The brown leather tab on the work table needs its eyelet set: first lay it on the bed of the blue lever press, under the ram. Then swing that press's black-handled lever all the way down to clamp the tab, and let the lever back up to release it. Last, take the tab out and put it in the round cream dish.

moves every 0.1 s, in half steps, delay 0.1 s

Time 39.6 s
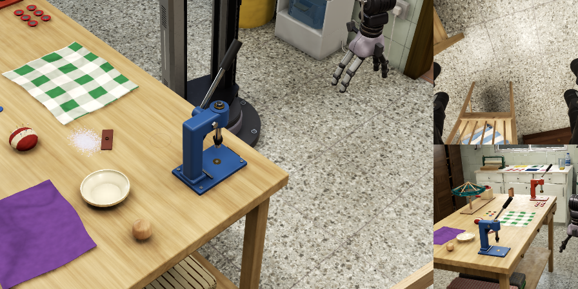C543 R606770615500600500587500549126t518426647i518574647m482574647r482426647e596709638

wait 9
R497500500
R484500497498500499500t500506500i500494500m500494500r500506500
R464500493497502495500t500512500i500489500m500489500r500511500
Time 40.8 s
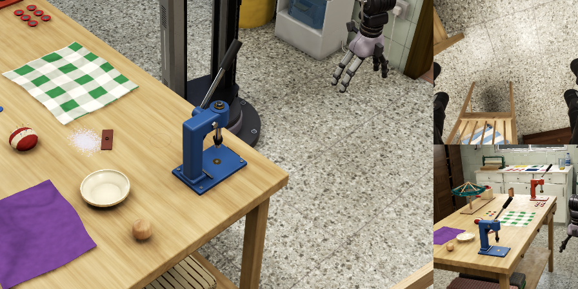C543 R606771615500600500587500549126t518426647i518574647m482574647r482426647e595709638

R435500490495504491500t500511500i500489500m500489500r500511500
R411498488493504489500t500509499i500489499m500489499r500510499
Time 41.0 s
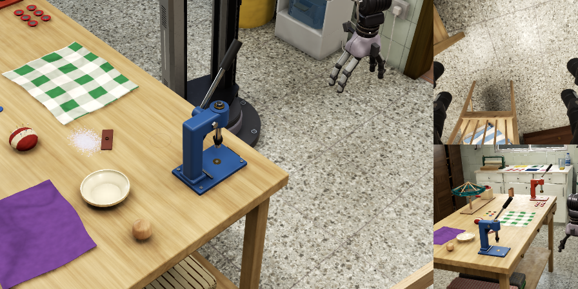C543 R601770614503600498588498548115t518435647i518566647m482566647r482435647e587709638

R401498484491504489500t500506500i500489500m500489500r500511500
R396496483489506488500t500505500i500489500m500489500r500511500
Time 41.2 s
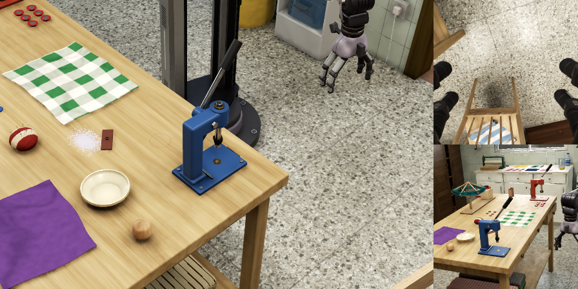C543 R591770612507600496588496547104t518440647i518559647m482559647r482440647e575709638

R392496482488506487500t500505500i500488500m500488500r500512500
R391494484488506490500t500507500i500489499m500489499r500511499
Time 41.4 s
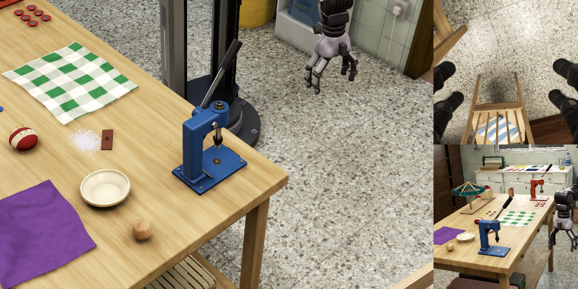C543 R579770610512599491589494545094t518443647i518553647m482553647r482447647e562709640

R395494485488508490500t500508500i500489494m500489494r500511494
R394492484486508491500t500508500i500488488m500488488r500512489
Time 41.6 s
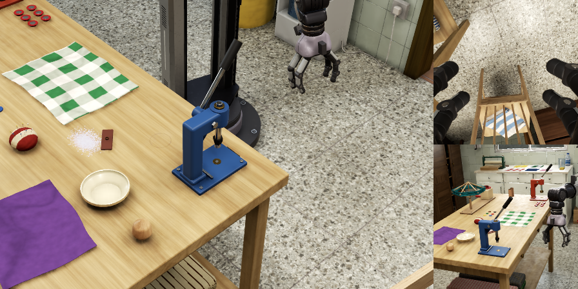C543 R568769608515598486590492543083t518447647i518546646m482546646r482454646e550709641

R394492484486508491500t500509498i500487485m500487485r500513485
R396490483486508491500t500509495i500490489m500490489r500510489
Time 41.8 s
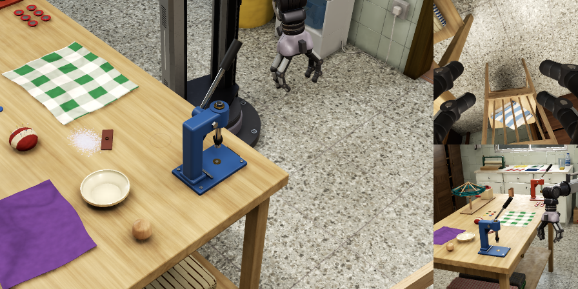C543 R556768606519596481591491541069t518452647i518537639m482537639r482463639e538709642

R394490484485508493500t500509491i500497494m500497494r500503494
R394488484485508493500t500509488i500498498m500498498r500502498
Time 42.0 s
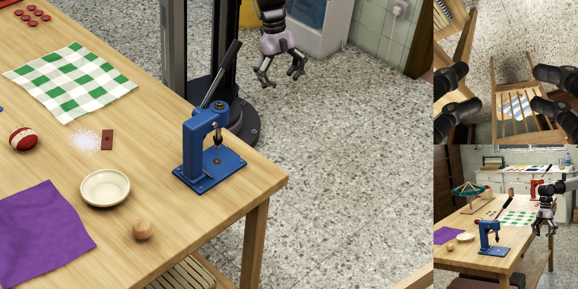C543 R545767603521595475592489538056t518459644i518530631m482530631r482469632e526709644

R398488485484508494500t500511490
R395488485485510496500t500509499i500492498m500492498r500508498
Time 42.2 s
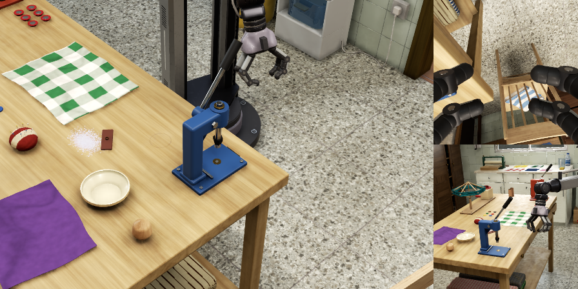C543 R533766601523592469592489536050t518465636i518530630m482530630r482469631e515709646

R395488485485510496500t500496504i500499500m500499500r500501500
R396486483484510497500t500497500
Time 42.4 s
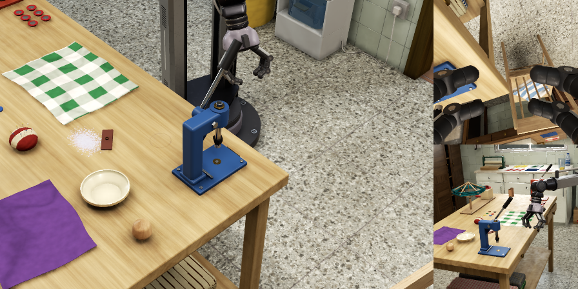C543 R522764600524590464594489534041t518470635i518527630m482527630r482473630e505709647

R395484485484510497500t500501494
R399484486484508497500t500505494
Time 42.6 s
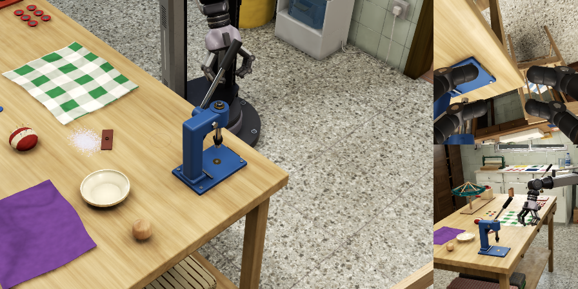C543 R510763597523587457595490531046t518466636i518528630m482528630r482472630e495709649

R397484486483510499500t500505498i500493498m500493498r500507498
R398484485484510500500t500499499i500501500m500501500r500499500
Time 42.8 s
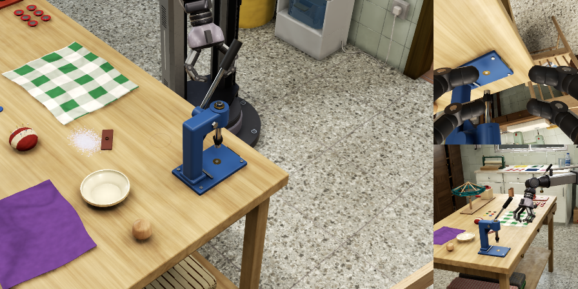C543 R499761596523584452595490529043t518470631i518529630m482529630r482471630e486709651

R397482486484510500500t500501499r500499500
R395482485484510500500t500500499i500504501m500504501
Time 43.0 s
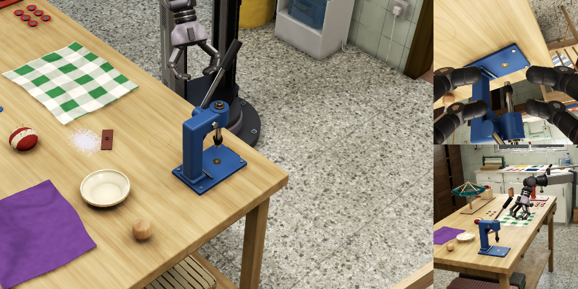C543 R487759594521581446596492525040t518470631i518526629m482526630r482474630e477709652

R399480486484510500500
R398480485483510501500
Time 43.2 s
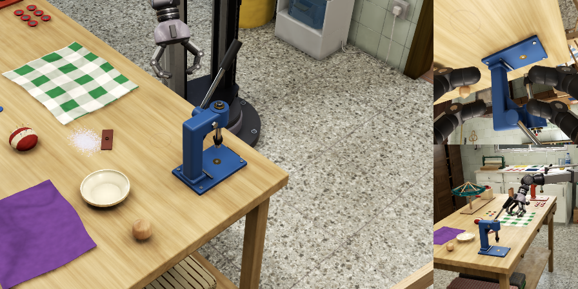C543 R476757592520578440597493522042t518471630i518529630m482529630r482471630e468709653

R398480485483510501500
R397480486485510503500
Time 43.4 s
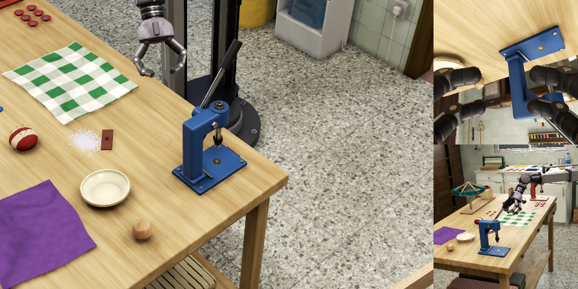C543 R465755590517574435598494519042t518471631i518529630m482529630r482471630e459709654

R399480486485510503500
R399478486485510503500
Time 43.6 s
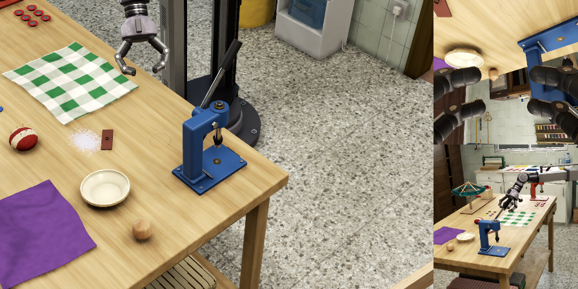C543 R454752588514570430599496516042t518471631i518529630m482529630r482471630e451709655

R409480487486510504500
R425484489489510504500
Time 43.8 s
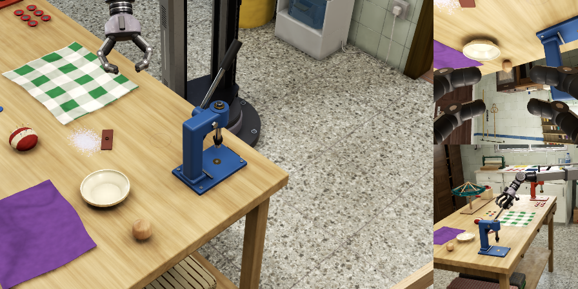C543 R442750586511566426599498512042t518471631i518529630m482529630r482471630e444709655

R448488493492506504500
R464492496493504502500
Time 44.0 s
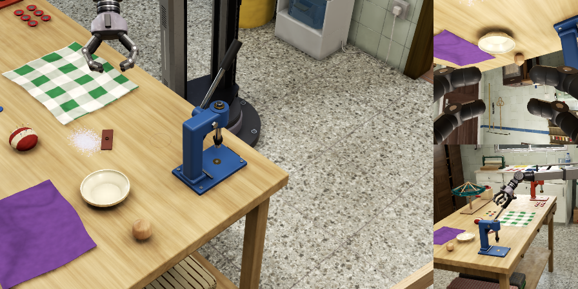C543 R435748585508564423600499509042t518471631i518529630m482529630r482471630e439709655

R484496497
hold
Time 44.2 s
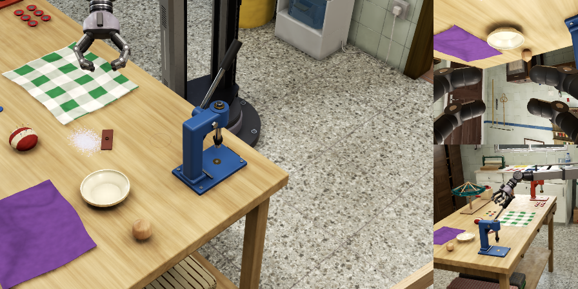C543 R432748585507562422600500508042t518471631i518529630m482529630r482471630e438709656

R500498500
hold
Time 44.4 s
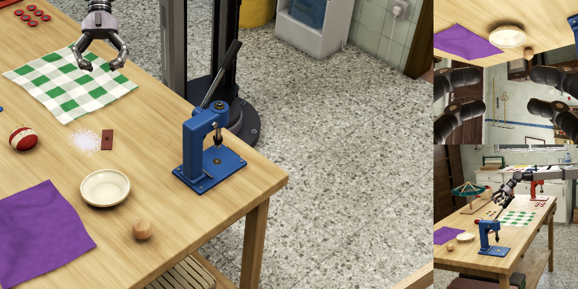C543 R432747585506562422600500508042t518471631i518529630m482529630r482471630e438709656

R500500500
R500506500
R500518500e501516498
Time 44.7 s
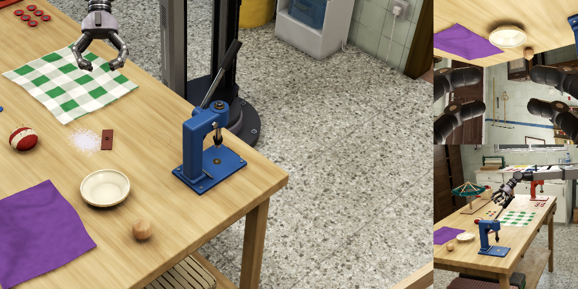C543 R432748585506562422600500508042t518471631i518529630m482529630r482471630e438710656

R500532500e501530498
R500544500e500540497
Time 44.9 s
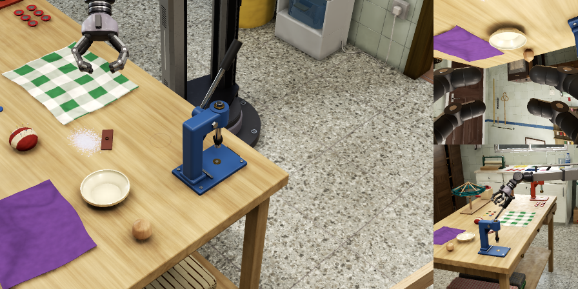C543 R432751585506562422600500508042t518471631i518529630m482529630r482471630e438713656

R500554500e500544494
R500558500500500500500e501544493
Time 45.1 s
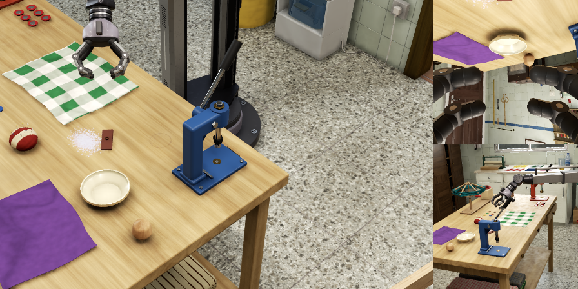C543 R432757585506563423600500508042t518471631i518529630m482529630r482471630e438718655

R500554500e501544496
R500552500e500544497
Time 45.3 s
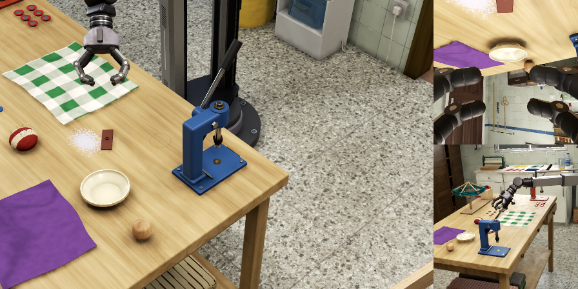C543 R432762585506564423600500508042t518471631i518529630m482529630r482471630e438723655

R500552500e500544497
R500548500e500542500
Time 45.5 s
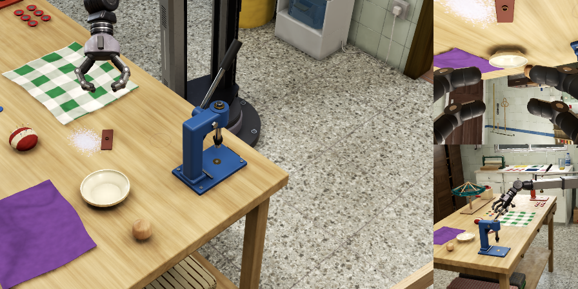C543 R432767585506564423600500508042t518471631i518529630m482529630r482471630e438728655

R500550500e500544500
R500550500e500542497
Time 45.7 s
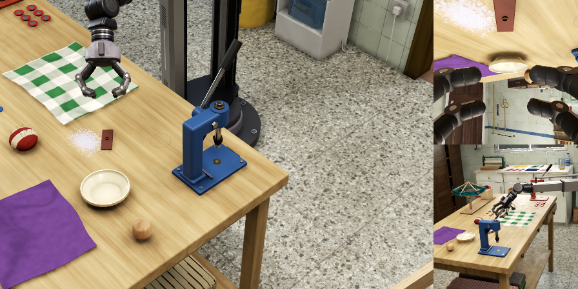C543 R432772585506564423600500508042t518471631i518529630m482529630r482471630e438733655

R500552500e500544497
R500550500e500544500
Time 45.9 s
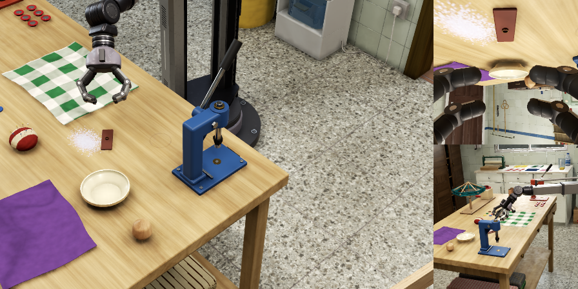C543 R432777585506564423600500508042t518471631i518529630m482529630r482471630e438738655

R500546500e500544500
R500536500e500542506
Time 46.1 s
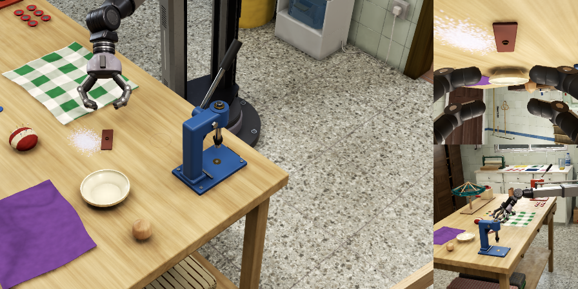C543 R432782585506563423600500508042t518471631i518529630m482529630r482471630e438743655

R500524500e499528504
hold
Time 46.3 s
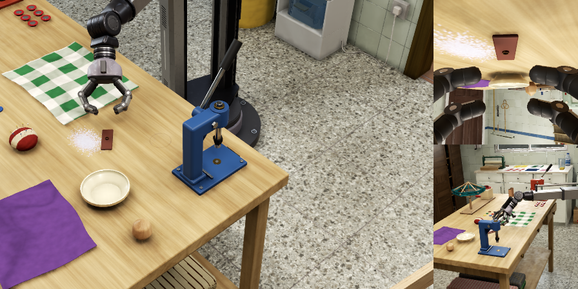C543 R432785585506562422600500508042t518471631i518529630m482529630r482471630e438747656

hold
R502504491503500500500
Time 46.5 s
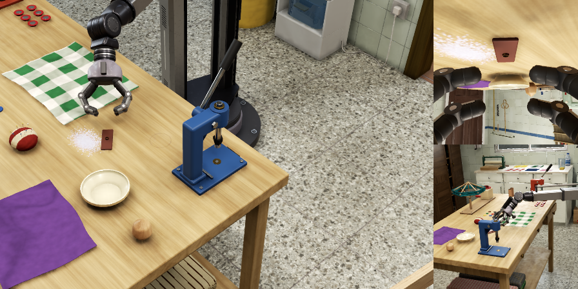C543 R432785585506562422600500508042t518471631i518529630m482529630r482471630e438746656

R503512481507500501500
R504522464513500500500
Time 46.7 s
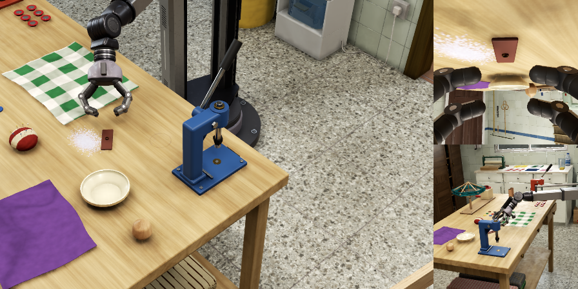C543 R432786583506564424600500508042t518471631i518529630m482529630r482471630e438746653

R506528453518500500500
R506528455520500501500
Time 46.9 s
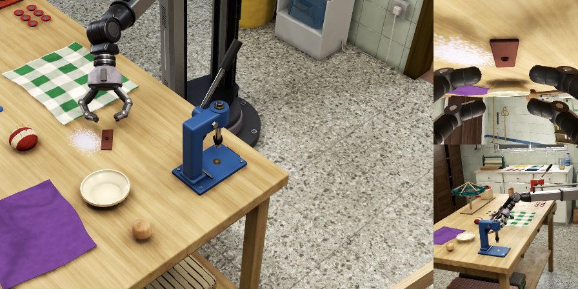C543 R433789578506569428600500508042t518471631i518529630m482529630r482471630e439746645

R503524469517500501500
R500516484512500502500
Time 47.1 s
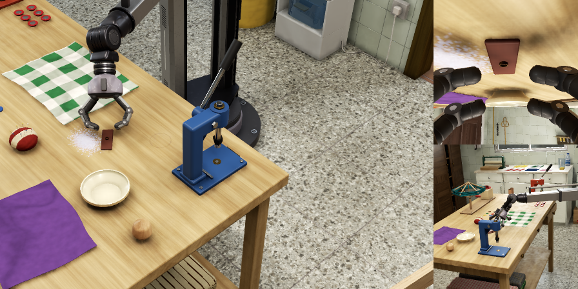C543 R433792574506574433600500508042t518471631i518529630m482529630r482471630e439746639

R501512493509500502500
hold
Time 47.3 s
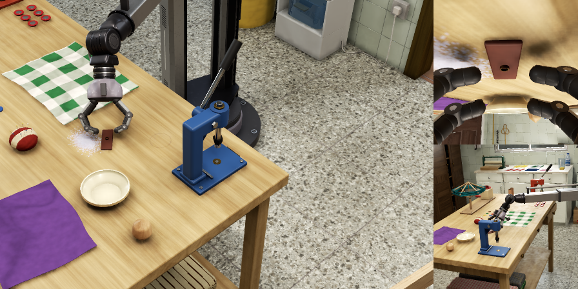C543 R433793574505576435600500508042t518471631i518529630m482529630r482471630e439746637

hold
R500500500
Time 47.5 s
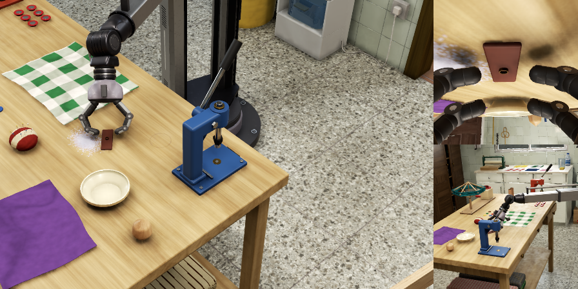C543 R433793574505576436600500508042t518471631i518529630m482529630r482471630e439746636

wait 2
R501504498503500500500
R500506497506500500500
R500508497506500500500
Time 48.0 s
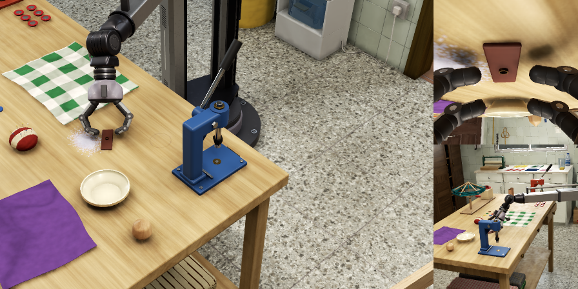C543 R434794573505577437600500508042t518471631i518529630m482529630r482471630e439746635

R500508500507500501500
R500508500507500501500
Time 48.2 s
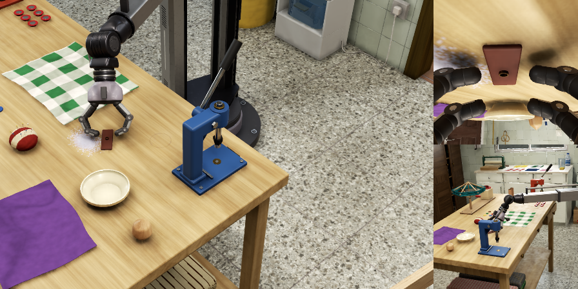C543 R433795573505579439600500508042t518471631i518529630m482529630r482471630e439746634

R500508500507500501500
R500508500507500501500
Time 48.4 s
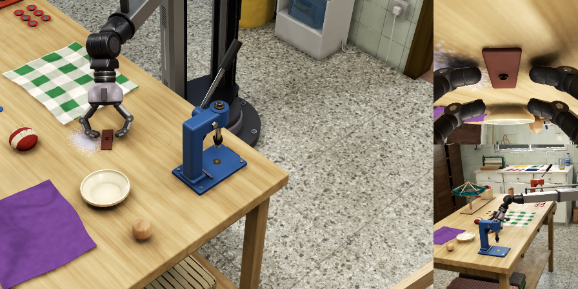C543 R433796573505580441600500508042t518471631i518529630m482529630r482471630e439746633

R500500500500500500500
Ri500500501
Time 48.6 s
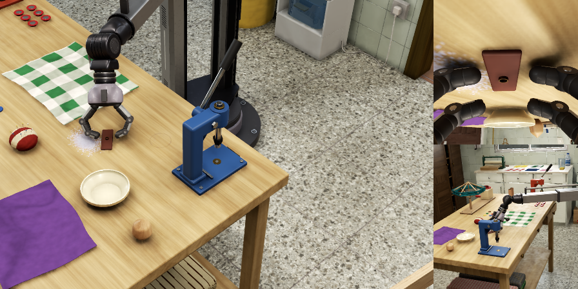C543 R434796573505581442600500508042t518471630i518529629m482529630r482471630e439746632

hold
Ri500500502
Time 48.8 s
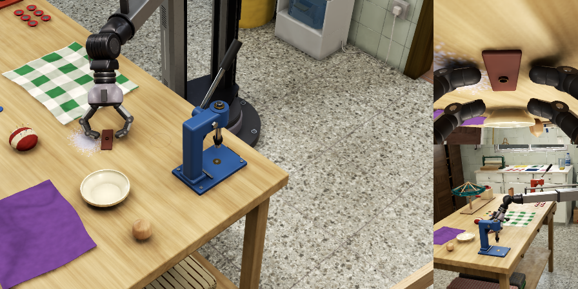C543 R434796573505581441600500508042t518471630i518529630m482529630r482471630e439746633

hold
Rt500501501i500501502
R498502499t500503500i500498501m500498500r500502500
Rt500508500i500493500m500493500r500507500
R498502499500500500500t500512500i500488500m500488500r500512500
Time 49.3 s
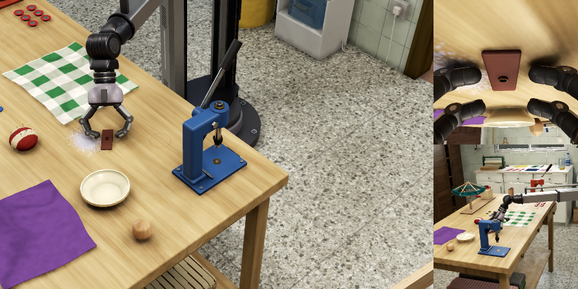C543 R434796573505581441600500508040t518472630i518528630m482528630r482472630e439746633

Rm500488500r500512500
Rt500507500i500490500m500490500r500507500
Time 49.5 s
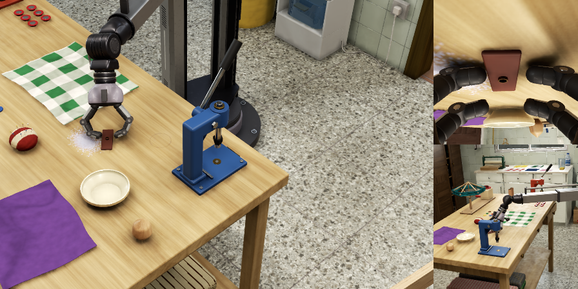C543 R433796573505581441600500508026t518479630i518522630m482521630r482479630e439746633

Rt500493500i500501500m500495500r500505500
Rt500496499i500497499m500499499r500502499
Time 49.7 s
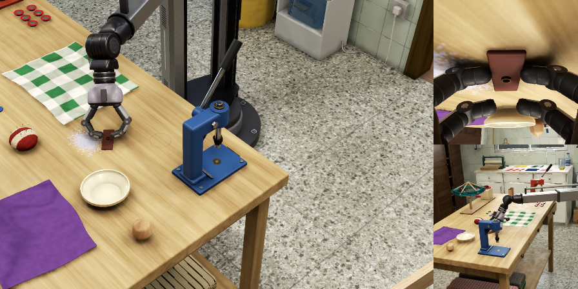C543 R433796573505581441600500508025t518480631i518521631m482516630r482484630e439746633

Rt500498499i500495498m500498498r500504498
hold
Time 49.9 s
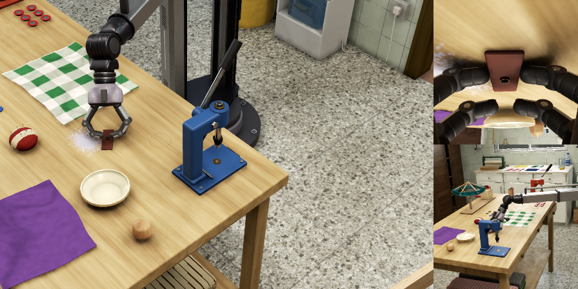C543 R434796573505581442600499508026t518477629i518519629m482515629r482485630e439746632

Rt500504500i500493499m500495499r500505499
hold
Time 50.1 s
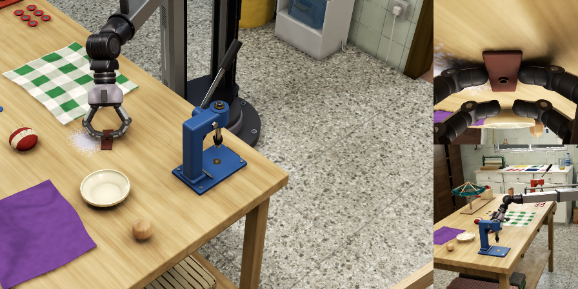C543 R434796573505581442600500508025t518478629i518518629m482513629r482488629e439746633

hold
Rt500504499i500493498
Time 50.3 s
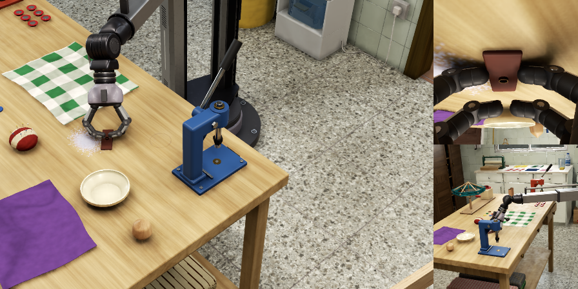C543 R433796573505581441600500508024t518478630i518518630m482510628r482490628e439746633

hold
R500494500494500500500
R502486501487500500500i500492497m500498499r500502499
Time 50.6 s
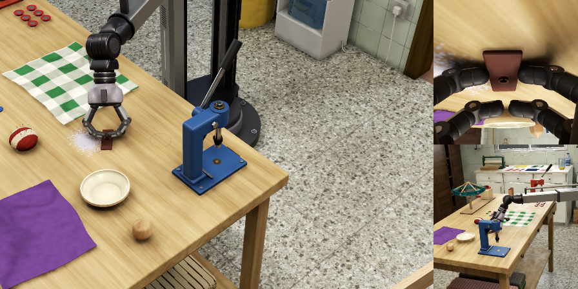C543 R433796573505580440600500508024t518478630i518518630m482510628r482490628e439746633

R517474504480502499500t500508497i500489496m500495498r500505498
R539464507474506499500t500509497i500488496m500494498r500506498
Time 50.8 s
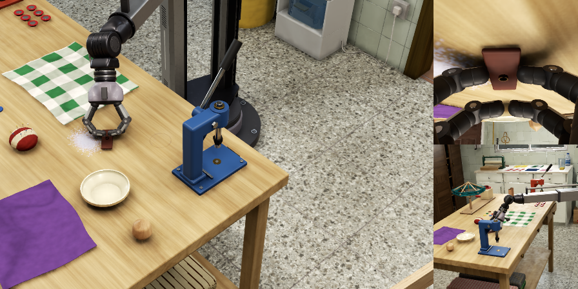C543 R435793574505576435600500507024t518478631i518518630m482508628r482492628e441746637

R571468505477512499500t500508497i500489496m500497499r500503499
R597478503484518500500m500499500
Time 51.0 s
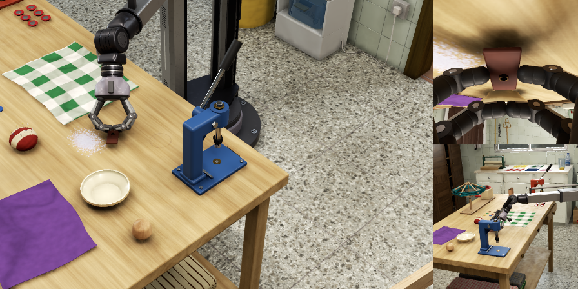C543 R442789574502570428600500503023t518479631i518518632m482507627r482494628e449746642

R609486500490520499500t500506497i500490495r500501500
R611490502493520499500i500491496m500500501r500500501
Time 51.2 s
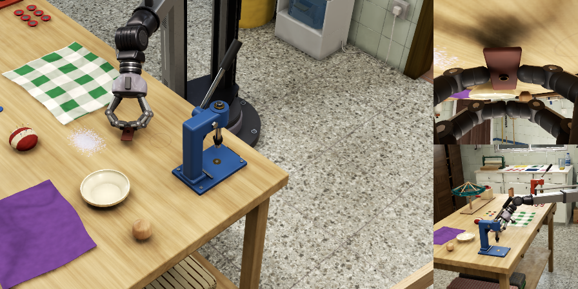C543 R454788574497567426600500496023t518479631i518518632m482507628r482493628e462746644

R612492503494520500500t500505498m500501501r500499501
R614496502497520500500i500492497r500499501
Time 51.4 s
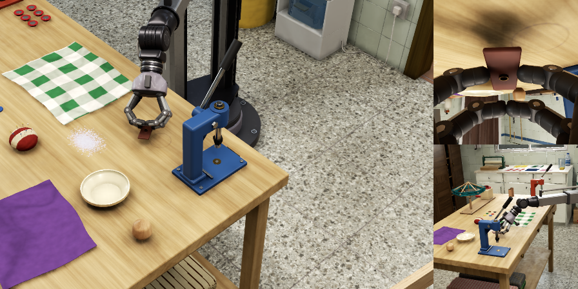C543 R466787575491565425599500488023t518479631i518518632m482507629r482493629e476746645

R614496502497520500500t500504498i500493497m500502501r500499501
R609496500497520500500
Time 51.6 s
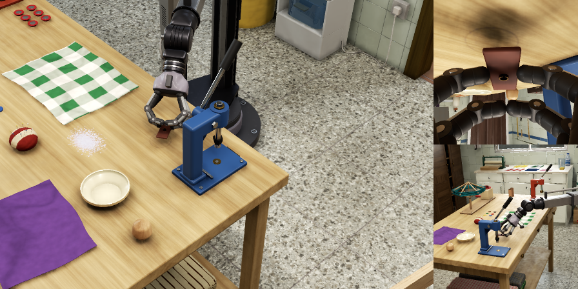C543 R478786575485565425598500480023t518479632i518518632m482508629r482492629e490746646

R611496499497520500500r500499500
R613498499500520500500
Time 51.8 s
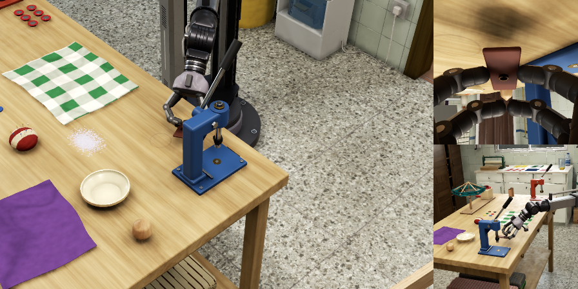C543 R490786575479564426596500473023t518479631i518518632m482509629r482492629e504746645

R610498496500520500500
R610498493498520499500
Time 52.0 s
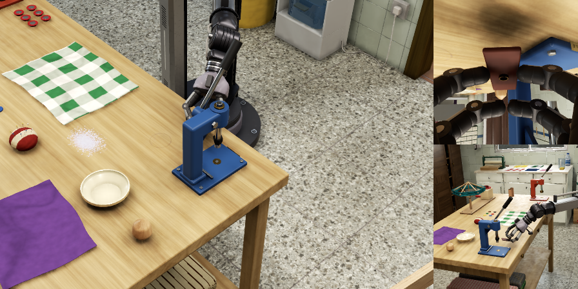C543 R502786575474564428594500466023t518479631i518518632m482509629r482492629e518746644

R589500484500518500500
R562502473500514500500
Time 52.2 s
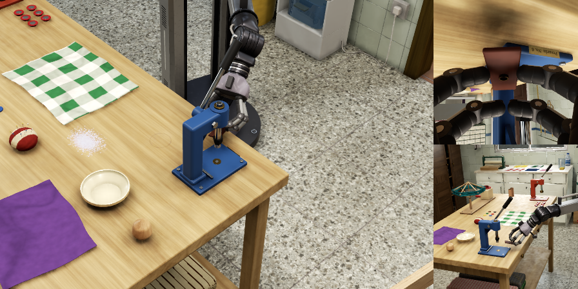C543 R513785574468563429591500459023t518479631i518518632m482509629r482491629e530746642

R529502469501508498500
R502504473
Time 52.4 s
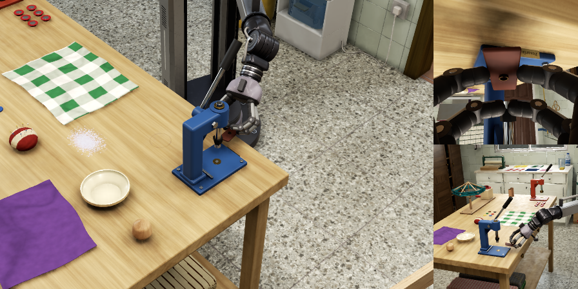C543 R517786570466564431590500456023t518479631i518518632m482509629r482491629e534746638

R492502485
hold
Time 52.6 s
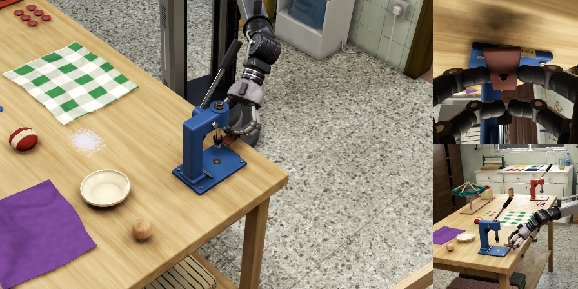C543 R516786568466564431590500456023t518479631i518518632m482509629r482491629e534746635

R500500500
hold
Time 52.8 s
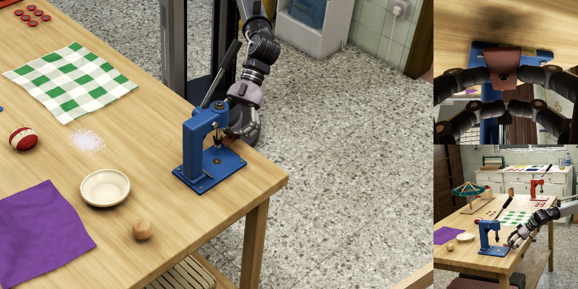C543 R516786568466564431590500456023t518479631i518518632m482509629r482491629e533746635

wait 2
R495504493503500500500
R490508484504500498500
R480512470507500495500
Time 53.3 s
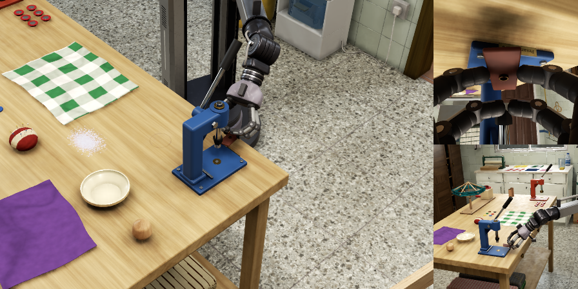C543 R515786567466565432590500456023t518479631i518518632m482509629r482491629e532746633

R474516460509500495500
R475516455509500495500
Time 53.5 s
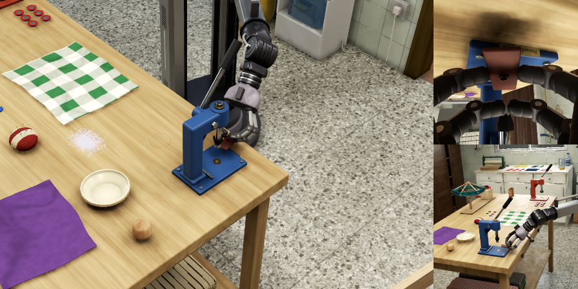C543 R513788564468568434590500456023t518479631i518518632m482509629r482491629e529746628

R476514457508500496500
R477510462507500498500
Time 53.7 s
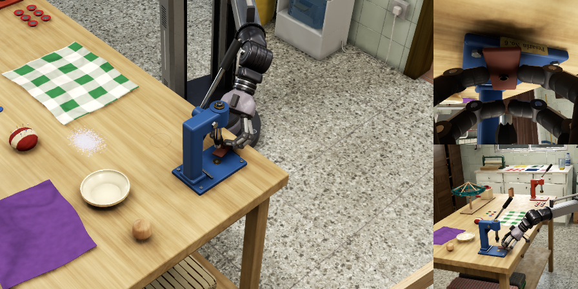C543 R510790559469570436590500456023t518479631i518518632m482509629r482491629e527746621

R483508470505500497500
R493508481504500498500
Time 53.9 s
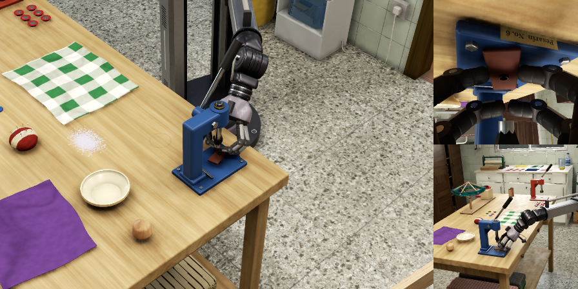C543 R508791555469572438590500456023t518479631i518518632m482509629r482491629e524746617

R496506489504500498500
hold
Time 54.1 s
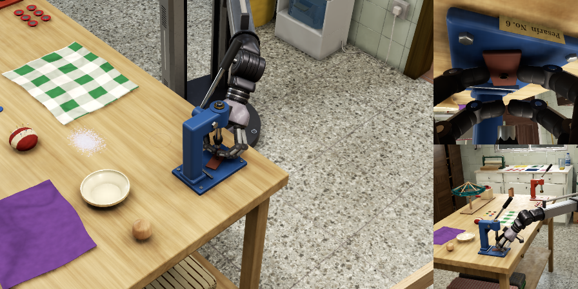C543 R507792553470574439590500456023t518479631i518518632m482509629r482491629e524746615

R498502499
Rt500505498i500491496m500498499r500501499
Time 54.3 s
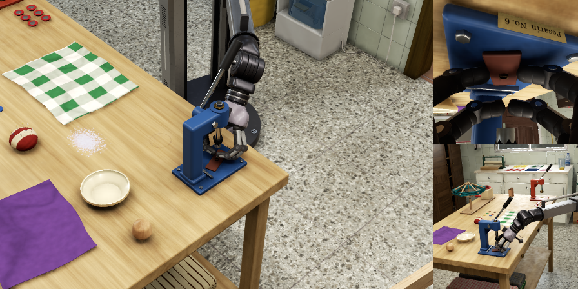C543 R507792553470574440590500456023t518479631i518518632m482509629r482491629e524746615

Rt500506498i499490495r500502499
R500500500500500500500t500507497m500497498r500503498
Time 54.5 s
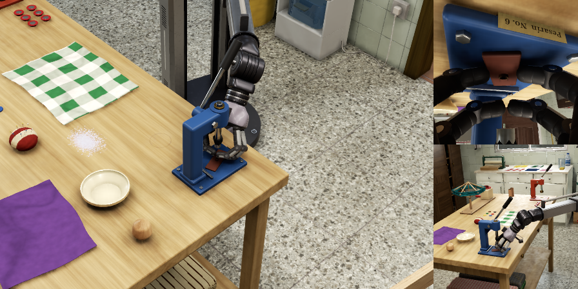C543 R507792553470574440590500456023t518478631i518518632m482508629r482492628e524746615

hold
Rr500502499
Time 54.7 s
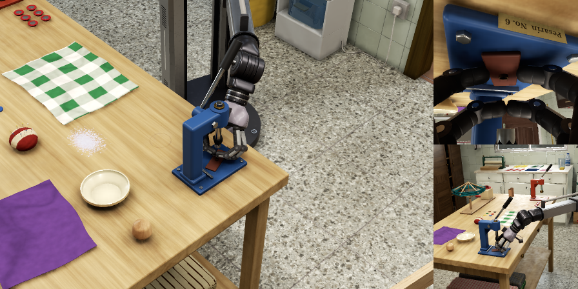C543 R507792553470574440590500456023t518478631i518518631m482507628r482493628e524746615

hold
Rt500506498i499491496r500501500
Rt500502499i500496499m500499500
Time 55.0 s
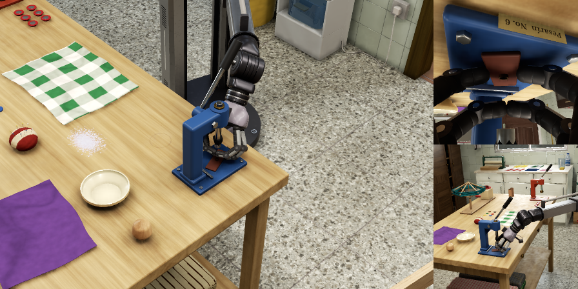C543 R507792553470574440590500456023t518478632i518518631m482507628r482493628e524746615

Rt500499500i500501500m500501500r500499500
hold
R500498500t500498500i500503500m500502500r500498500
R505494512496500502500t500497500i500503500m500503500r500497500
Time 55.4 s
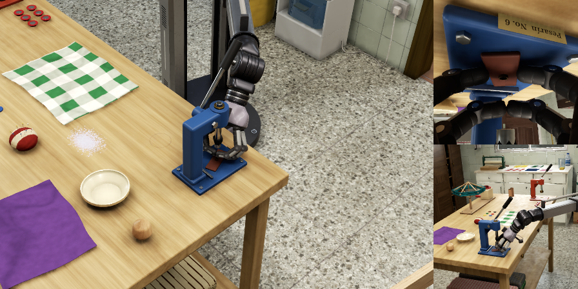C543 R507792553470574440590500456025t518478631i518518631m482508628r482492628e524746615

R512488529492502504500t500494500i500505500m500506500r500494500
R526474553484502507500t500492501i500509500m500516502r500484502
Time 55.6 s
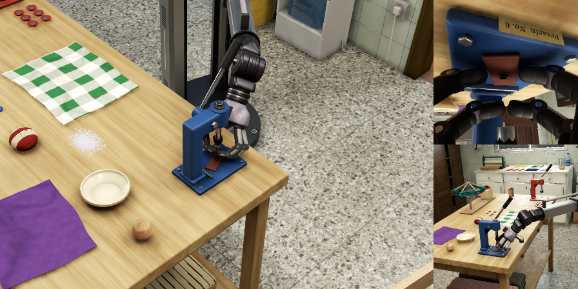C543 R508791556469572438590500456030t518475631i518521631m482510628r482490628e525746619

R537458571476500513500t500493500i500510499m500518502r500482502
R531446568470494517500t500497500i500506499r500485502
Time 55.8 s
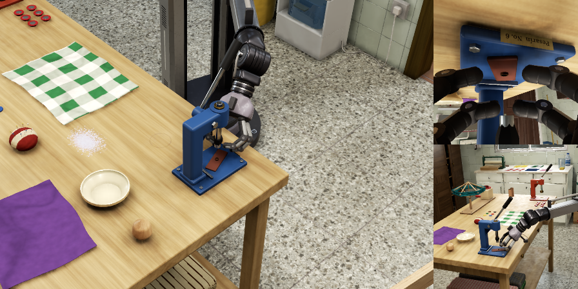C543 R512786563466565432590500455041t518470632i518526631m482521630r482480629e530746630

R518442550469488515500t500501500
R507442535468482513500
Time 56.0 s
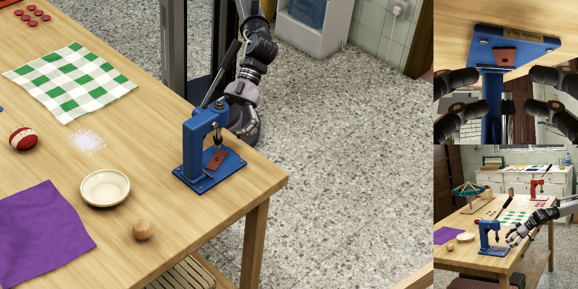C543 R514780568466555424591500459044t518469632i518529630m482527630r482473630e532746640

R502442525470478514500t500502499
R497442519472478515500
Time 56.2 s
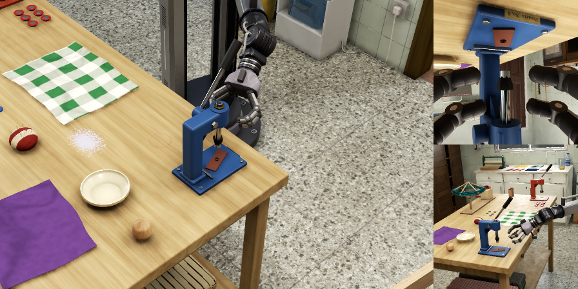C543 R514773571470544415594501467042t518471632i518529630m482528630r482472630e530746648

R496442515472476515500
R496440515472476515500
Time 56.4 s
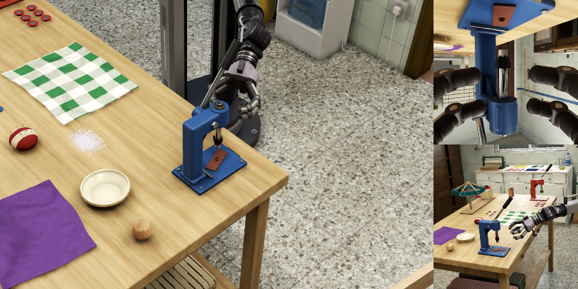C543 R514767573476533409597503475042t518471631i518529630m482528630r482472630e527746654

R493440515473476517500
R490442512473476517500
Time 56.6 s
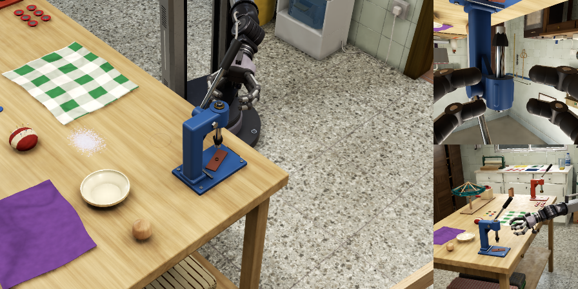C543 R514760574482523404598507483042t518471631i518529630m482528630r482472630e523746658

R491444511473478517500
R491446511475478518500
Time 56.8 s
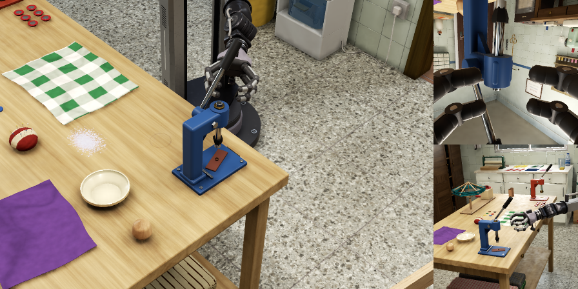C543 R513754575489512401599512491042t518471631i518529630m482528630r482472630e518746661

R489446509475476518500
R488448508475476518500
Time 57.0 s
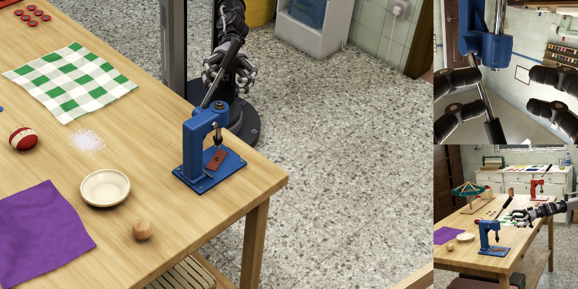C543 R512748576498502400598518498042t518471631i518529630m482528630r482472630e513746663

R488452508476476519500
R488454508475476521500
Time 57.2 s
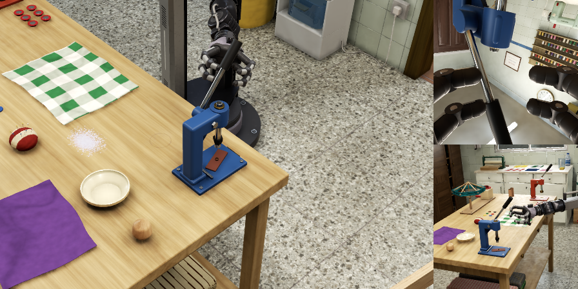C543 R511743577507494400597525505042t518471631i518529630m482528630r482472630e508746663

R488456508475476521500
R489458507475478521500
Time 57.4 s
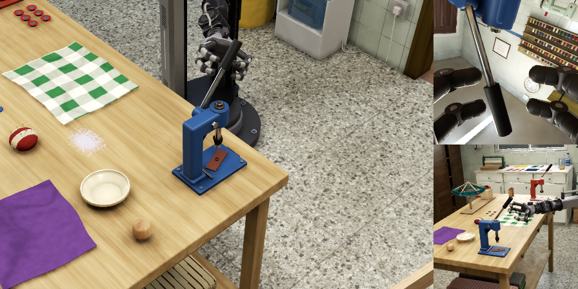C543 R510738578517486402594533511042t518471631i518529630m482528630r482472630e502746663

R491462505475478521500
R490466502478476520500
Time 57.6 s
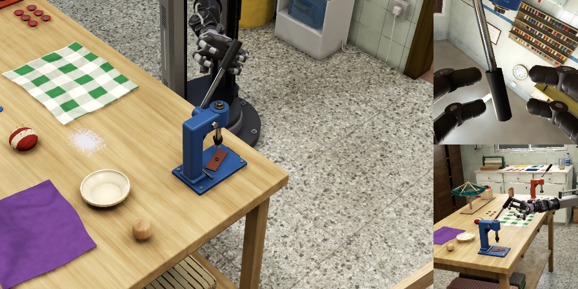C543 R510733579526479406590542515042t518471631i518529630m482528630r482472630e496746662

R492470501478476520500
R496474492479480516500
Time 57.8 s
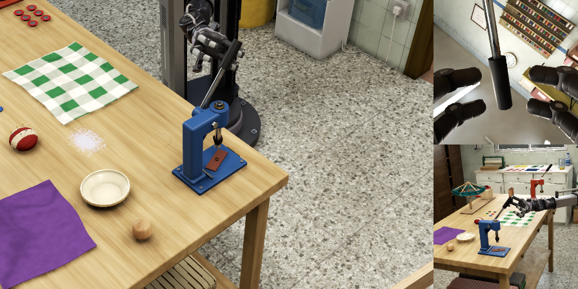C543 R509730579536473411584550519042t518471631i518529630m482528630r482472630e490746659

R504476483481482513500
R508482475486490507500
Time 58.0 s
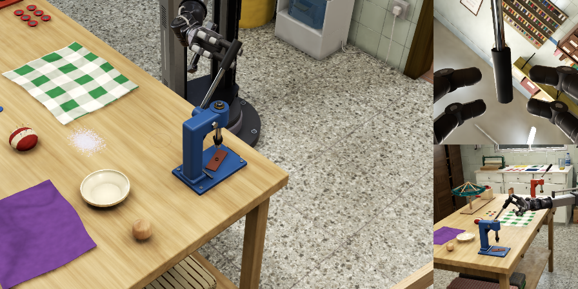C543 R510727578543469415580555521042t518471631i518529630m482528630r482472630e487746654

R512488473492496501500
R511494483
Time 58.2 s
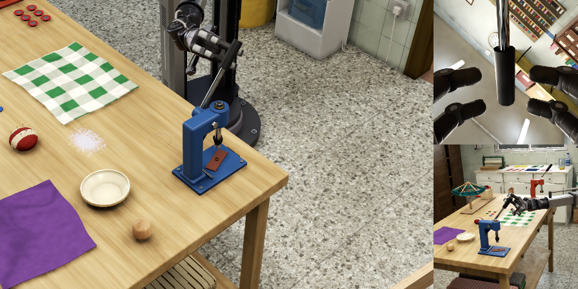C543 R511726575545467417580557521042t518471631i518529630m482528630r482472630e487746651

hold
hold
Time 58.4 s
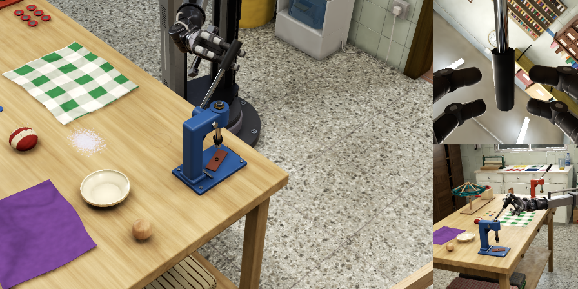C543 R511726574545467417580557521042t518471631i518529630m482528630r482472630e487746650

hold
R500500500
R501498496
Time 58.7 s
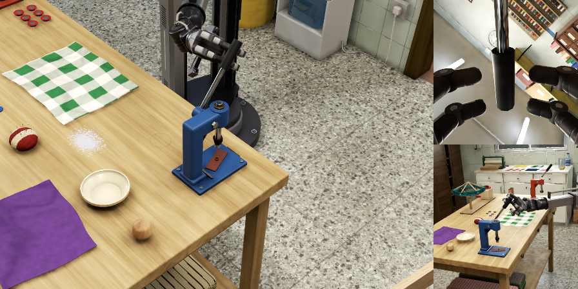C543 R511726574545466417580557521042t518471631i518529630m482528630r482472630e487746650

R507494485496500499500
R516488472494500498500
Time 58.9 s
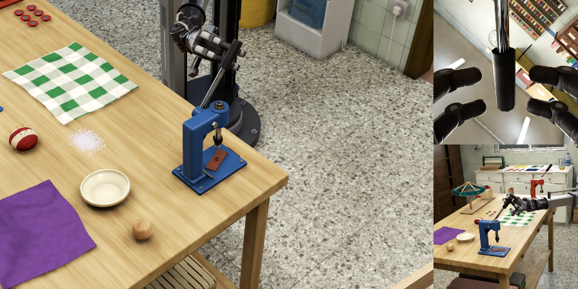C543 R512725573545465418580557520042t518471631i518529630m482528630r482472630e488746648

R529484456493500496500
R543492455494500500500
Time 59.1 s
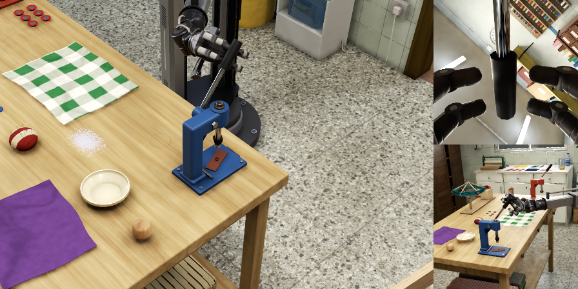C543 R515723568544462419581556518042t518471631i518529630m482528630r482472630e491746643

R557516472504500508500
R556534495511502517500
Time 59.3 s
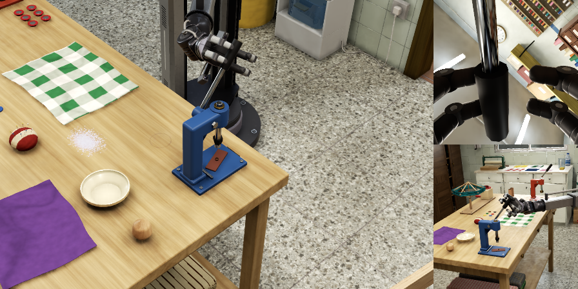C543 R521725565546465418579558519042t518471631i518529630m482528630r482472630e495746640

R542544512512504526500
R526548519509504533500
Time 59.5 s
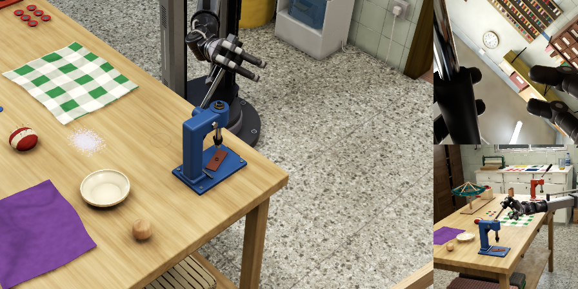C543 R526729566547472416574564520042t518471631i518529630m482528630r482470630e499746642

R517548520506502536500
R513546519505500538500
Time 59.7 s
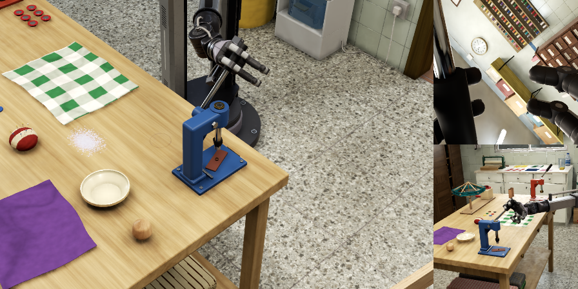C543 R528735568550481415565573521042t518471631i518529630m482528630r482470630e499746645

R510546516503500539500t501500500
R508546515502500538500
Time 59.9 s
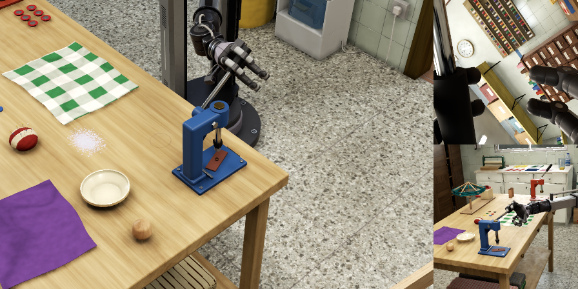C543 R529740570552489415553582522042t518470631i518529630m482528630r482470630e499746647

R506544515503498537500t501501500
R503544513503496537500
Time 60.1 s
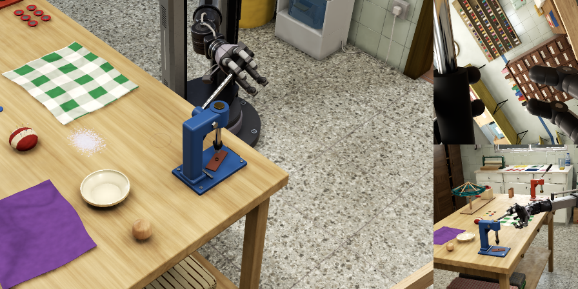C543 R530745572554497416541588523043t519470631i518529630m482528630r482471630e499746648

R501544511502496538500
R499544510502496535500
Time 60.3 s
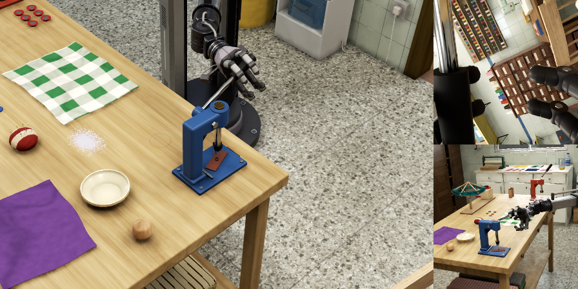C543 R530749573555505416527593524043t519470631i518529630m482528630r482471630e498746649

R498544509502494535500
R496542507502492535500t500502499
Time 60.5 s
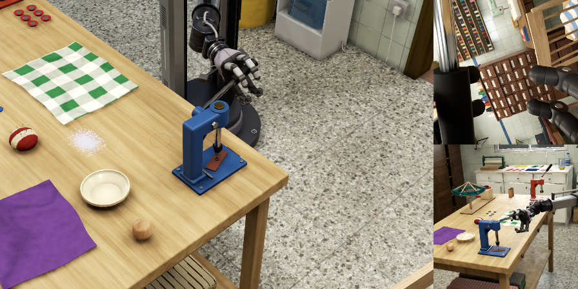C543 R530754574555513418514596525043t519470631i518529630m482528630r482471630e498746650

R495544506500490537500
R495544503502490535500t499503499
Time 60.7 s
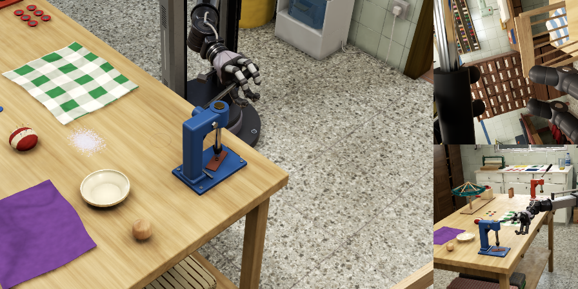C543 R529759575556521420499597525043t519470630i518529630m482528630r482471630e497746649

R493544502502488535500
R492542501503488534500t499503500
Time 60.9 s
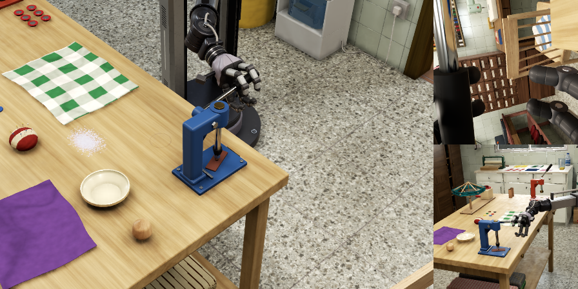C543 R528764575556529422485596525042t518471630i518529630m482528630r482471630e496746648

R492538501502488528500
R493530502503490524500
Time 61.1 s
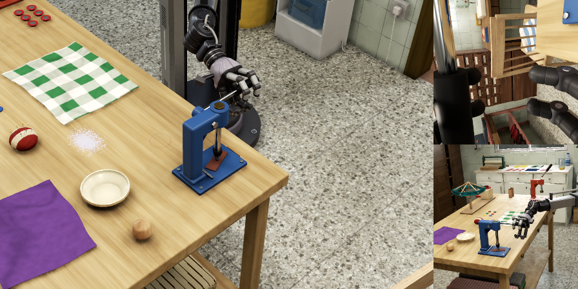C543 R527768576555536425473593525042t518471630i518529630m482528630r482471630e495746647

R496522502501494517500
R497514500502496510500
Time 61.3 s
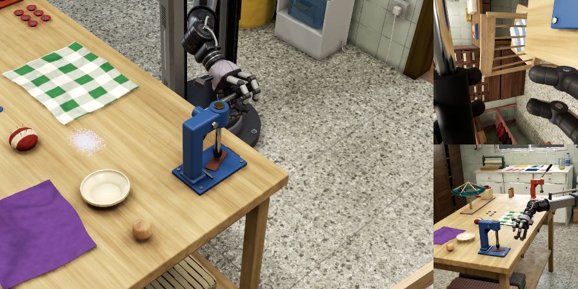C543 R526771576555540426466591524041t518471630i518529630m482528630r482471630e495746646

hold
Rr500501500
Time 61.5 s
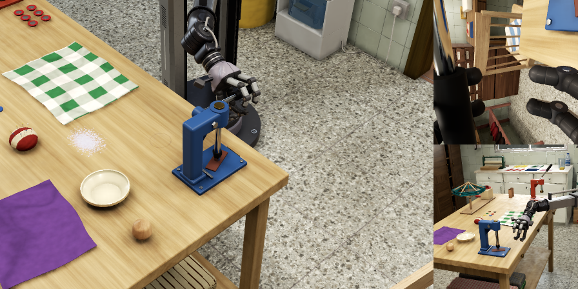C543 R526772576555542427464590525041t518471630i518529630m482528630r482471630e495746646

hold
Rt501501500
R500500500500500500500r500501500
R500502500500498503500r500501500
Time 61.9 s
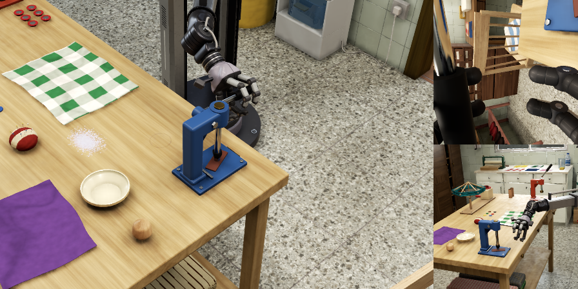C543 R526772576554542427464590525042t519471630i518529630m482528630r482471630e495746646

R498506499499498504500r500501501
R498508499500496506500
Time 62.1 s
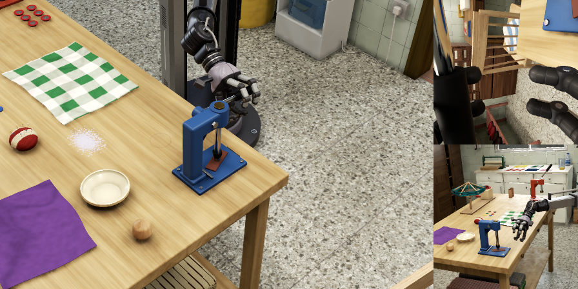C543 R526773576554543428462589525042t519471630i518529630m482528630r482471631e495746645

R498508499500496506500
R498508499500496506500
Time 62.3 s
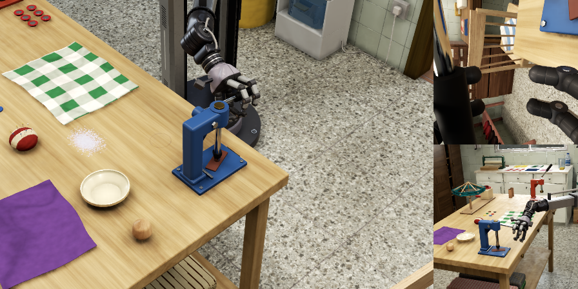C543 R525774576554545429459588524042t519471630i518529630m482528630r482470631e495746644

R497508500500498506500
R496508499500498506500r500502499
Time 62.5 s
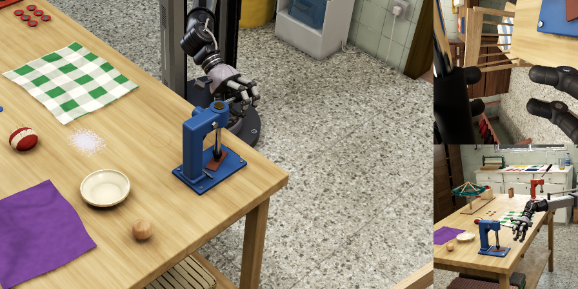C543 R525775576554547430456587524042t519471631i518529630m482528630r482470632e494746644

R497508497500496506500
R497508497500496506500t499502500r500504499
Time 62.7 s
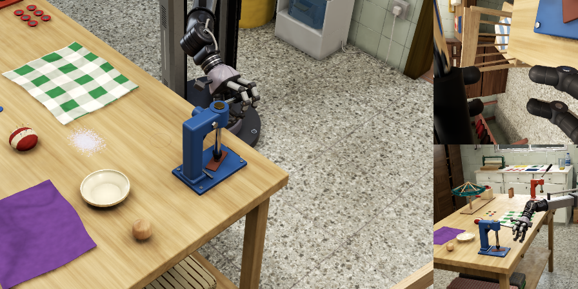C543 R525776576553548431454586524043t519470631i518529630m482528630r482468631e494746643

R500502497500500500500
Rt499504500r500507499
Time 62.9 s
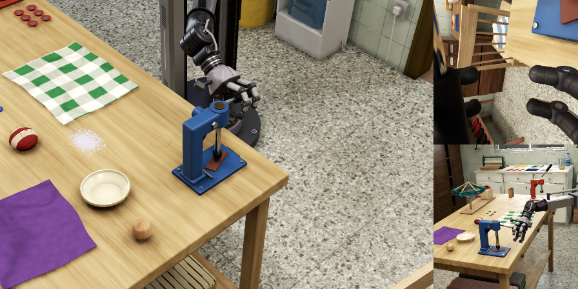C543 R525776576553549431454585524044t518469631i518529630m482528630r482467631e494746643

Rt500505500r500508499
Rr500509498
Rt500506500r500509499
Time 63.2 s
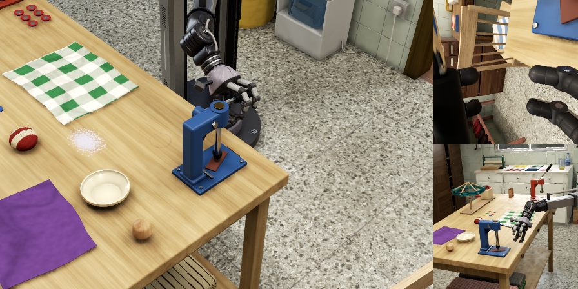C543 R525776576553549431454585525043t518469631i518529630m482528630r482468630e494746643

Rr500509499
Rt500502500r500506499
R501496498498500496500t500504499i500493498m500494498r500508498
R503490497498502490500t500507498i500488496m500488496r500513496
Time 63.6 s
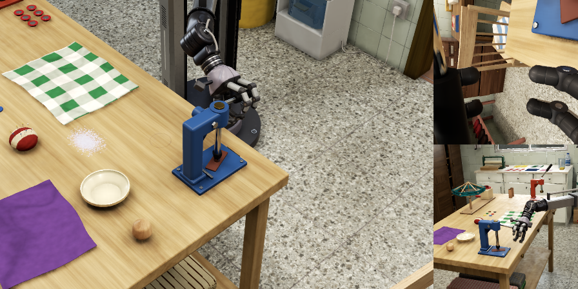C543 R525776576553548431455586525043t518469631i518528630m482528630r482469630e495746643

R505478497497508482500t500511496i500484493m500484493r500517493
R508464499496512473500t500507498i500491497m500491497r500511497
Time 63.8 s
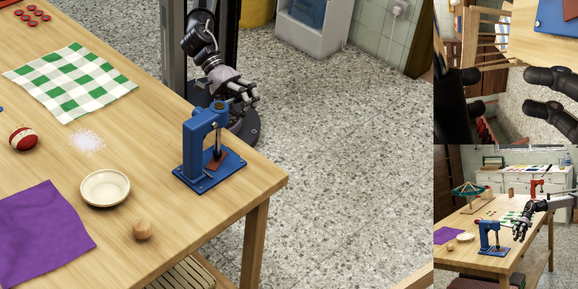C543 R526774576554545429460588526028t518474630i518519627m482519627r482477627e495746644

R508454499494514466500t500505499i500495500m500495500r500506500
R507450498494514464500i500500503m500500503r500500504
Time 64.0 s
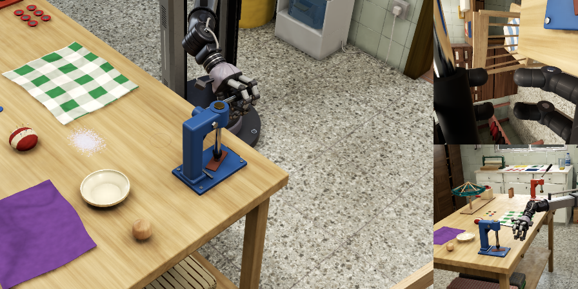C543 R527770575555539426471592526021t518477629i518514626m482514625r482480626e496746646

R507450498495512462500t500501500i500502503m500502503r500498503
R504450498497512461500t500499500i500504502m500504502r500497502
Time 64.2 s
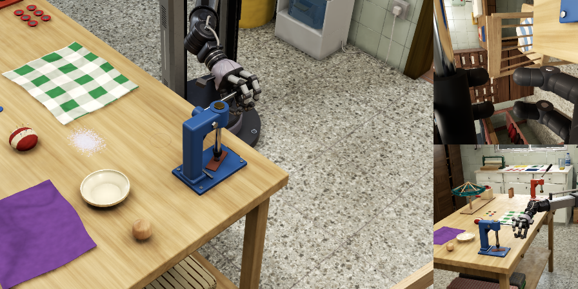C543 R529765575556531423484595526021t518478629i518515628m482515627r482479629e496746647

R503448497497512461500i500504502m500504502
R501448496495512459500t500499501i500504502m500504502r500498501
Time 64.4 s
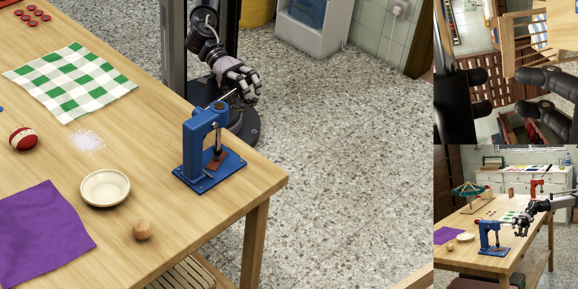C543 R530761574557523421497596526025t518476630i518517629m482517628r482477630e497746648

R501448496497512461500
R500448494498510459500t501499500i500502501m500502501
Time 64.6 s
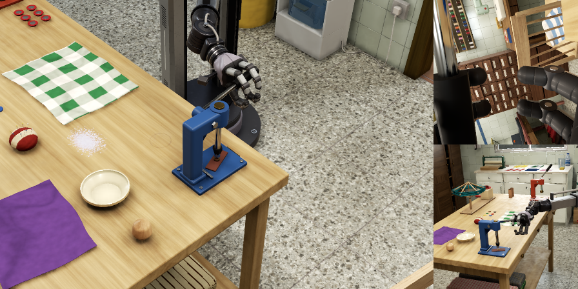C543 R530756573556515419511596526028t518475631i518519630m482519630r482476630e498746648

R498448493498508459500i500502500r500499500
R496448492498508459500m500501500
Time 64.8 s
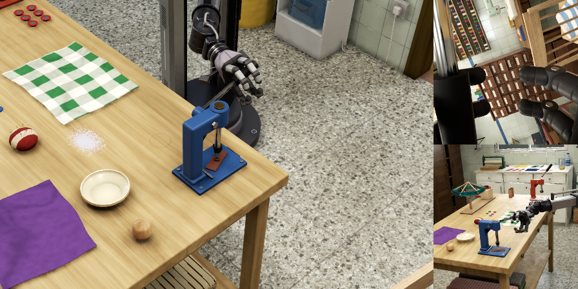C543 R530751572555507417525593525030t519474631i518520630m482520630r482476630e498746648

R495448491498506459500m500501500
R493448489496504458500
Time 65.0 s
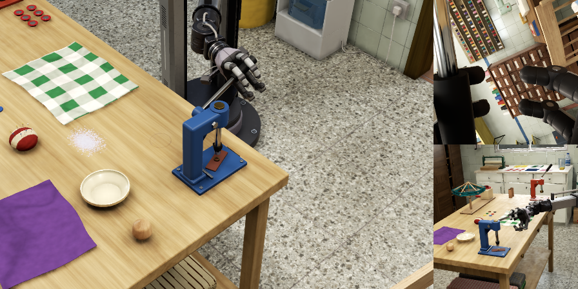C543 R530746571554500416538589525031t519474630i518521630m482520630r482475630e499746648

R490450487495504459500
R489450485495504459500m500501500
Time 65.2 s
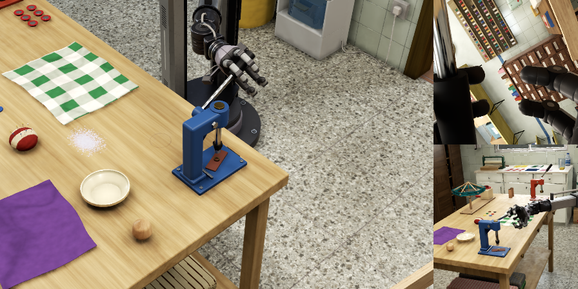C543 R530741570553491416551583523031t519474630i518521630m482521630r482475630e499746646

R487450484495502459500
R486450483495500459500
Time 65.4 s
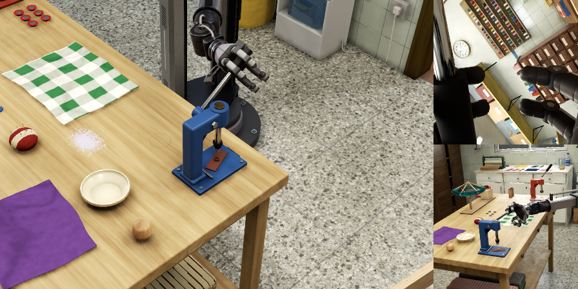C543 R528736568551483416562575522031t519474630i518521630m482521630r482475630e499746645

R479448482494498461500
R467446483491498461500
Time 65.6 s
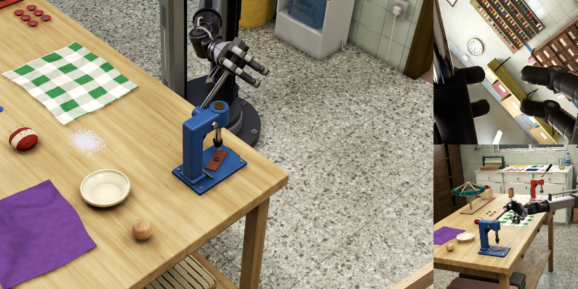C543 R527731566549475416572566522031t519474630i518521630m482521630r482475630e498746642

R454452493489500470500
R441462511489500483500t500499501i500505501m500505501r500498501
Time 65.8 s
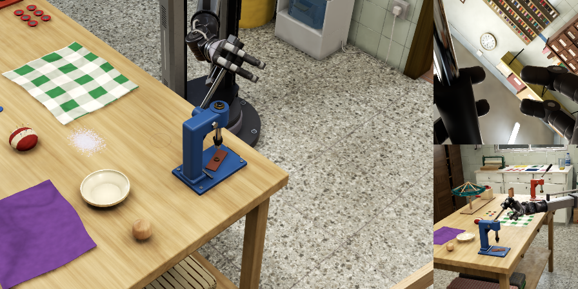C543 R522726565546466418579559520031t519475630i518521630m482521630r482475630e496746640

R444480529t500496501i500508501m500508501r500495501
R457500542503500497500r500495500
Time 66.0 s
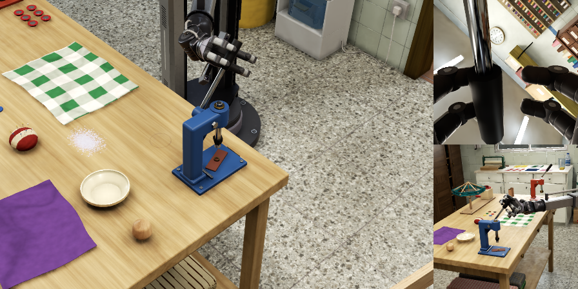C543 R516723567545463419580557518035t519473631i518524631m482525631r482474631e491746642

R475510539507500501500m500504500r500497500
R485510527506500502500i500502500
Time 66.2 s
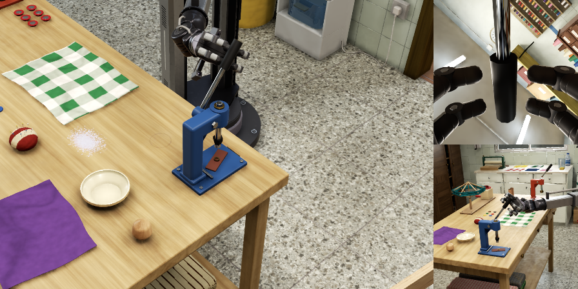C543 R513725572545465418580556520041t519471631i518528631m482529631r482471631e488746647

R491506514
hold
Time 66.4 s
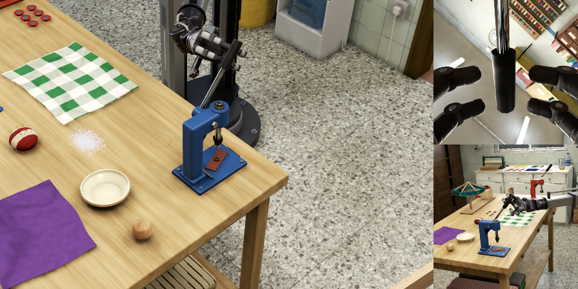C543 R512726574545466418580557520042t519471631i518529631m482529631r482471631e487746649

R500500500
hold
hold
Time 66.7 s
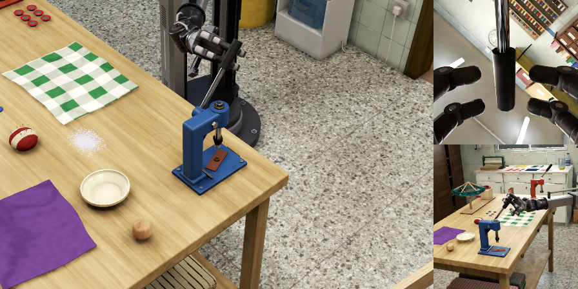C543 R511726574545466417580557520043t519471631i518529631m482529631r482471631e487746649

R495504509502500501500
R488508524504500501500
R487512528510506498500
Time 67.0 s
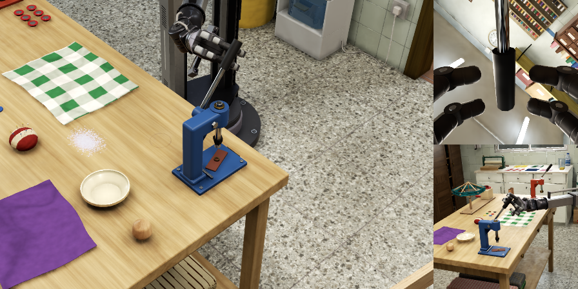C543 R511726575545467417580557521043t519471631i518529631m482529631r482471631e486746652

R493520523516514490500
R501526514521520484500
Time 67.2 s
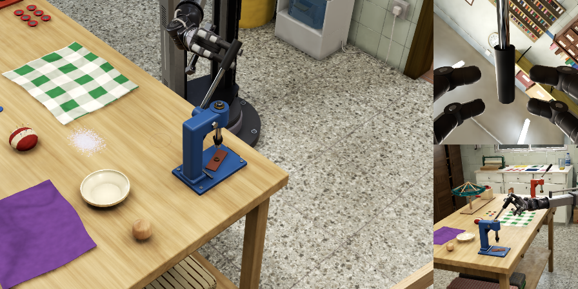C543 R509728578542470414581555521043t519471631i518529631m482529631r482471631e488746657

R505528504522522480500
R507530498522524480500
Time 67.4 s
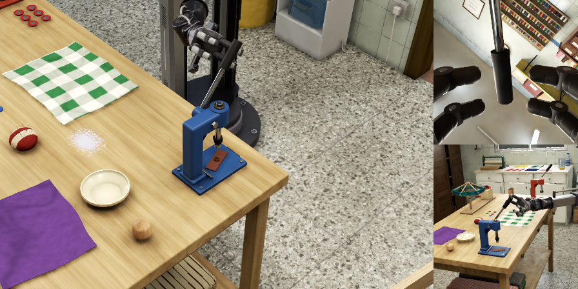C543 R509731579533475409586547518043t519471631i518529631m482529631r482471631e493746661

R509534495522524480500
R509538495524524481500
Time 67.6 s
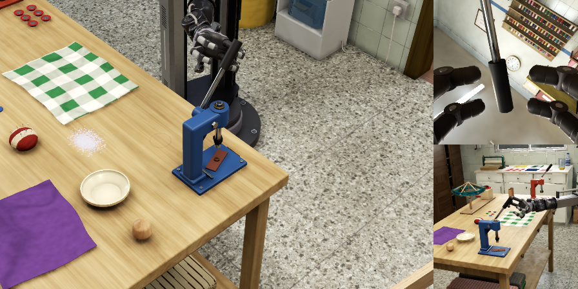C543 R510734579523480405591539514043t519471631i518529631m482529631r482471631e499746663

R511542493524524481500
R511544491524522481500
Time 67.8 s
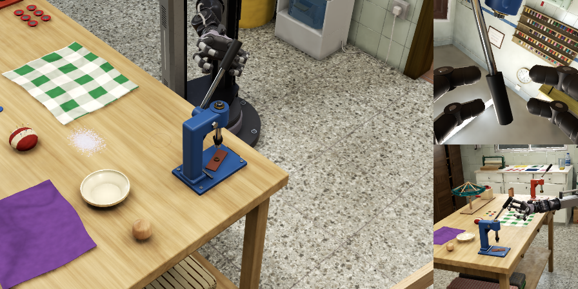C543 R510739578513488402595531509043t519471631i518529631m482529631r482471631e505746663

R511546491524522481500
R511548491524524481500
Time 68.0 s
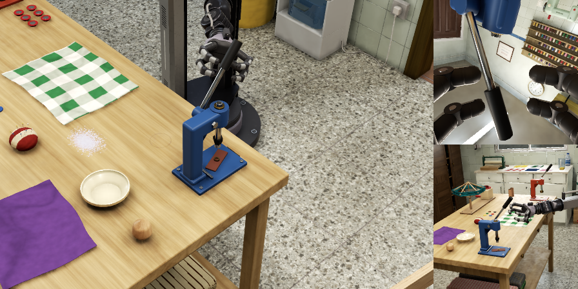C543 R511744577504496400597523503043t519471631i518529631m482529631r482471631e511746663

R509550492524522481500
R512554489525522482500
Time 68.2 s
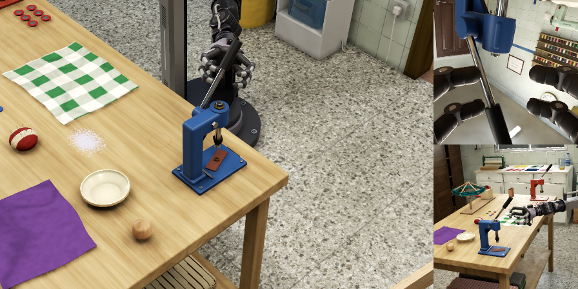C543 R512749576495504400599516496043t519471631i518529631m482529631r482471631e515746662

R510558488527524483500
R509558489527524483500
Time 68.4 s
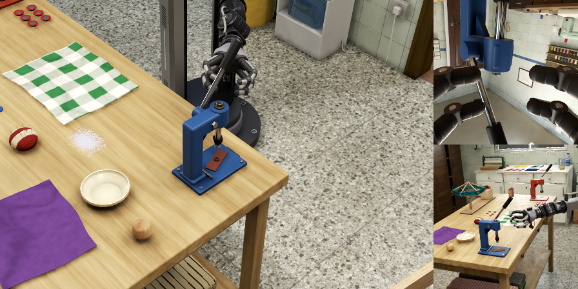C543 R513755575488514402599510489043t519471631i518529631m482529631r482471631e521746659

R507558488527522483500
R506558487528522485500
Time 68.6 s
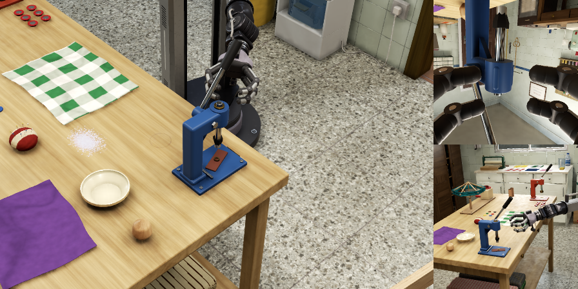C543 R513762574480525405598506481043t519471631i518529631m482529631r482471631e525746656

R506560484528524485500
R503558481528522485500
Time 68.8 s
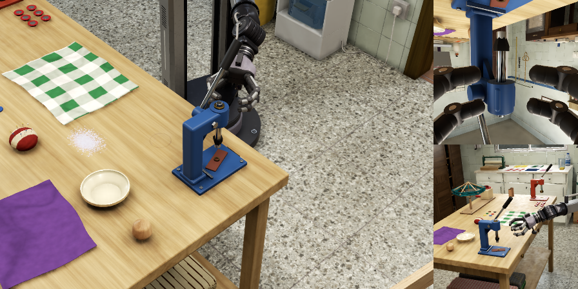C543 R514768572474536410596503473043t519471631i518529631m482529631r482471631e528746651

R501558477530520486500
R494560466532518487500
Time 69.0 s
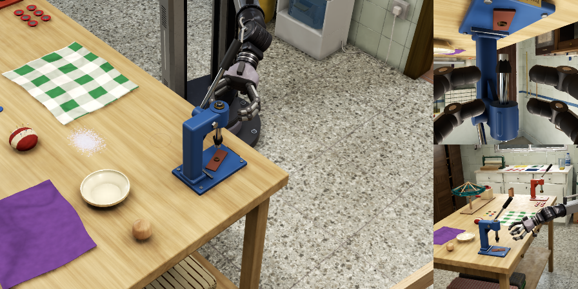C543 R514775570469546417594500466043t519471631i518529631m482529631r482471631e531746645

R485560453533514486500
R475552443530508486500
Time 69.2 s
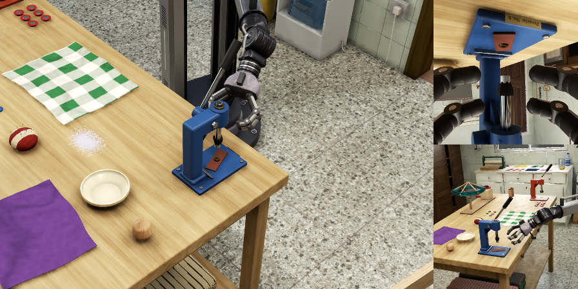C543 R513782567467557425591501460043t519471631i518529631m482529631r482471631e530746635

R470542436523502488500
R472528443518500491500
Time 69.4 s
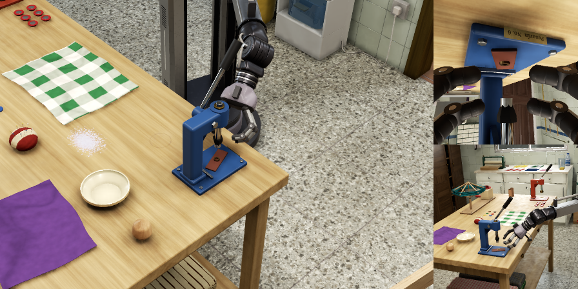C543 R510787560468566432591500458043t519471631i518529631m482529631r482471631e527746624

R479516459511500493500
R491506479
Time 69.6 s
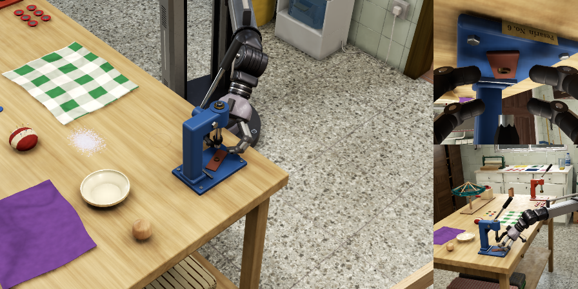C543 R508790554470571436591500458043t519471631i518529631m482529631r482471631e524746617

R497502495
hold
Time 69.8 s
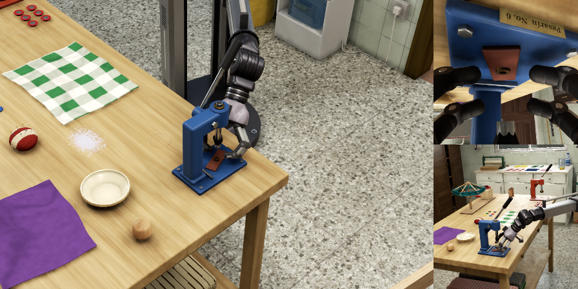C543 R507790553471572437591500458043t519471631i518529631m482529631r482471631e523746616

hold
R498500499t500502500i500499500m500499500r500501500
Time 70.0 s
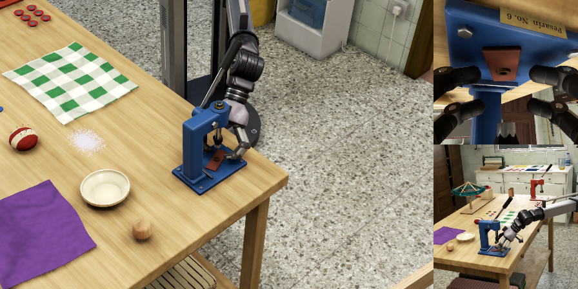C543 R507791553471572437591500458043t519471631i518529631m482529631r482471631e523746617

R498504499503500500500t500508500i500494500m500494500r500507500
R498510499507500498500t499513500i500488500m500488500r500512500
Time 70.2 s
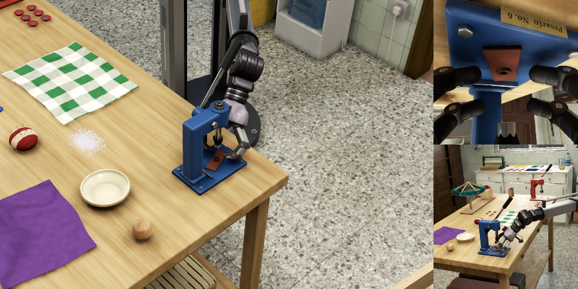C543 R507791553471572438591500458039t519473631i518528631m482528631r482472631e523746616

R500508497507500498500i500488500m500488500r500513500
R500506497504502498500t500507500i500490500m500493500r500507500
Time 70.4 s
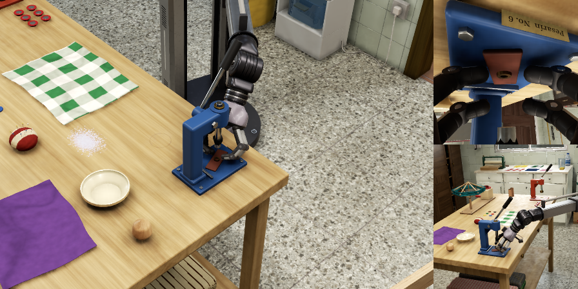C543 R507792552471574439591500458024t518481632i518521631m482520631r482480631e523746615

Rt500493499i500500499m500495499r500506499
R500502500t500496498i500495497m500497498r500503498
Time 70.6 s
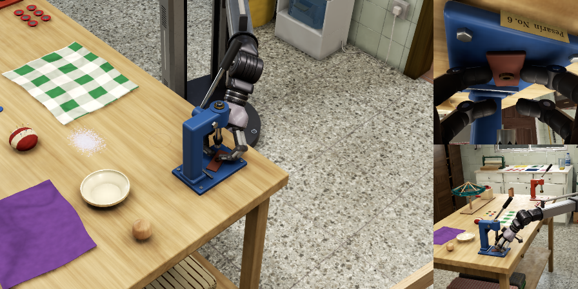C543 R507792552471575440590500457024t518480632i518520632m482517631r482483631e523746614

R500502500t500501496i500490495m500492495r500508495
Rt500503498i500493497m500495497r500505497
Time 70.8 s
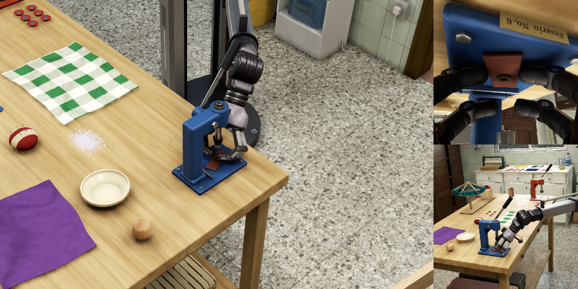C543 R507792552471575440590500457025t518477630i518518629m482514629r482486629e523746614

Rt500505498i500493498m500495498r500505498
Rt500507499i500491498m500496500r500504500
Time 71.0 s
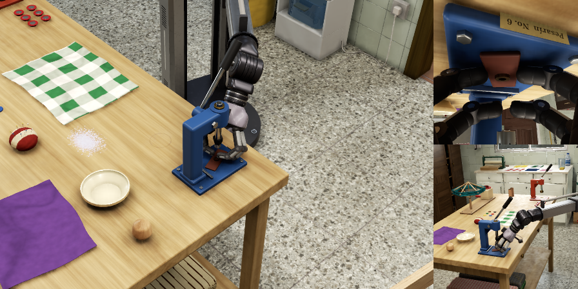C543 R507792553471575440590500457024t518477630i518517629m482511627r482490627e523746614

Rt500507498i500490497r500504499
Rt500508497i500489496m500496499r500504499
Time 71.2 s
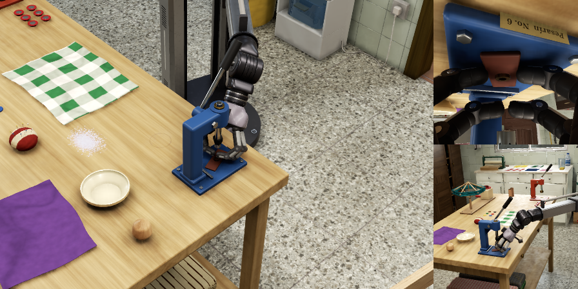C543 R507792553471575440590500457024t518478631i518517631m482508627r482492627e523746614

R500500500t500508497i500488495m500496499r500504499
R505494509496500502500t500509496i500487494m500496498
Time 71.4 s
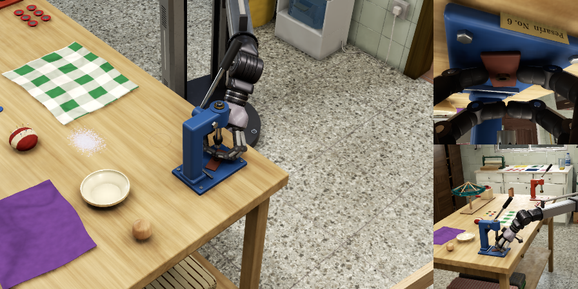C543 R507792553471575440590500457024t518478631i518517631m482507627r482493627e523746614

R512486523492500504500i500486493m500496498r500504498
R523476551486500507500t500510495i500485493m500496498
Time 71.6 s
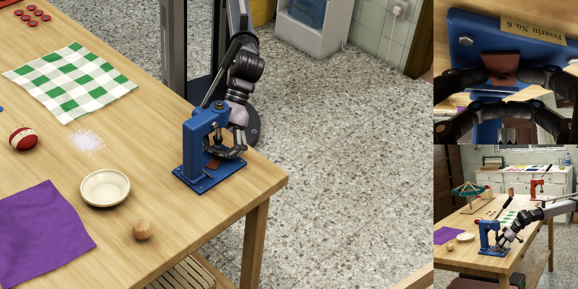C543 R508791555470573438590500457023t518478631i518517631m482507627r482494627e524746618

R526472574482500509500t500509496i500487494m500497499r500503499
R492492574495498503500t500506497i500492496m500502501r500498501
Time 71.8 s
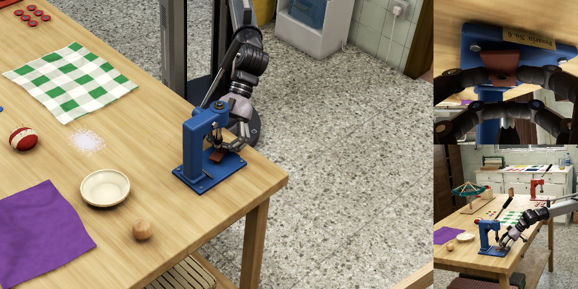C543 R511788563468568434590500457023t518478631i518517631m482506627r482494627e528746628

R445516559509496495500t501505498i500493497m500503502r500497502
R412522518514496493500
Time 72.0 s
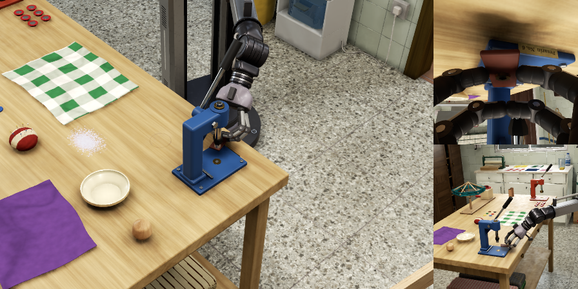C543 R505789569470570435591500458023t518478632i518517631m482508628r482492628e522746634

R402514483509496495500t500504498i500494497m500503501r500497501
R398506456504496498500t500504498
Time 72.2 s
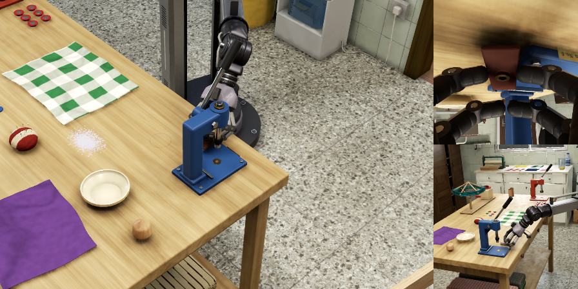C543 R495791568472573437591500460023t519478632i518517631m482509629r482491629e512746632

R400496445499498502500
R410490440495498503500
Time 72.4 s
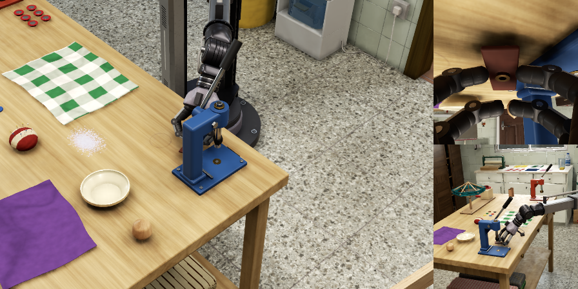C543 R484791562473572437592500461023t518478632i518517631m482511629r482490629e502746626

R412486437492498504500t500505498i500493497m500499500r500501500
R415482434489500504500t500505497i500493496m500498499r500502499
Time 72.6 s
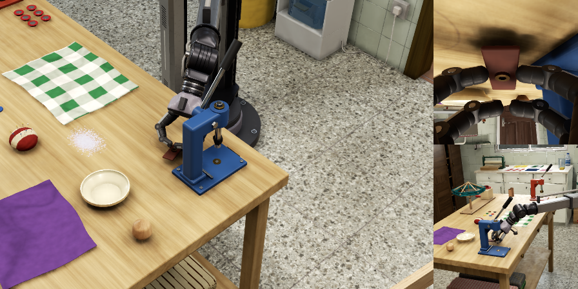C543 R474790555472570434592500461023t519478632i518517631m482511629r482490629e493746620

R416482435489500504500t500506497i500492496
R416482432489498507500
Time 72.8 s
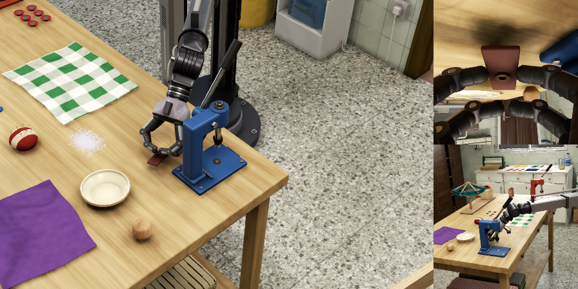C543 R465788547471567431592500461023t519478631i518517631m482509628r482491628e486746614

R416480432489498507500
R416480432489500504500
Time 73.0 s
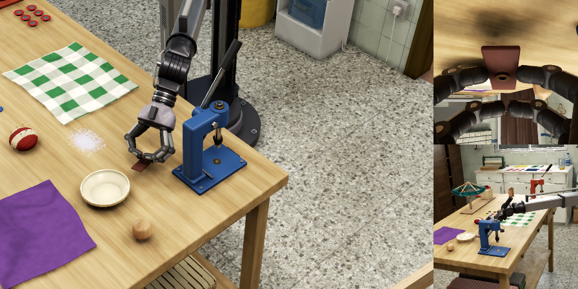C543 R456785540470564429593501462023t519478631i518517631m482509628r482491628e478746608

R419482432489500504500
R425486437492498504500
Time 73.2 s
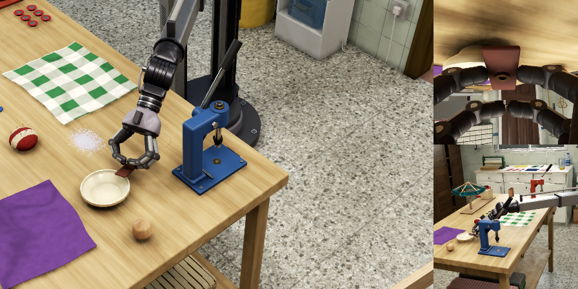C543 R447783532470560426593500462023t519478631i518517631m482509628r482491628e470746602

R440490447
R460498461500500500500
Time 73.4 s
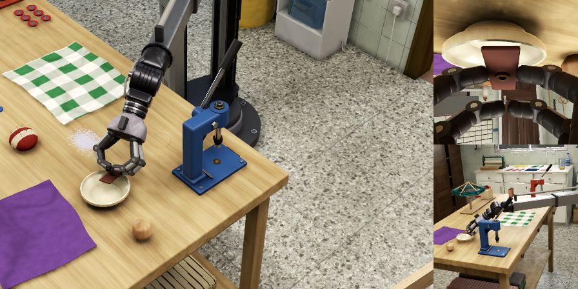C543 R440782526470559425593500463023t519478631i518517631m482509628r482491628e464746596

R482508475504500498500
R495508488
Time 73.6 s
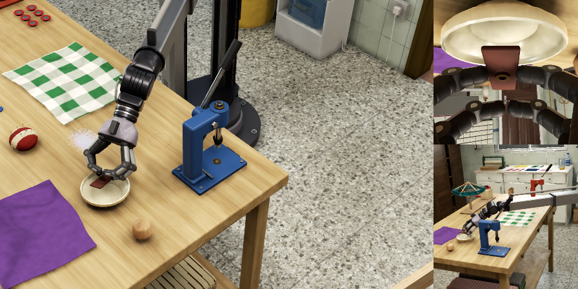C543 R438783523471561426593500463023t519478631i518517631m482509628r482491628e461746592

hold
hold
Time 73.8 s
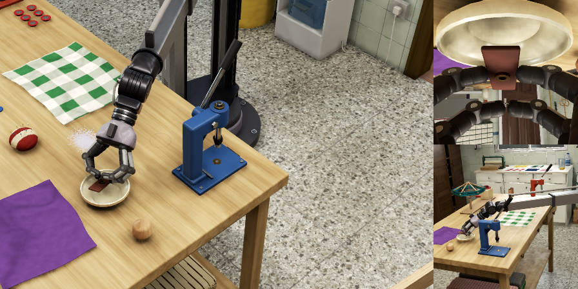C543 R437783522471561426593500463023t519478631i518517631m482509628r482491628e461746592

hold
R500508497503500500500
R500516497508500496500
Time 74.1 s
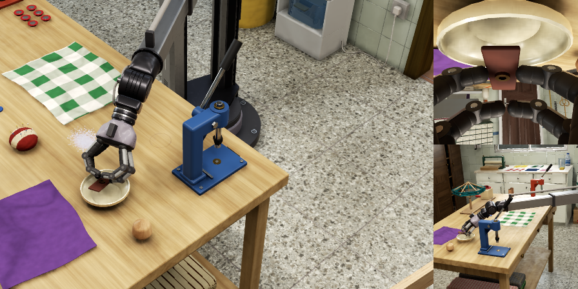C543 R437784522471561426593500463023t519478631i518517631m482509628r482491628e461746592

R500526497515500494500
R498528499518500494500
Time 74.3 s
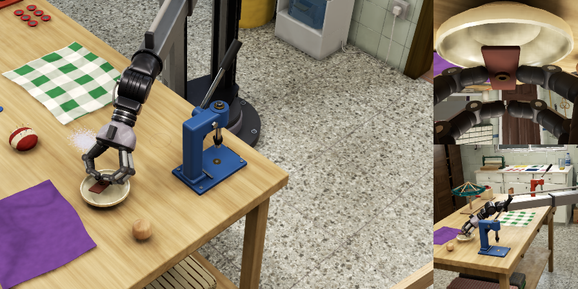C543 R437786522472564429593500463023t519478631i518517631m482509628r482491628e460746589

R498524499515500494500
R498516499509500495500
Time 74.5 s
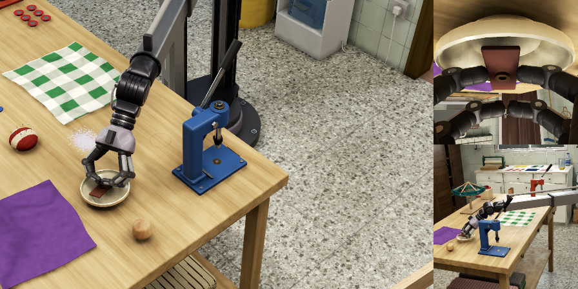C543 R437789522473569433593501463023t519478631i518517631m482509628r482491628e459746587

R500508500505500497500
hold
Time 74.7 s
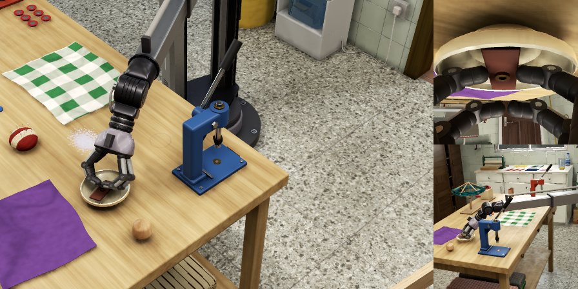C543 R437791522474572435593500463023t519478631i518517631m482509628r482491628e459746586

hold
hold
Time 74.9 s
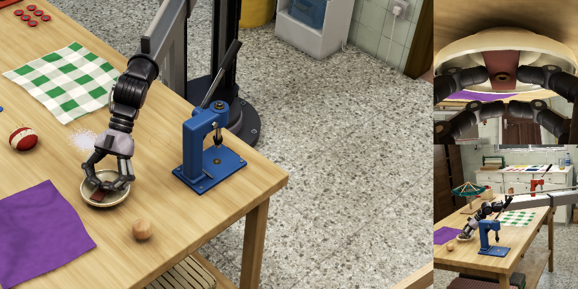C543 R437791522474572436593500463023t519478631i518517631m482509628r482491628e459746586

R500498500t500503499i500496498
Rt500501500i500499500
R500498500497500500500t500499500i500501500m500501500r500499500
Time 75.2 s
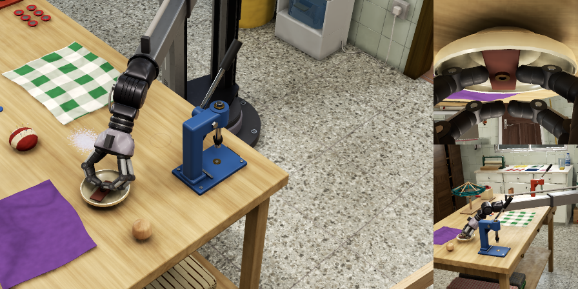C543 R437790522474572436593500463024t519478632i518517631m482509628r482491628e459746586

R500498500t500498500i500502500m500502500r500498500
R500492500496500502500t500497500i500503500m500503500r500497500
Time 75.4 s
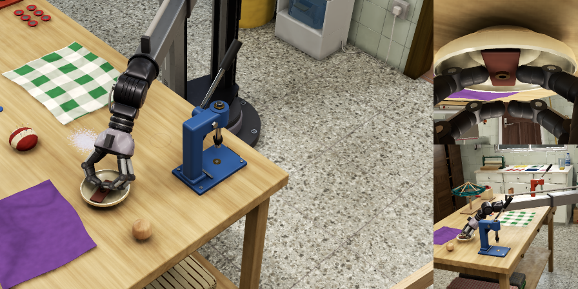C543 R437790522474571435593500463025t519477632i518518631m482510628r482491628e459747586

R502484501492500504500t500495499i500507499m500512501r500488501
R503474505484500507500t500492499i500511499m500517502r500483502
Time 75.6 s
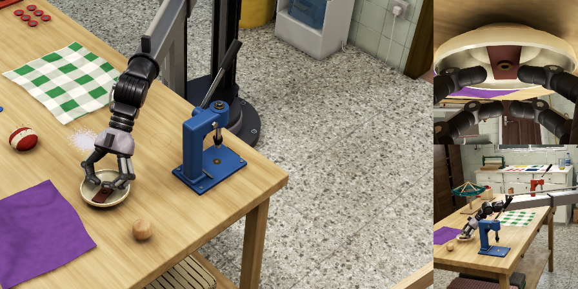C543 R437789522473569433593500463030t519475632i518520631m482513628r482488628e459746588

R505464512477500509500t500495499m500516502r500484502
R511454527473500511500t500498500i500506500
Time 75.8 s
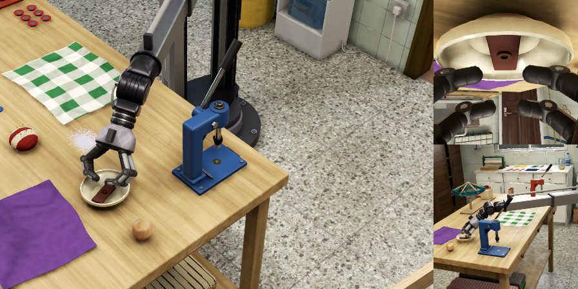C543 R438785523471562427593500463041t519470631i518527631m482524630r482476630e461746592

R516450540473500511500t500501500r500495501
R520454545475500511500
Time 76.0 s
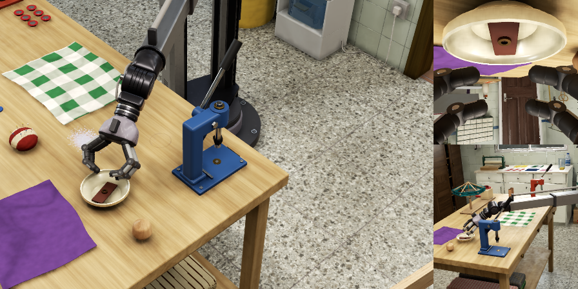C543 R439779527469553421593500463043t519470631i518529631m482528630r482472630e464746600

R518462541481500507500
R513474532488500505500r500499500
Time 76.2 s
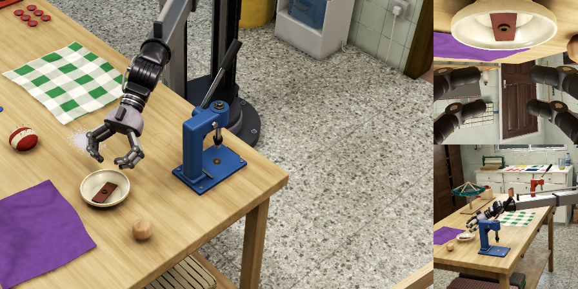C543 R441775532467546417593500463042t519471631i518529631m482528630r482472631e466746607

R507482519492502504500
R502492507
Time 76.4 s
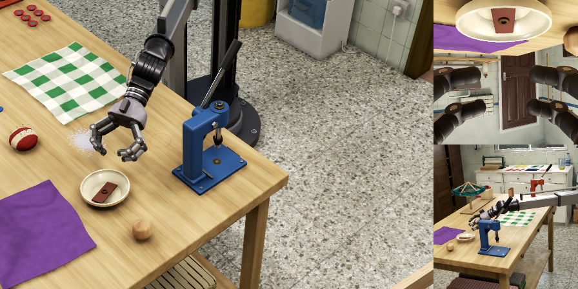C543 R442773534466543416593500463042t519471631i518529631m482528630r482471631e468746610

hold
hold
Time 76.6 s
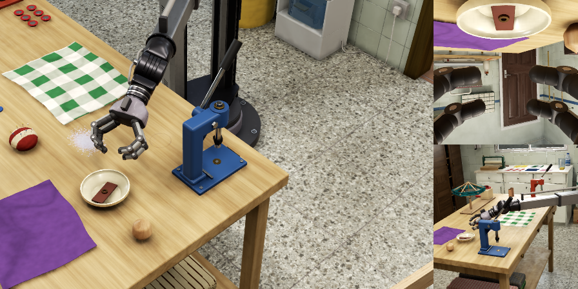C543 R442773534466542416593500462042t519471631i518529631m482528630r482471631e468746610

hold
hold
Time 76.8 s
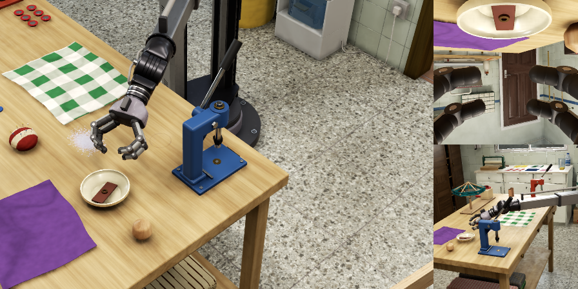C543 R442773534466542416593500462042t519471631i518529631m482528630r482471631e468746610

hold
hold
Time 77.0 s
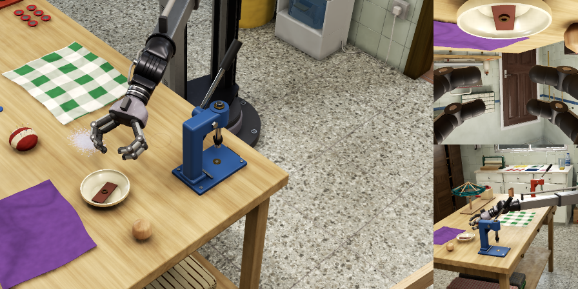C543 R442773534466542416593500462042t519471631i518529631m482528630r482471631e468746610

hold
hold
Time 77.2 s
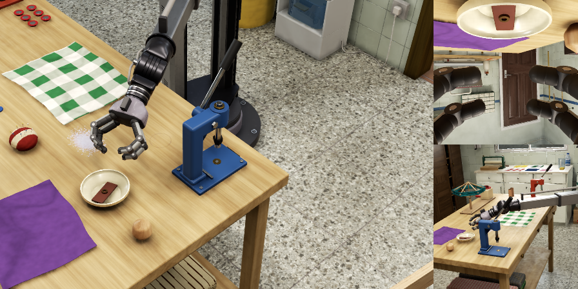C543 R442773534466542416593500462042t519471631i518529631m482528630r482471631e468746610

done
